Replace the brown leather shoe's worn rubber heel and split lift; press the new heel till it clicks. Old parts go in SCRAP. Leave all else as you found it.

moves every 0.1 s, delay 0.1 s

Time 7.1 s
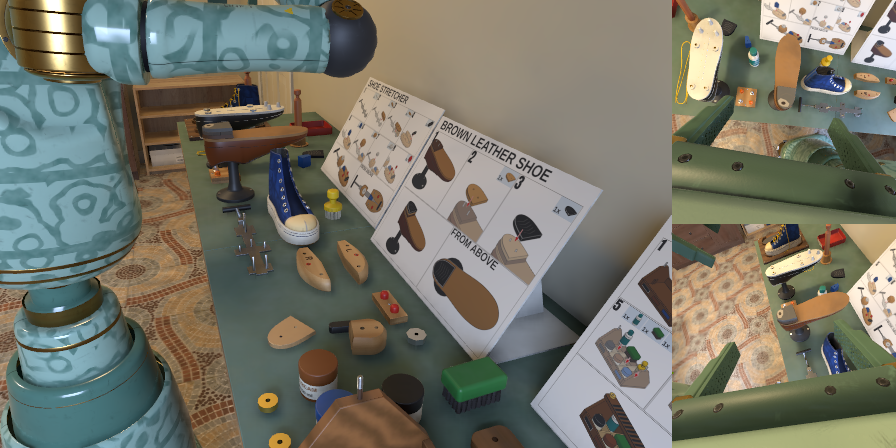C526 R444513506481562576598505521110e501514420 L406516560557581509521496402110e318513569

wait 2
L502503501
L504507503499498500500
L507512505498497501500e504505502
L510516506498497501500e507507503
L513520507498496501500e509509504
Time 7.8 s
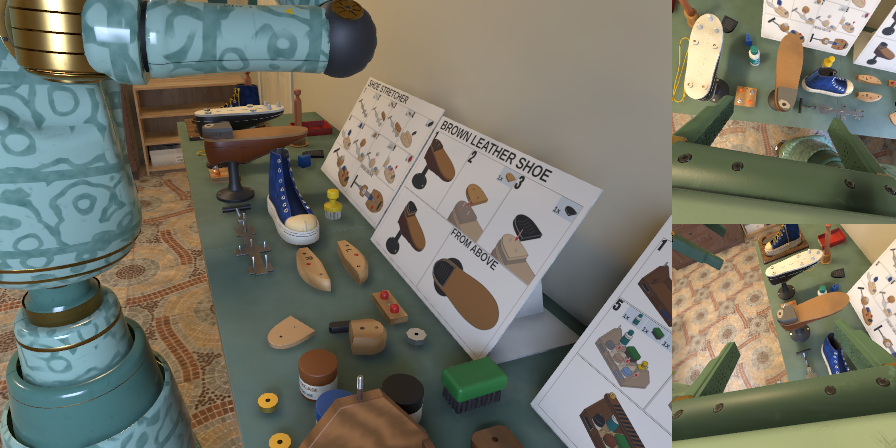C526 R444514506481562576598505521110e501514420 L408520561556582509523494403110e319514569

L515525507498495501500e509508503
L517529506498495502500e510509504
R499499499 L519532504498496502500e513511505
L520534502499497502500e515511505
L520536499500497503500e517510505
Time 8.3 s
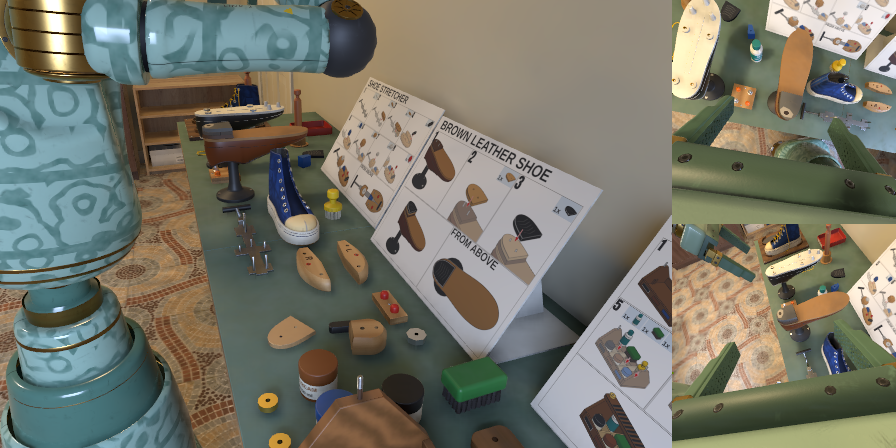C526 R444514506481562576598505521110e501514420 L417534564553584509530491405110e324519571

L519537497501498503500e515508505
L518537494501499503500e516507505
L517535493501500503500e515507505
L515532492502500503500e515505504
L512529491503500502500e514503503
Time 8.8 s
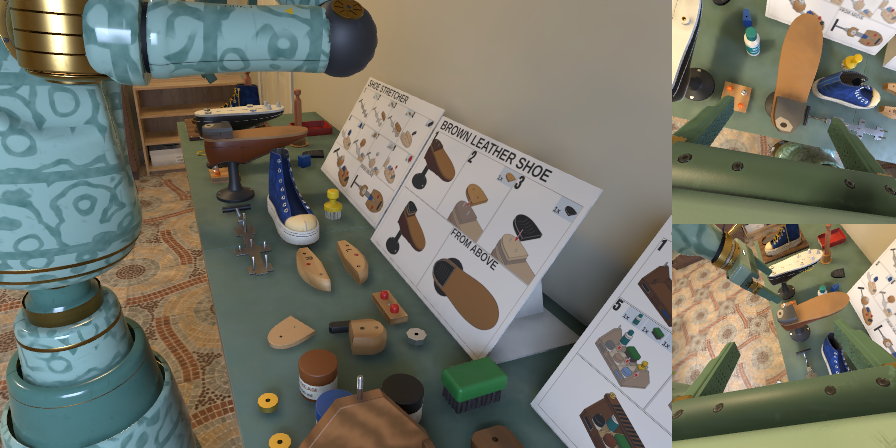C526 R444513506481562576598505521110e501514420 L427553561548587511533494406110e333524574

L509526491503501502500e512502503
L507522492502502502500e510502503
L505517494502502501500e509501501
L503512495e507500500
L501507496501500500500e502499501
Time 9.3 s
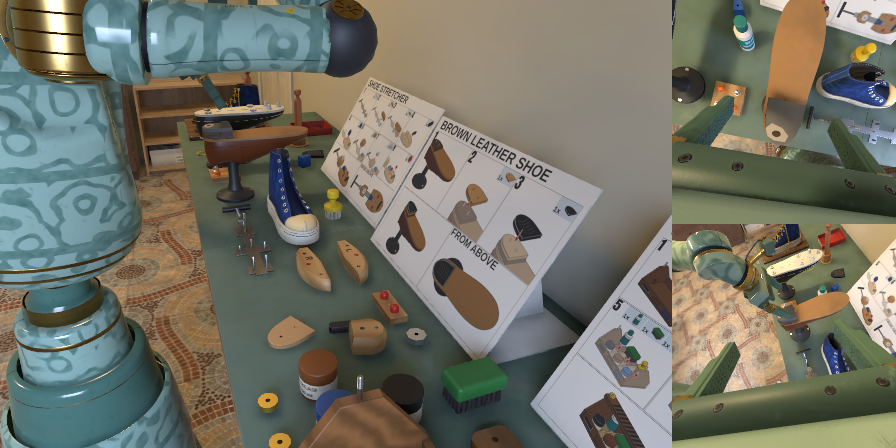C526 R444513507481562576598505521110e501514420 L431565557545588514531499405110e339525575

Le502501500
hold
hold
hold
R508509497499502500472 L500500500500501500472
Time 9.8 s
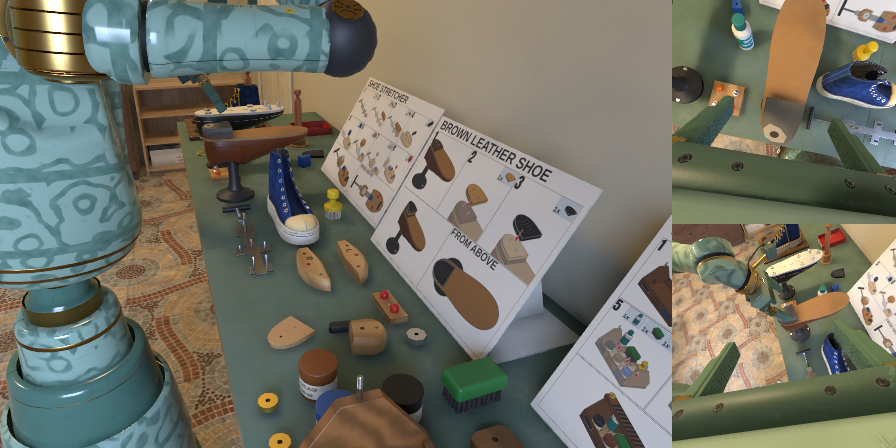C526 R444513506480562576598505521110e501514420 L432567556545588514531500405110e340526575

R518519495498505500500
R528530493497508501500
R534537492496510501500
R537541490495511500500
R537542488495511500500
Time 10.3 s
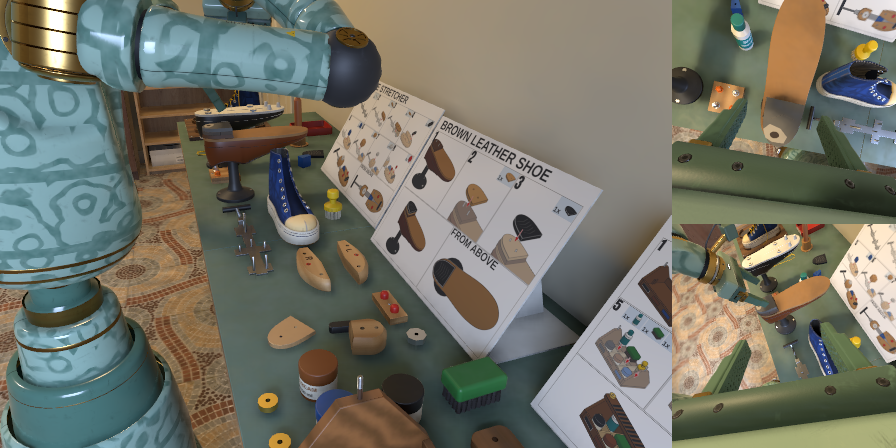C526 R457527503489565575599507509082e502522411 L432567556545588514530500405082e339526575

R535543485495511500500
R532543481495511501500
R528543477495510501500
R526544473495510500500e490521463
R522543470496509500500
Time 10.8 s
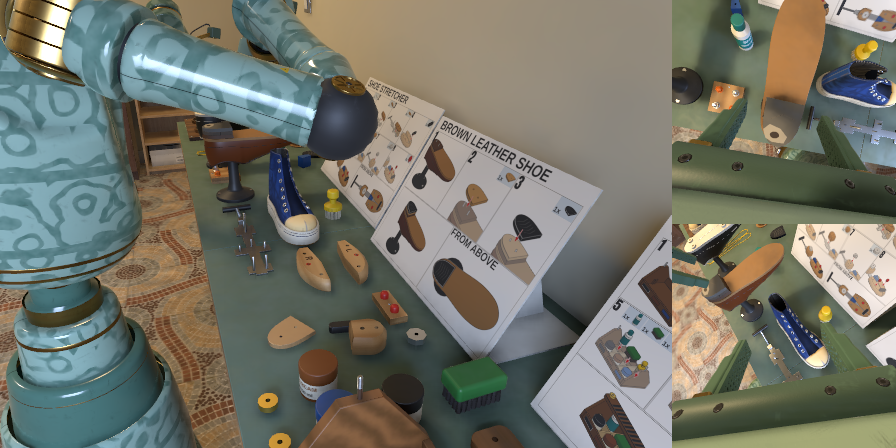C526 R472548495500571570599508491082e499533394 L432567556545588514530500405082e339526575

R519543468496509500500
R517543466496509500500
R516542465496508500500
R515542464496508501500
R514541463496508501500
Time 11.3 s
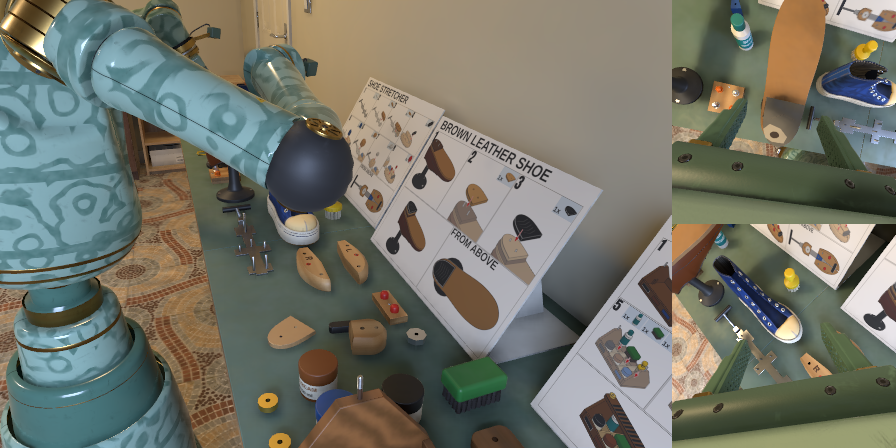C526 R483573477511576564596508474082e492540373 L432567556545588514530500405082e339526575

R512540462496509500500
R510539460495509500500
R507536457495510501500
R504534454495511501500
R500531451495511500500
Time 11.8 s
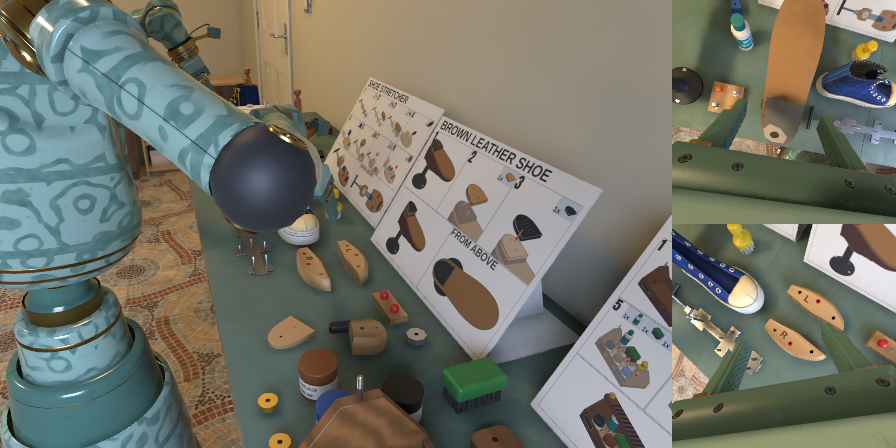C526 R488593456520581555590507457082e483537355 L432567556545588514530500405082e339526575

R496528450495511500500
R493524449495511501500
R491522448494512501500
R490521449494512501500
R490519453495511501500
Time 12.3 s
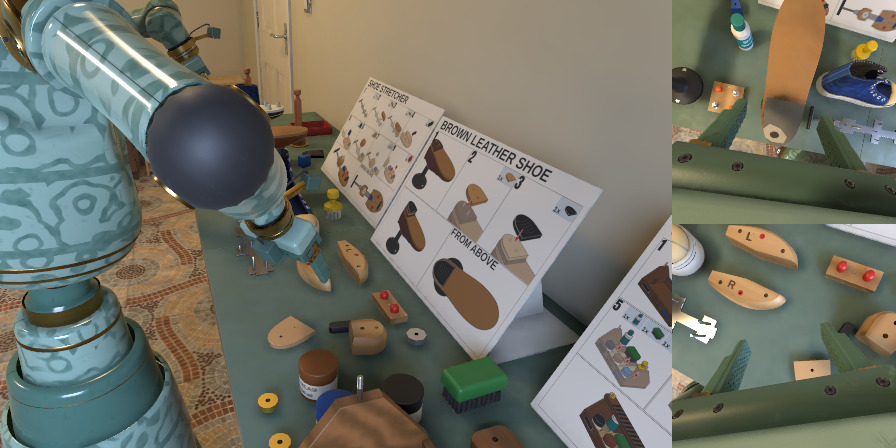C526 R485607429529586542579503439082e475526343 L432567556545588514530500405082e339526575

R492514463496508500500
R494510474497505500500
R497505486498503500500
hold
hold
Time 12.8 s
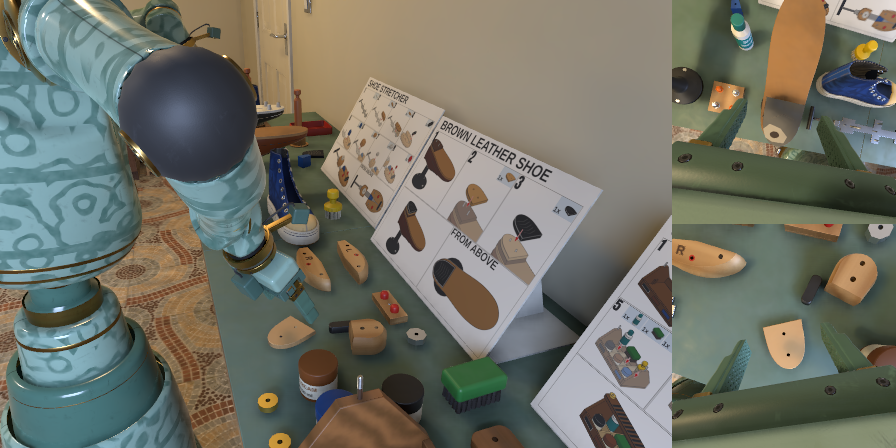C526 R482612415533588534572500430082e473519340 L432567556545588514530500405082e339526575

hold
R499508501 L500506499
R499516501 L500514499
R499521501 L500518498500501501500
R499520501500499500500 L501518498
R499519501 L501518498500501500500
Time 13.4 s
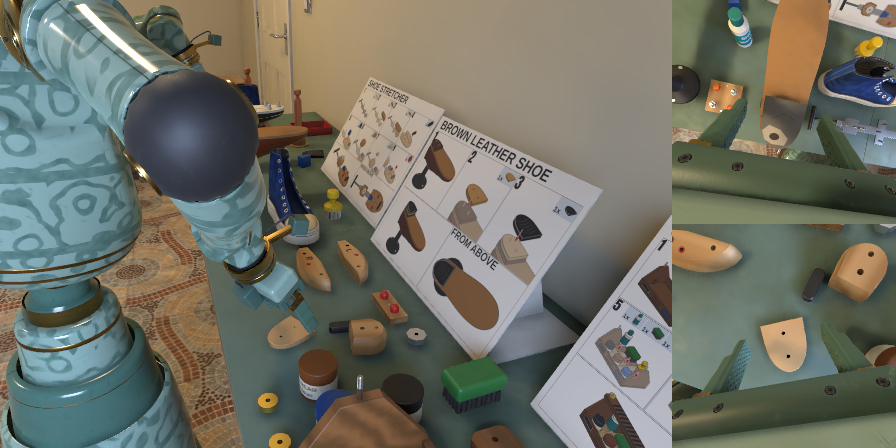C526 R482618415533588534572500430082e472524341 L432571556545588514530500404082e339527575

R499516501500499500460 L500519498500501500500
R499510501500500500460 L500517499
R499503500500500500460 L500514499500501500500
R499502499500500500490 L500508500
R499502499500500500490
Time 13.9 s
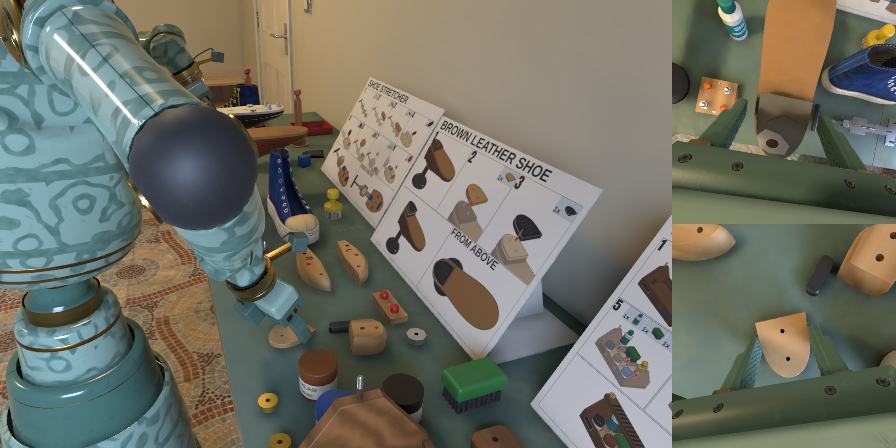C526 R482624416533588534572500431055e472529342 L432580555545588513528500404082e340531574

R500502499500500501490
L500499499500500500460
L500499499500500500460
L500500499500500500460
L500500499500500500490
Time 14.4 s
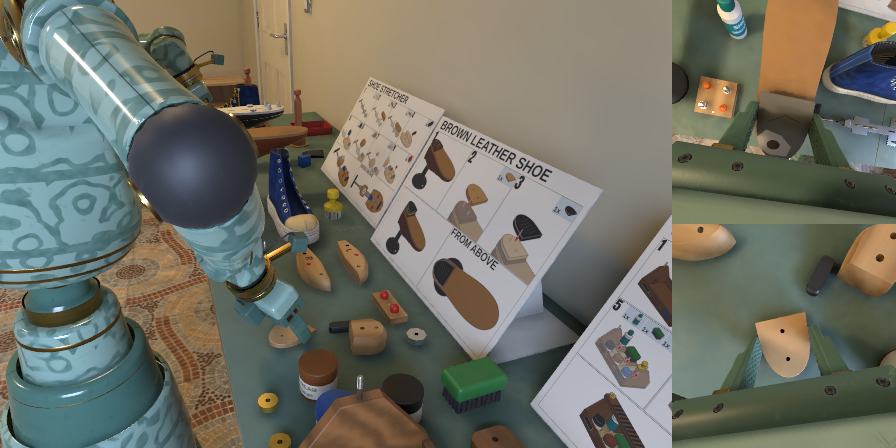C526 R482624416533588534573500431055e472529342 L432581555545588513528500404057e339531574

L500500499500500500490
L500500499500500500490
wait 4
R499491500 L501496499
R499480502 L501492499
R500474516500498500500 L500486499
R500476531500496500500 L500483500
R500482543500495500500 L501479502500499500500
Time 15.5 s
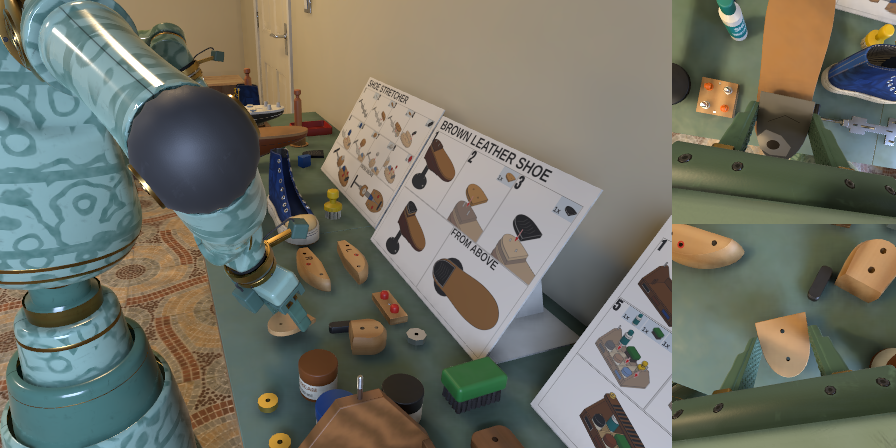C526 R481618418532588535573500432055e473526341 L432579555545589513528500404057e340530574

R499489549500494500500 L502477506500497500500
R496490552500494499500 L504480515500491500500
R493487552500494499500 L506485524500486500500
R490483550501495500500 L508489529500483500500
R488481548501495500500 L508489530500483500500
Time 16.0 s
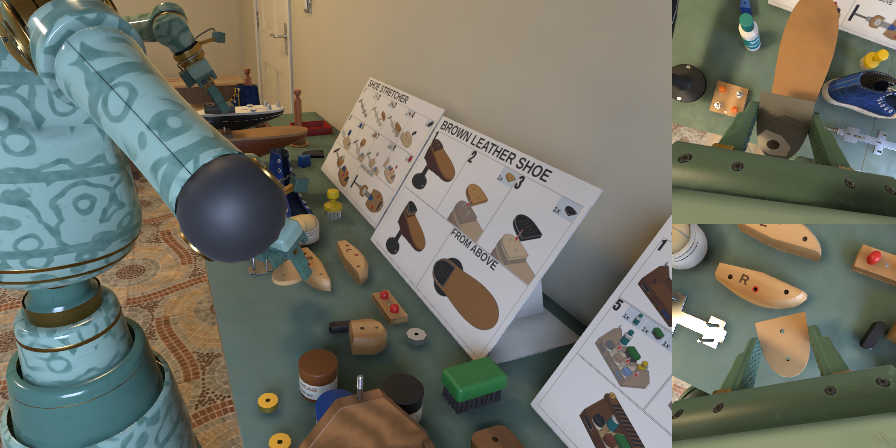C526 R480610443529588537580499440055e477544353 L434569561543589518539500408057e342527575

R486479546500495500500 L507490529501483500500
R484477545500495500500 L506491526501485499500
R482474543500495500500 L505493520501488499500
R481473541500495500500 L503494513500492500500
R478471538500494500500 L501497506500496500500
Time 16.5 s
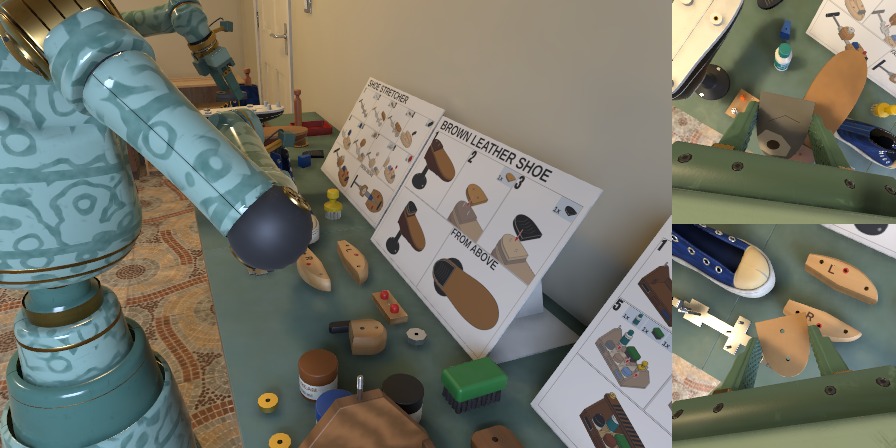C526 R473599467525588540585500448055e481558376 L438564575536588529563500422057e348527576

R476469536500494501500
R474467532500494501500
R472465528500494500500 L499499500
R471466524500494500500
R472468521500494500500
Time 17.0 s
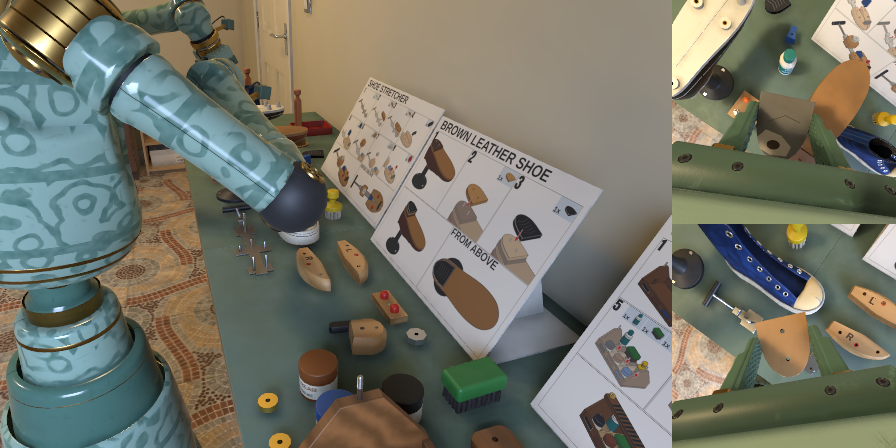C526 R462584484520588542590500456055e485560404 L438564577535588531565500424057e349527577

R478475516500495500500
R485482511
R492491505500499501500
hold
hold
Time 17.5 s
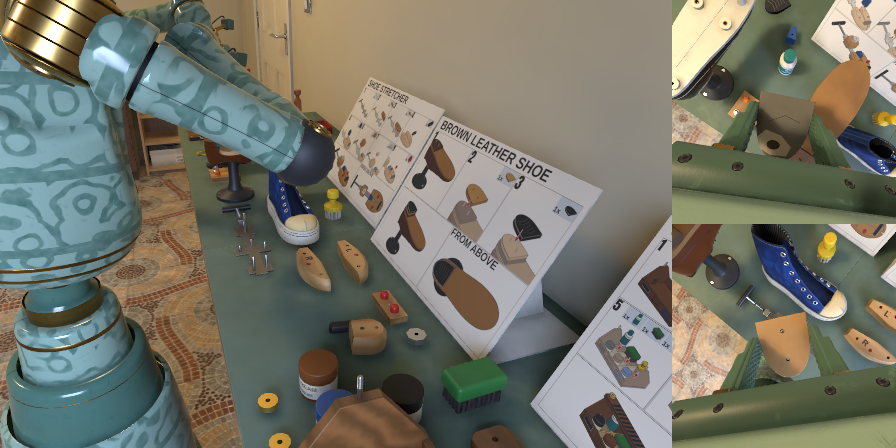C526 R451571493518588544593499463055e488552422 L438564577535588531565500424057e349526577

hold
B500501499
B499504496
B498508492
R499499500 B498513488
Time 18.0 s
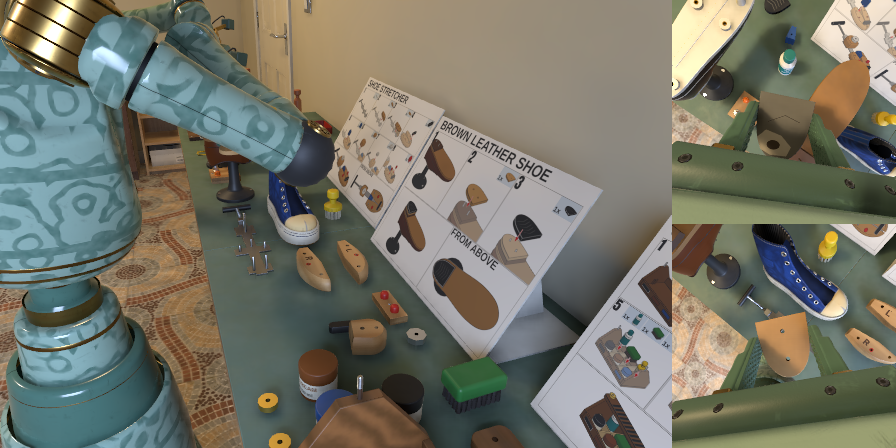C526 R451571493517588544593500463055e487552421 L439564577535588530565500424057e349526577

B497517483
B496521479
B496526475
B496530471
B495534467
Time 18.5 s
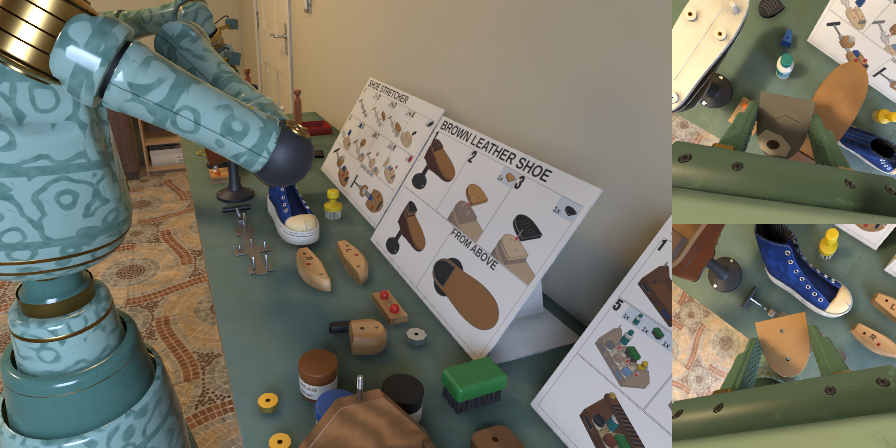C526 R447571495520588542590500457055e479552421 L440564580537588528560500420057e351526586

B494537464
B493540461
B493543458
B493546456
B493549453
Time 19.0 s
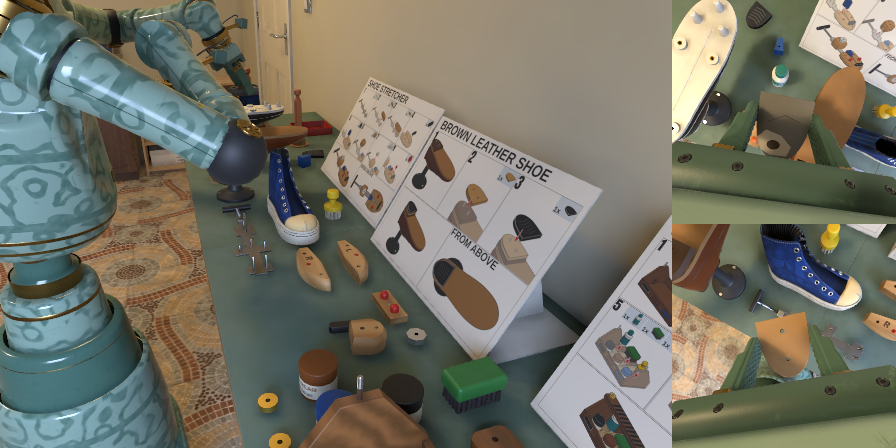C526 R440571500525588539584500445055e462552423 L445564585541588523549500413057e357526603

B493551452
B493552450
B493553449
B492554447
B492555447
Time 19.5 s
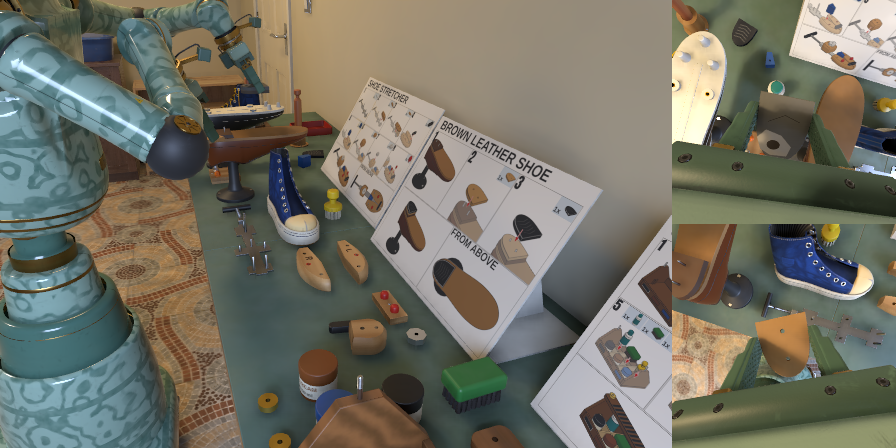C526 R432571509532588534573500431055e440552429 L452564591544588515532500405057e369526624

B492555447
B493554448
B493554448
B492553449
B492551451
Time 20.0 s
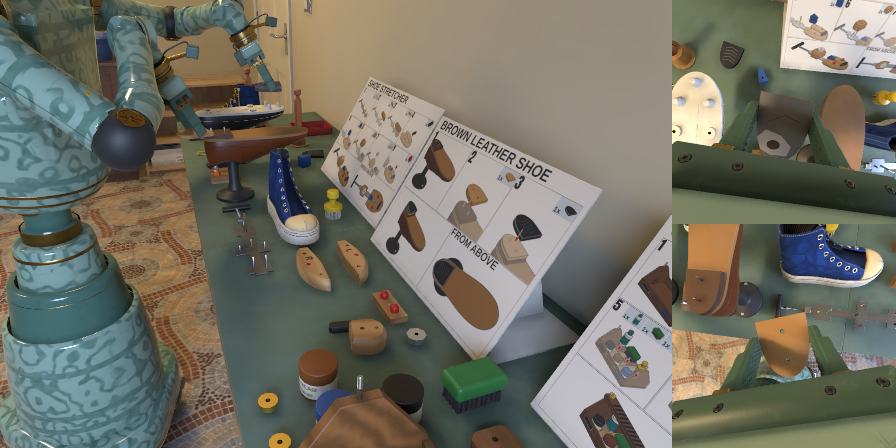C526 R425571518537588528560500420055e417552439 L459564596546588507516500401057e385526645

B493549453
B493547454
B493545457
B494542460
B494538463
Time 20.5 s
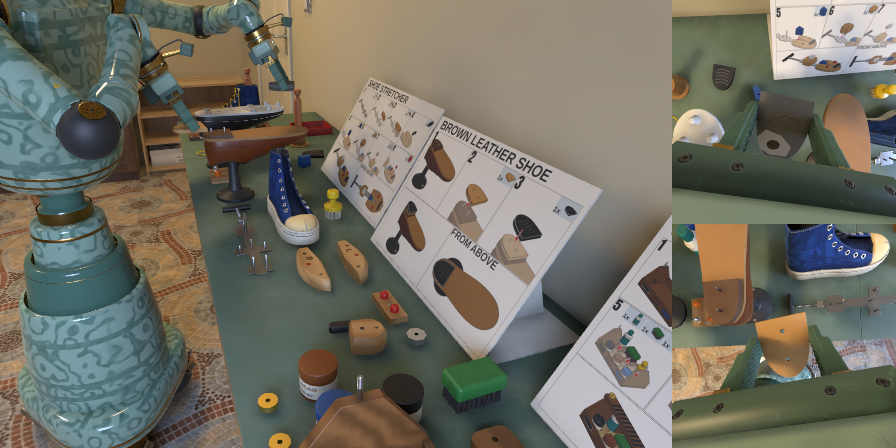C526 R421571529542588520544500410055e399552452 L469564599547588498497500400057e403526660

B495535466
B495531469
B496528473
B496524478
B497519481
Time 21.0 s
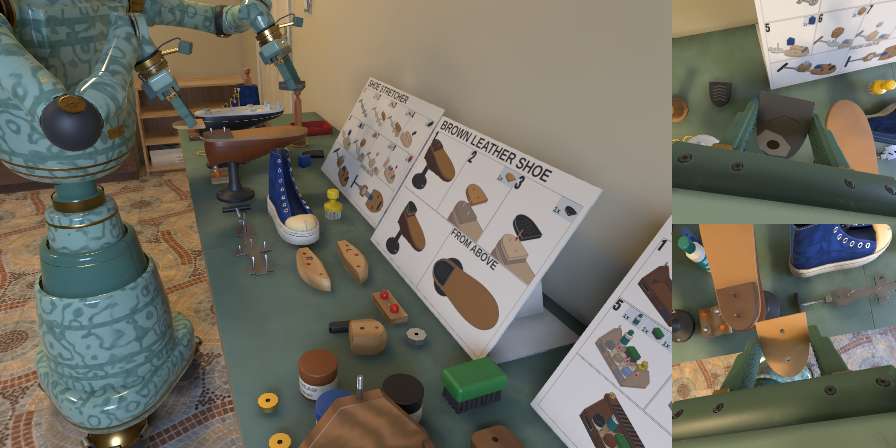C526 R419571537544588515532500405055e388552462 L475564601546588493485500401057e417526669

B497514485
B498510490
B499506495
hold
hold
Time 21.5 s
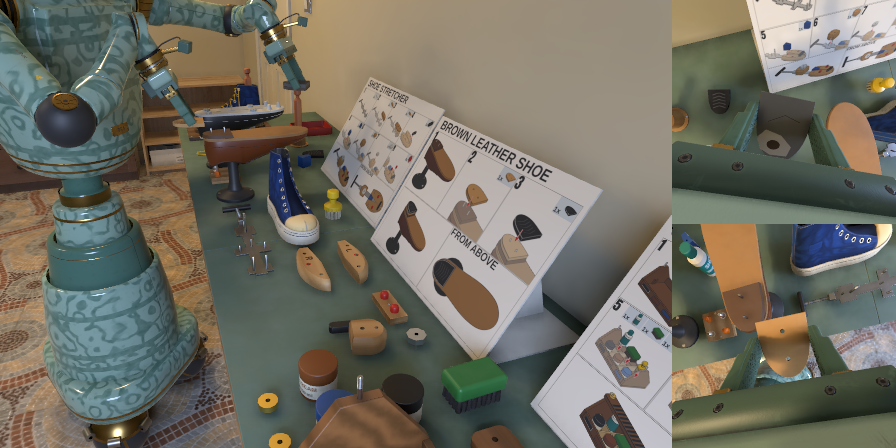C526 R418571540545588513528500404055e384552467 L477564601546588491480500402057e422526672

hold
hold
hold
hold
hold
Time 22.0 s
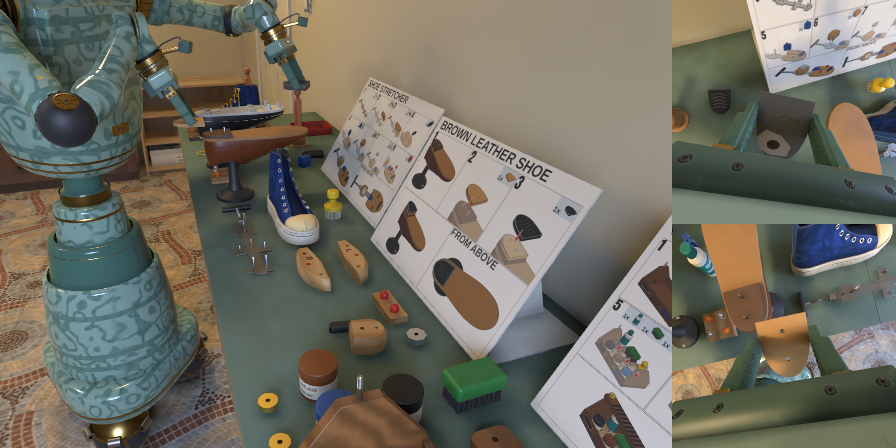C526 R418571540545588513528500404055e384552467 L477564601546588491480500402057e422526672

L500499512500498500500
L501499525500496500500
L501500539500494500500
L502499548500493500500
L502499553500492500500
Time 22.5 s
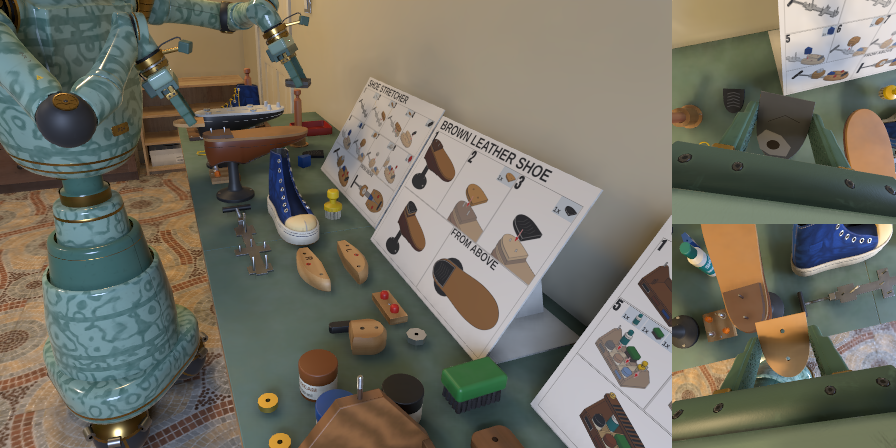C526 R418571540545588513528500404055e384552467 L478564613546589494486500401057e417525677

L502499555500491500500
L502500556500491499500
L502499556500491499500
L502499555501491500500
L502499554501492500500
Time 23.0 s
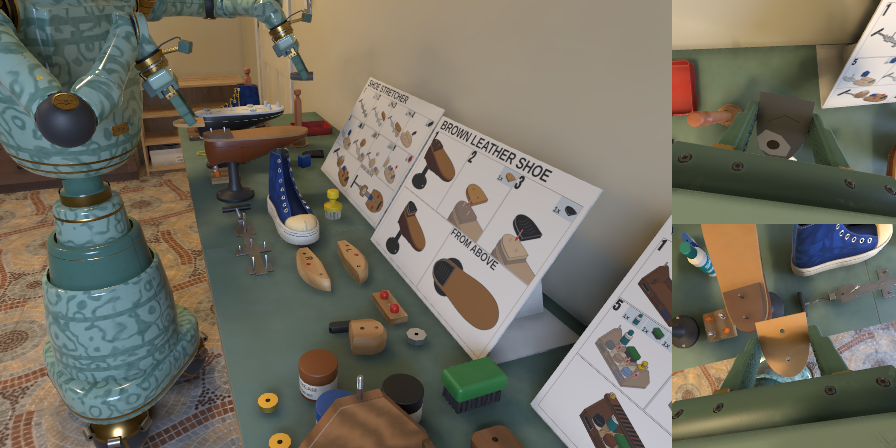C526 R418571540545588513528500404055e384552467 L480564642547588501502500400057e402515689

L502499555500492500500
L502499555500491500500
L502499555500491499500
L502499555501492499500
L501499555501492500500
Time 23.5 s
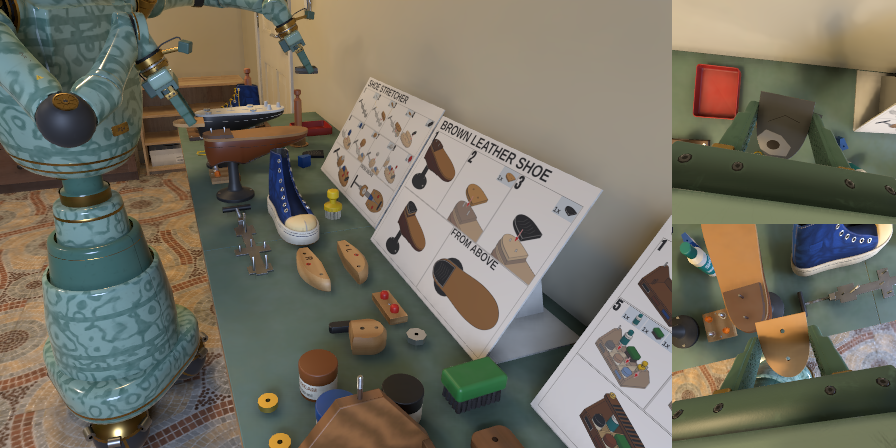C526 R418571540545588513528500404055e384552467 L482564670546588508517500401057e391506694

R499500501 L502499554500491500500
R497501507 L502501554500491500500
R495502515 L501505554500491500500
R492503522500499500500 L500514551501492499500
R491504525 L500523546501493499500
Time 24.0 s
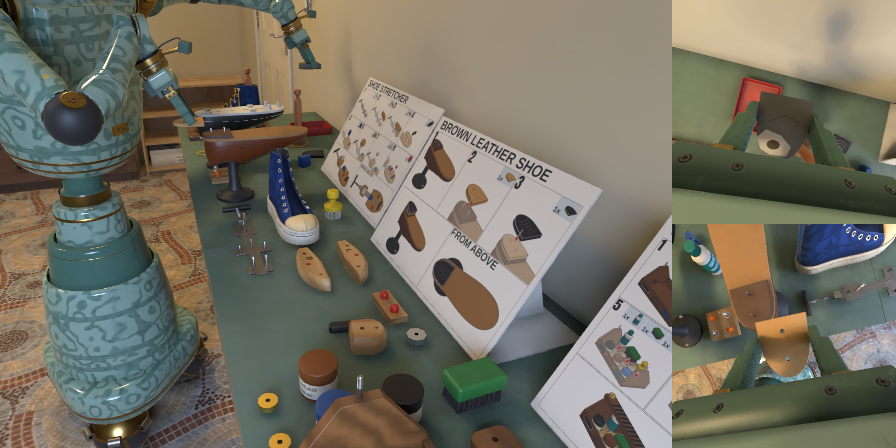C526 R417572543545588513528500404055e386552469 L484566696544589514531500405057e388503695

R492504522500499500500 L500533531
R494502516500499500500 L499540517501498500500
R496501508 L499536507
L499525502
L499513500
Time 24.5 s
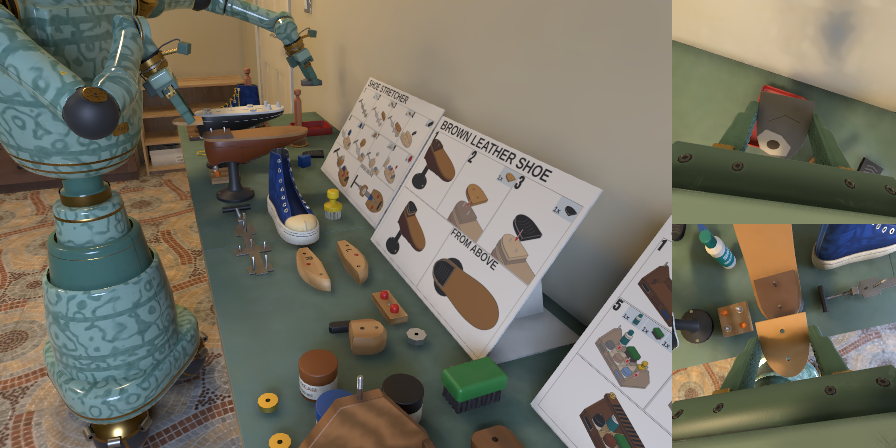C526 R414573552545588513529500404055e391552478 L484582711543588518537500407057e392509694

hold
R500499500 L499500499
hold
R501499500 L499501499
R509501502e497506504 L500510499500501500500
R518502505500499500500e497509508 L500520499
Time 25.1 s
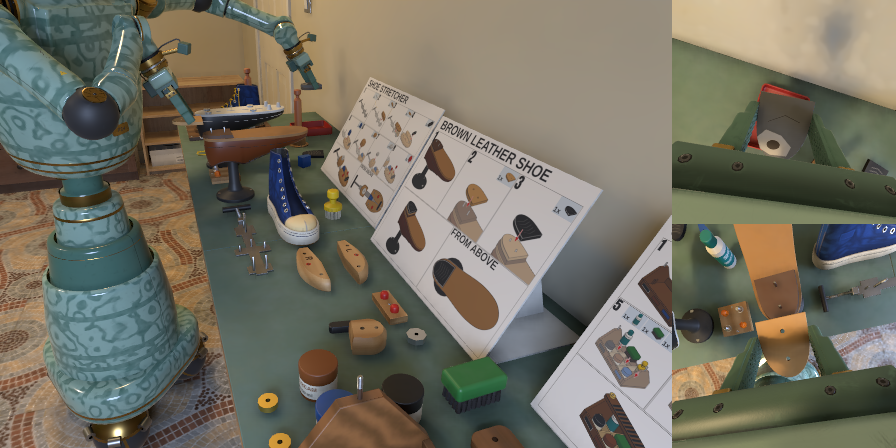C526 R414573552545588514529500404055e390552478 L484586711544588518537500407057e393510693

R524502508e499508510 L500530499500502500500
R526501509 L500536498
R525502508500499499500 L499539498500502500500
R521503506 L499540498500502500500
R514504504 L499539498500502500500
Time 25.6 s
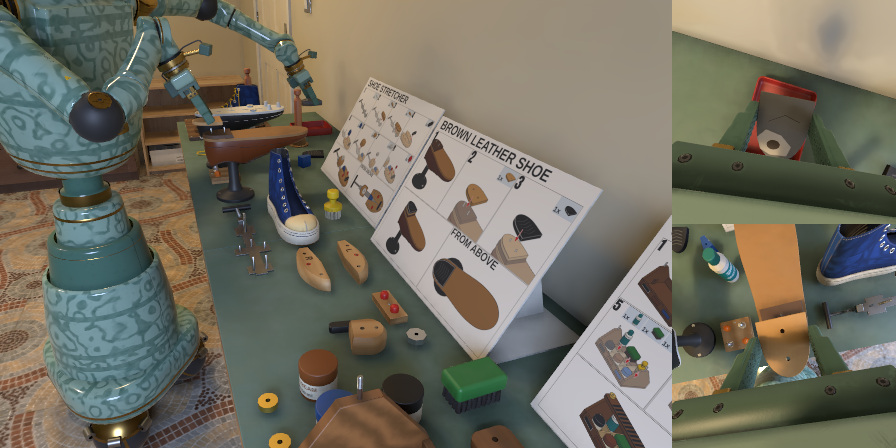C526 R426575556544589514531500405055e391555483 L484602710544588516534500406057e397517691

R507504502 L500536498501502499500
R502505500 L500529499501502499500
R500506500 L499522500
R500507500 L499516500
R500506500 L499512500500500500513
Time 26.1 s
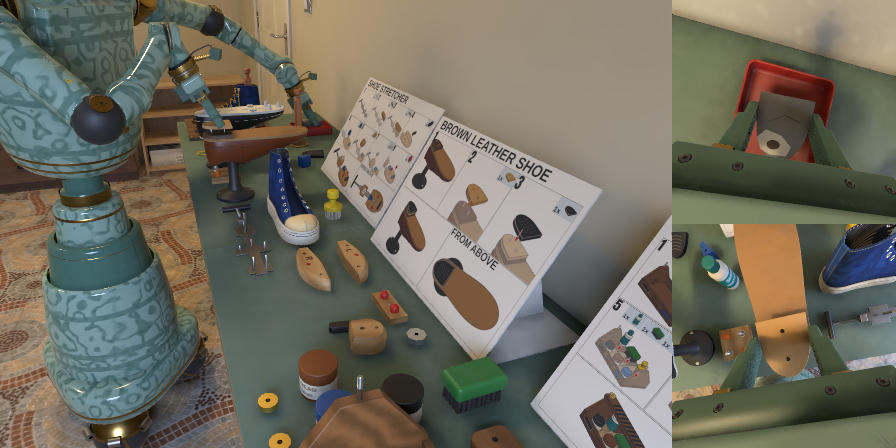C526 R430577557545588514531500405055e390556484 L484620709545588515531500405057e402528687

R500504499 L500507500
L500502500
hold
hold
hold
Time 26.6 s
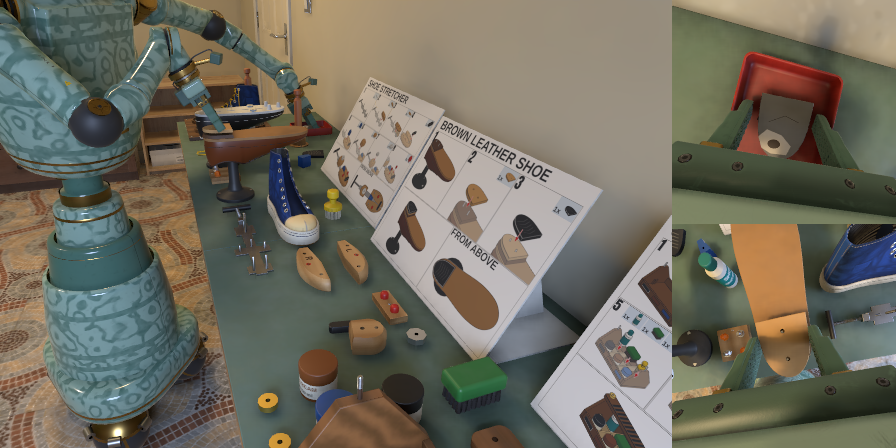C526 R430579557545588514531500405055e389558484 L484623709545588515531500405070e403531686

hold
hold
L500499500
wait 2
L500499499
hold
L500497500
R500502500 L499487500
R500505500500500500527e495506501 L499474499500500500512
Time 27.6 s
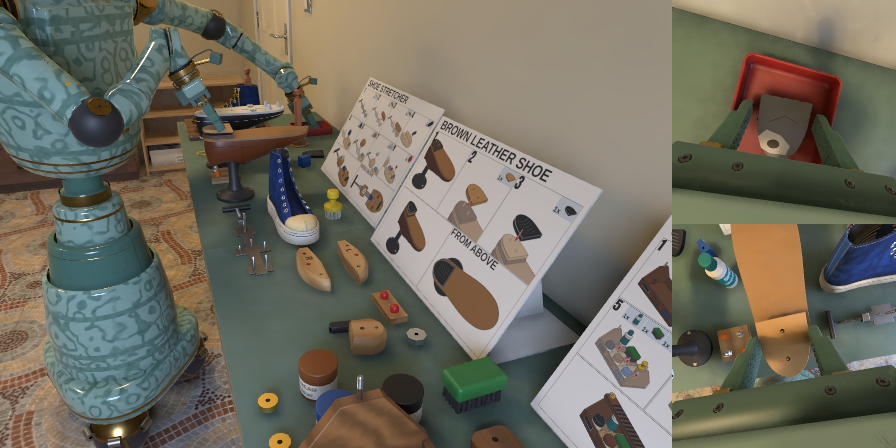C526 R430579557545588514531500405055e389558484 L484622709545588515531500405070e403531686

R500505500 L499460498500501501500
R499500500 L500451497499502503500
R499488500 L500445495499504504500
R500477498 L499445491498505505500
R502471486500502500500 L501448483498505506500
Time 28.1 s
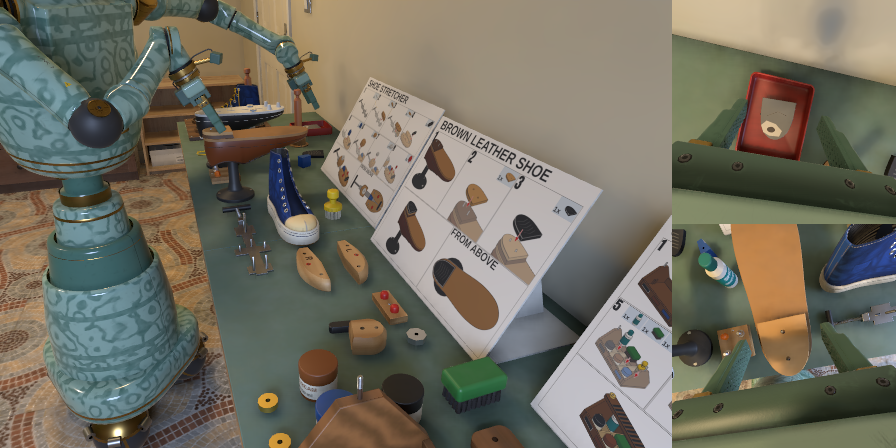C526 R430578557545588514531500405082e388558484 L484599708542590513528501404082e397517691

R504471472500505500500 L503453473498506507500
R506477459500508499500e499484470 L506464461498507507500
R507485451500510499500e491490465 L508475452498506507500
R507490447500511500500e486492463 L509488445498506507500
R508490446500511500500 L510495443498506507500
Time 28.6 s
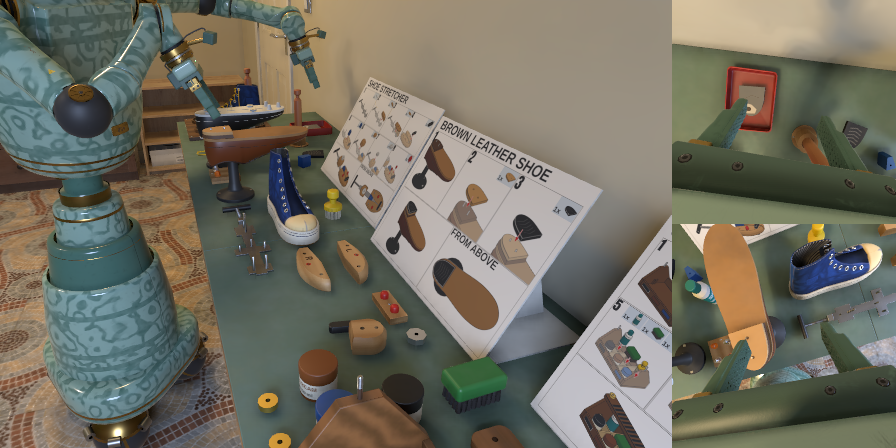C526 R433566539547588509519500402082e390550473 L486580690532594507517501402082e396512692

R508490446500510499500 L510499443498505506500e525515487
R508490447500510499500 L509501444499505506500e526512485
R508490447499511499500 L509503443499505505500
R508490447499511499500 L507508444499505505500
R507491449500510499500e478494476 L504519449499504505500
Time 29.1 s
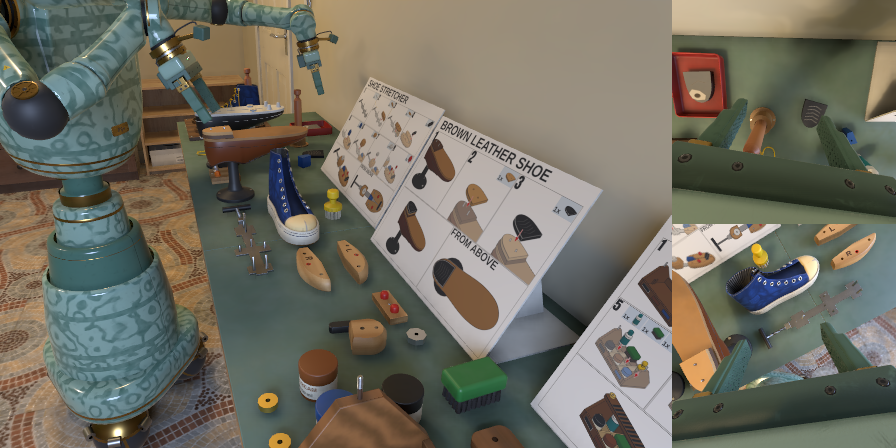C526 R436562514549587501502500400082e379545455 L490580663524597503508501400082e409519685

R506492453500509499500e479496481 L500529455499504504500
R505493463499507500500e485496486 L494540467499503503500
R503495475499505500500 L490547479
R501497487500503500500 L488551488
L488549492
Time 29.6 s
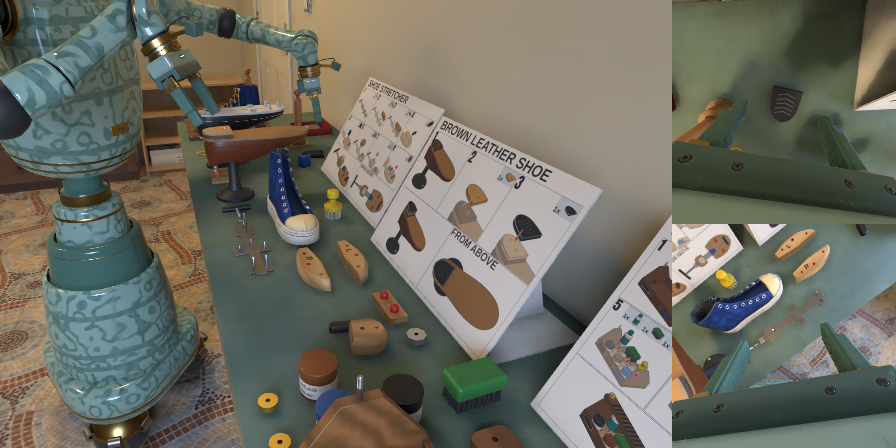C526 R439558492549587494488500401082e370542446 L488599642517599501503500400082e417529677

L490538494
L493526496
L496513498
hold
hold
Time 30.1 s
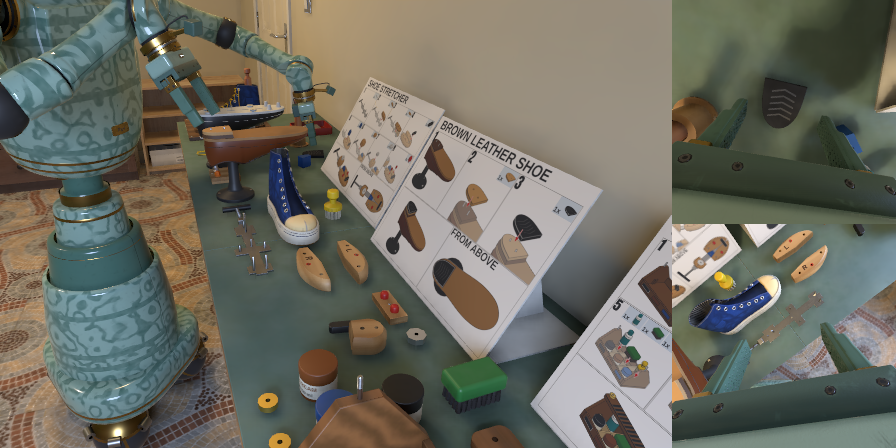C526 R439558491549587494487500401082e370542445 L484614639517598500503500400082e416536675

L499499500501500500500
hold
hold
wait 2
L500500501
hold
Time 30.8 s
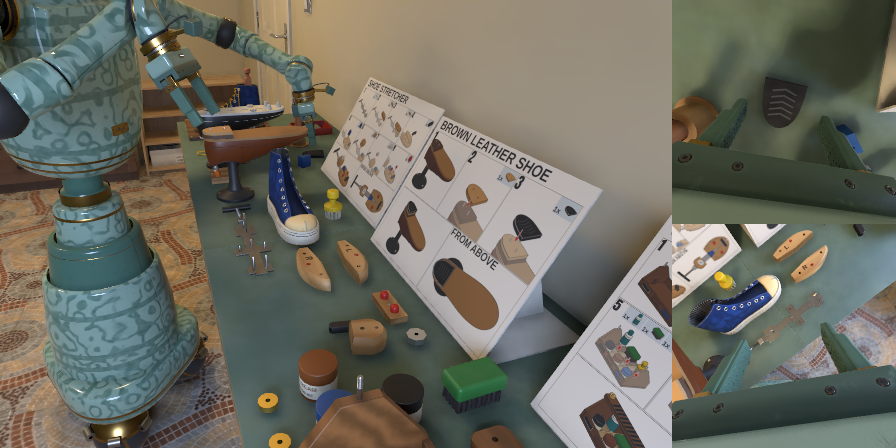C526 R439558491549587494487500401082e370542445 L484614640517598501503500400082e416536675

hold
hold
L499507500
L499514500
L499519500
L499519500
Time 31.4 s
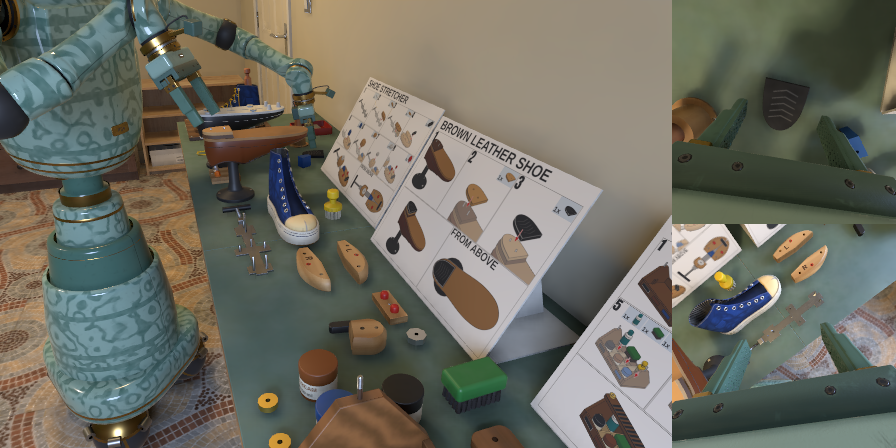C526 R439558491549587494487500401082e370542445 L484617640517598501503500400082e416537674

L499518500
L499515500500499500500
L499508501
hold
hold
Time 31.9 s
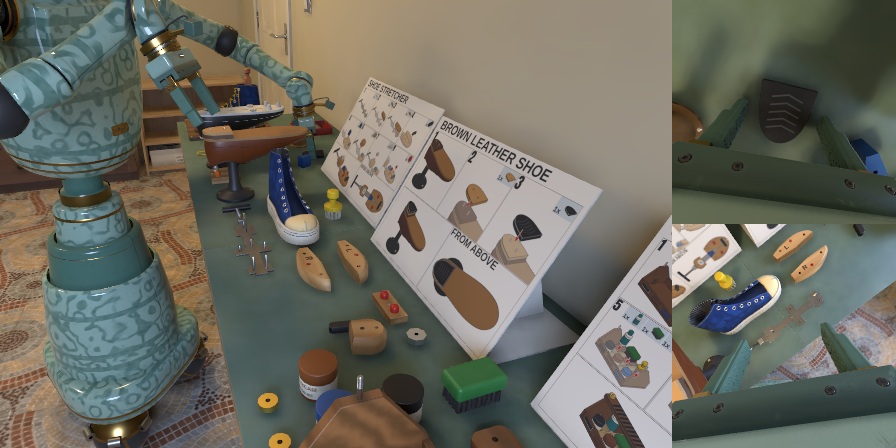C526 R439558491549587494487500401082e370542445 L484626640517599501504500400082e416541671

L500500500500500500460
L500500500500500500460
L500500499500500500460
L499499500500500499490
L499499500500500499490
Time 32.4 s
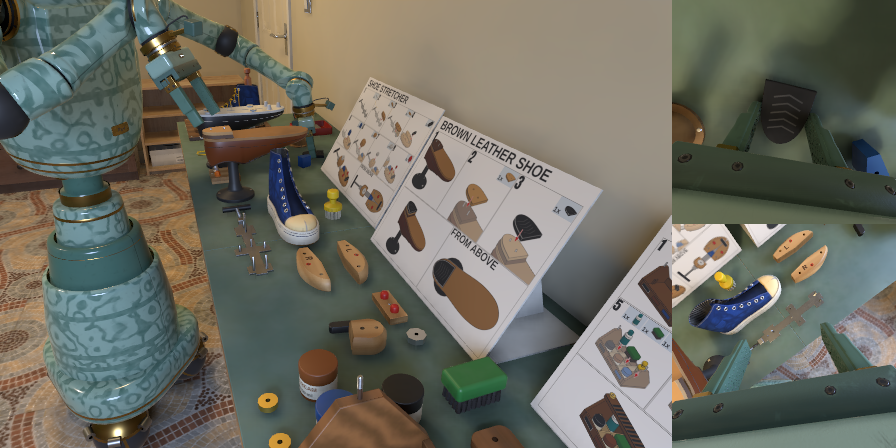C526 R439558491549587494487500401082e370542445 L484626640517599501504500400052e416541671

L500499500500500500490
L500500500500500500490
hold
hold
hold
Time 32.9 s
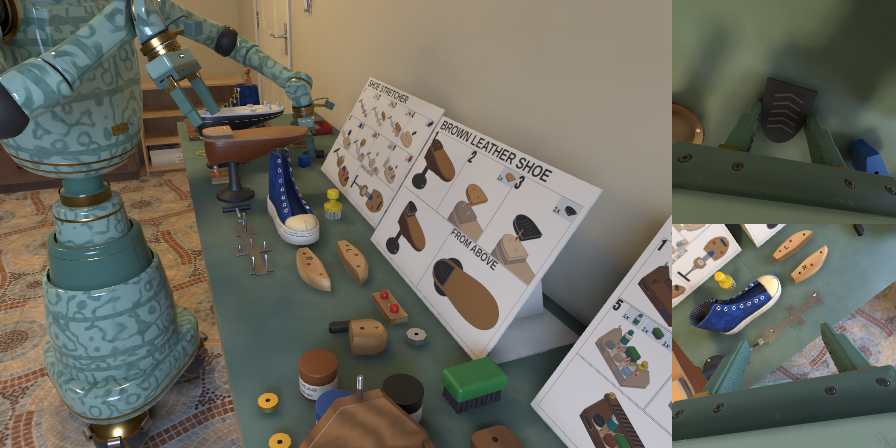C526 R439558491549587494487500401082e370542445 L484626640518598501504500400051e416541672

hold
L500487500
L500473499
L500458497
L500450494
L502446490499500501500
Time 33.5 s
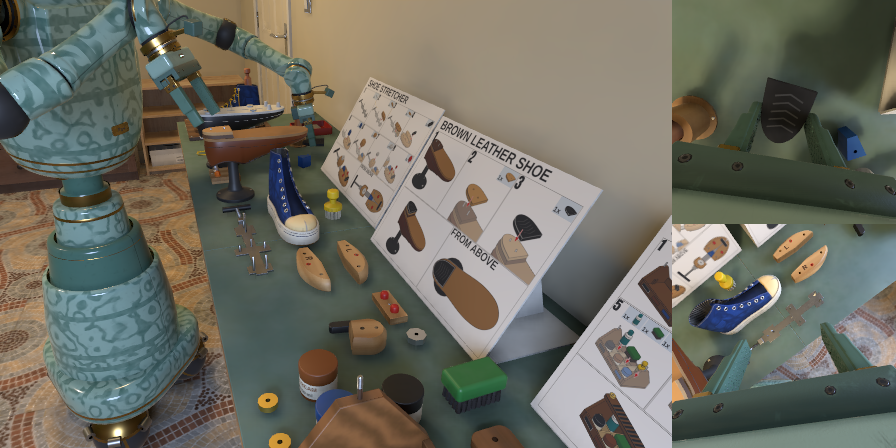C526 R439558491549587494487500401082e370542445 L484616639518598501504501400051e415537675

L503445485
L502445482
L498448478500499501500
L492453472500497501500
L485459465500496501500
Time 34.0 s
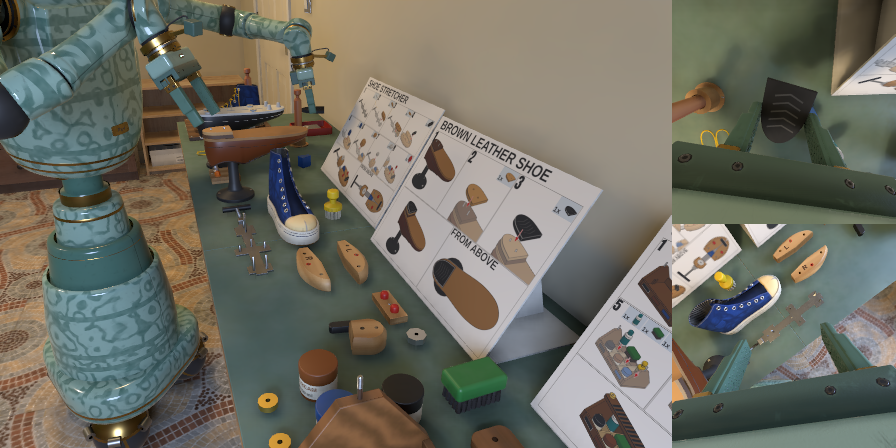C526 R439558491549587494487500401082e370542445 L484585631518598501505500400051e418527676

L477470460500494500500
L471480457500493500500
L468486455500492501500
L466489454500492501500
L465492454500493501500
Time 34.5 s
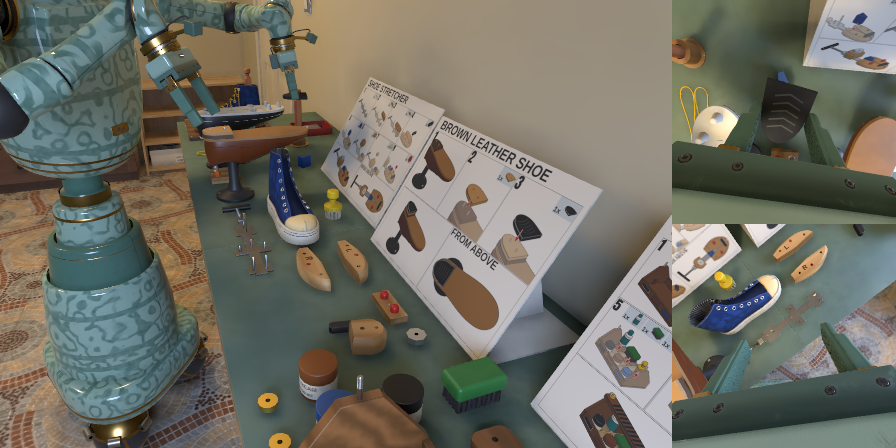C526 R439558491549587494487500401082e370542445 L471573610518598503517500401051e423524672

L465493454500493500500
L464494455499494500500e521495471
L463496456499495501500e521490471
L463498456500495501500e522490465
L462500456500496501500e521493460
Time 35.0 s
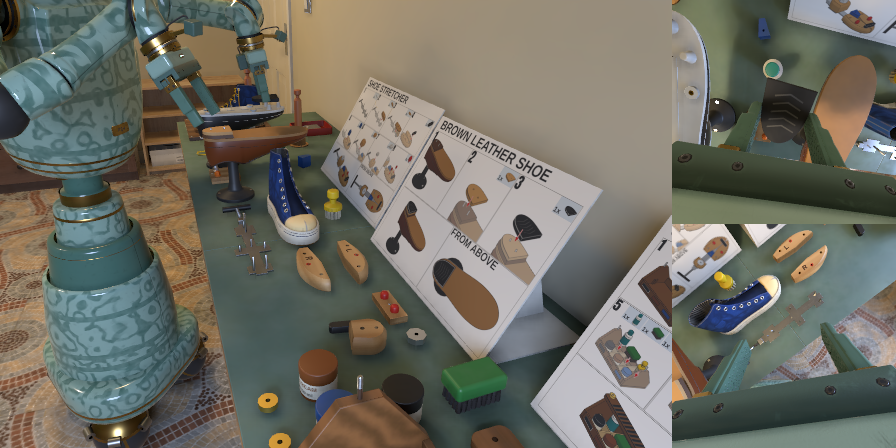C526 R439558491549587494487500401082e370542445 L451570587517598505528500404051e433523658

L461502457500498500500e519494458
L460504459500499500500e517494455
L460506460e514495451
L460507459e511495449
L462506461e506500448
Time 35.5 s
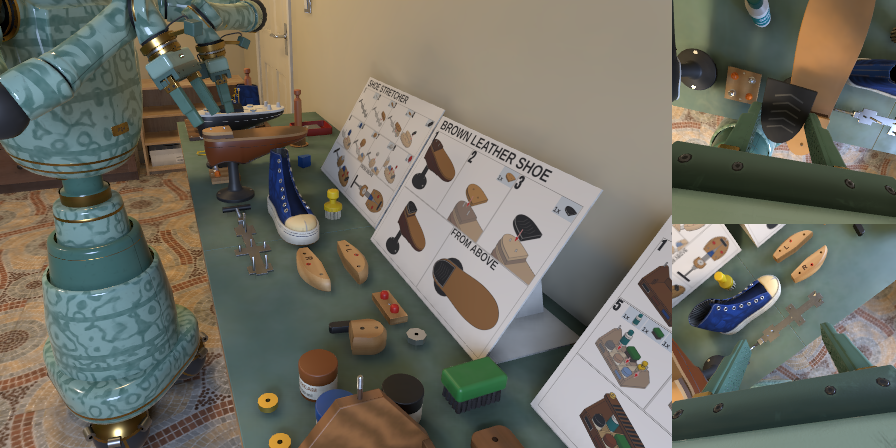C526 R439558491549587494487500401082e370542445 L431572566517598506531501405051e442520635

L463506464e503502450
L471505471499500500500e500499459
L480504479e499498471
L490501490
L496500497
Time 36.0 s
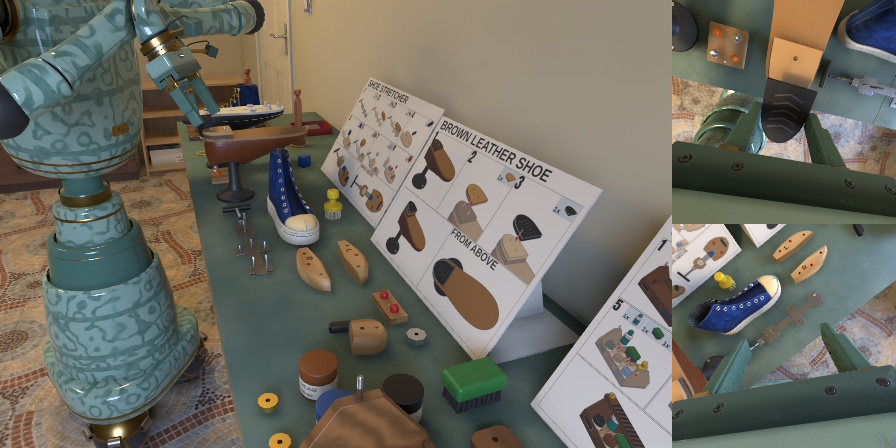C526 R439558491549587494487500401082e370542445 L415575551517598506531500405051e443519612

hold
hold
L509501504500499500500
L519503508
L524504511500498500500
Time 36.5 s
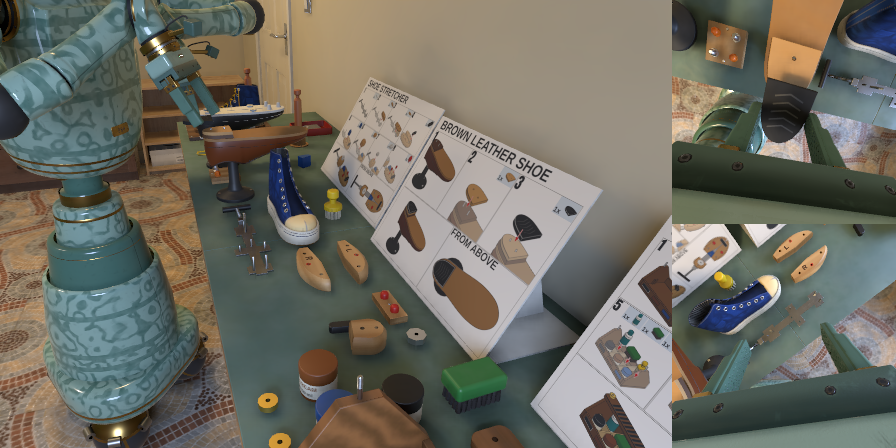C526 R439558491549587494487500401082e370542445 L417575552517598506532500405051e443519612

L523504510
L517505507
L509506504
L503506502
L501506501500499500500
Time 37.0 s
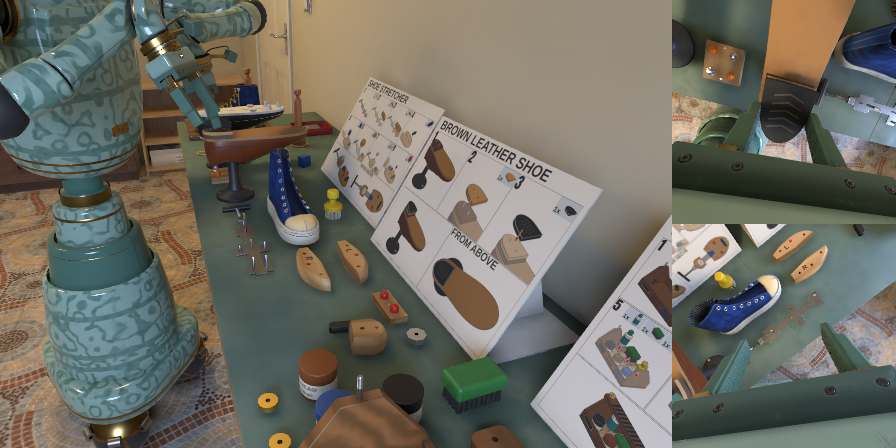C526 R439558491549587494487500401082e370542445 L426578555516598506533500406053e444520620

L500507500
L500507500
hold
hold
hold
L500506501
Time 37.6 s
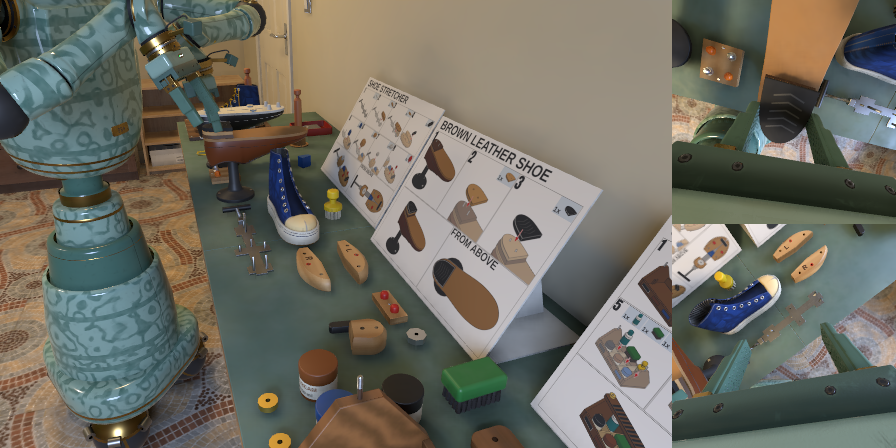C526 R439558491549587494487500401082e370542445 L426580555517598506534500406055e444521620

L500508501
L500510501
L501511501
L501512501
hold
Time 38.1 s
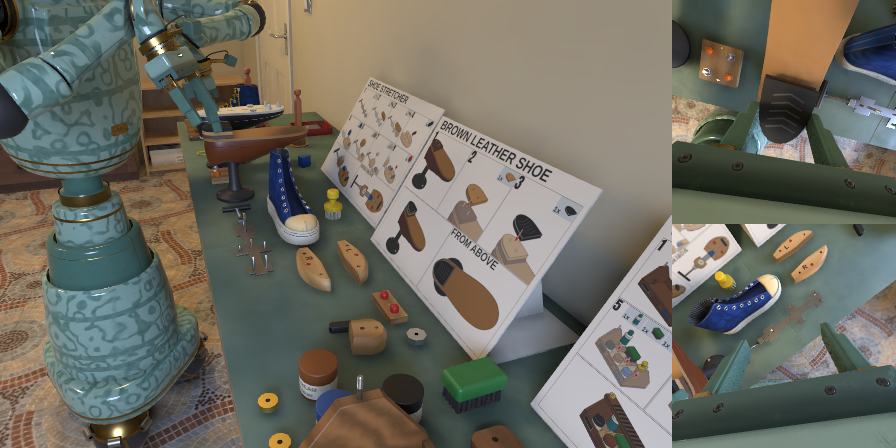C526 R439557491549587494487500401082e370542445 L426580555518598506534499406055e444521620

L501508501
L500503501
L500500500
L501497500
L501496500
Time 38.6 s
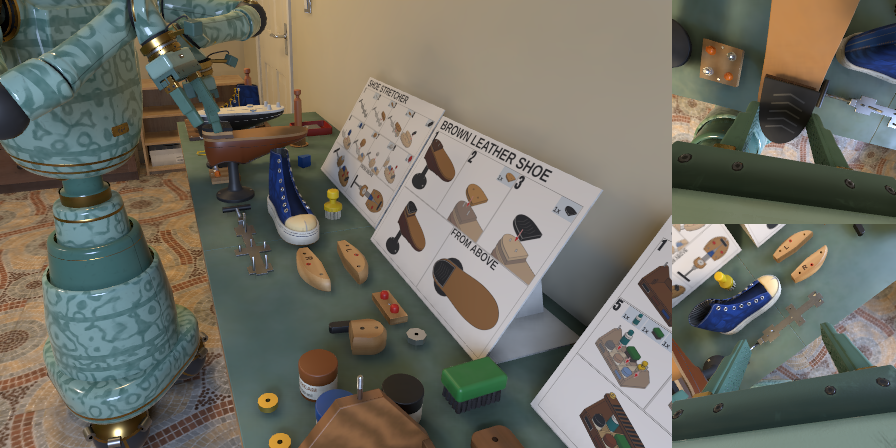C526 R439558491549587494487500401082e370542445 L426580555516598506534500406055e444521620

hold
hold
L501496500501500499527
hold
hold
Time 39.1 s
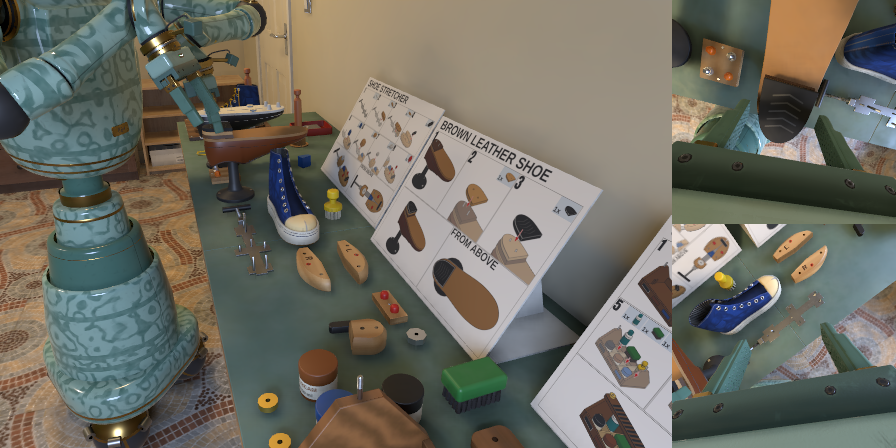C526 R439558491549587494487500401082e370542445 L427580555516598506534500406082e444521620

hold
L499494501500500500500
L499484501
L499471504500502499500
L500461510501505498500
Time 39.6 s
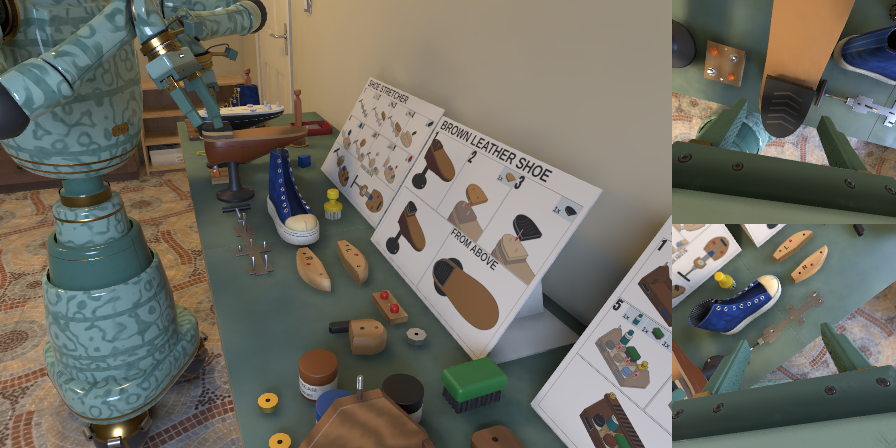C526 R439558491549587494487500401082e370542445 L427577555516598506534500406082e444519620

L500457517501507496500
L500459523501509495500
L501466523502510495500
L501475518502508496500
L500485511501505497500
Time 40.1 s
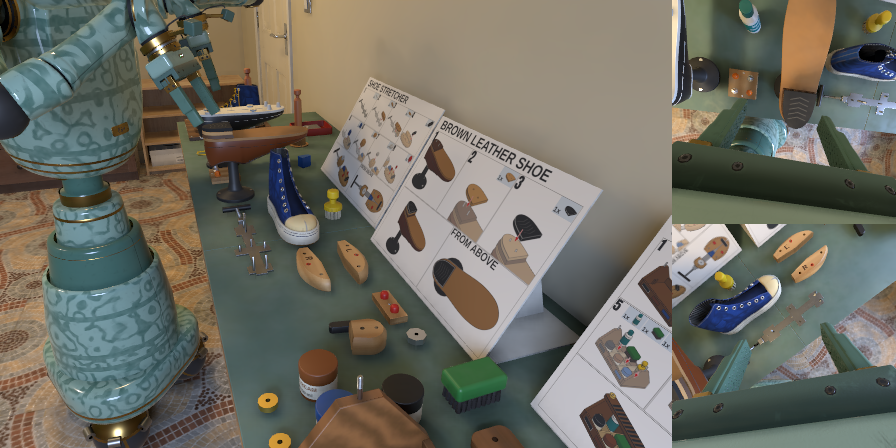C526 R439558491549587494487500401082e370542445 L427556565525597505519500402082e444503628

hold
hold
hold
hold
hold
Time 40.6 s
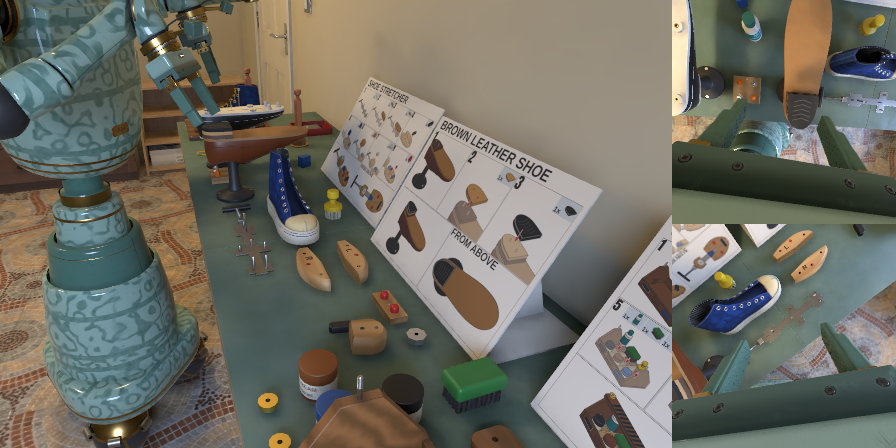C526 R439558491549587494487500401082e370542445 L428553567527596504517500401082e443500631

hold
hold
hold
hold
hold
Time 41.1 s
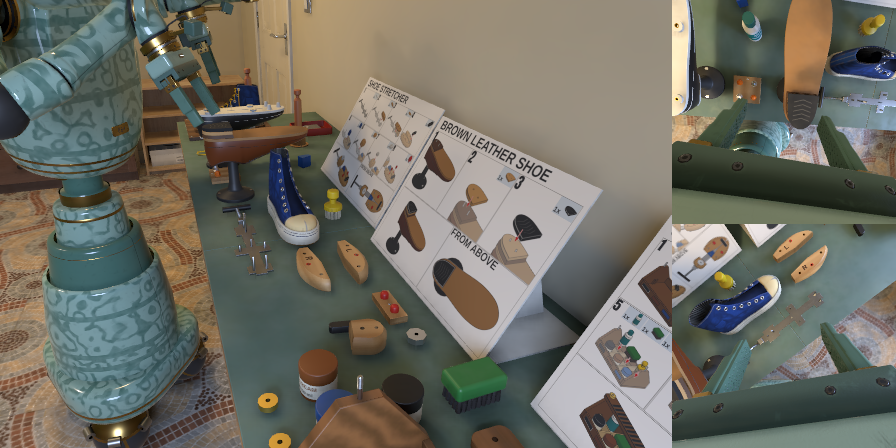C526 R439558491549587494487500401082e370542445 L428553567527596504517500401082e443500631

done
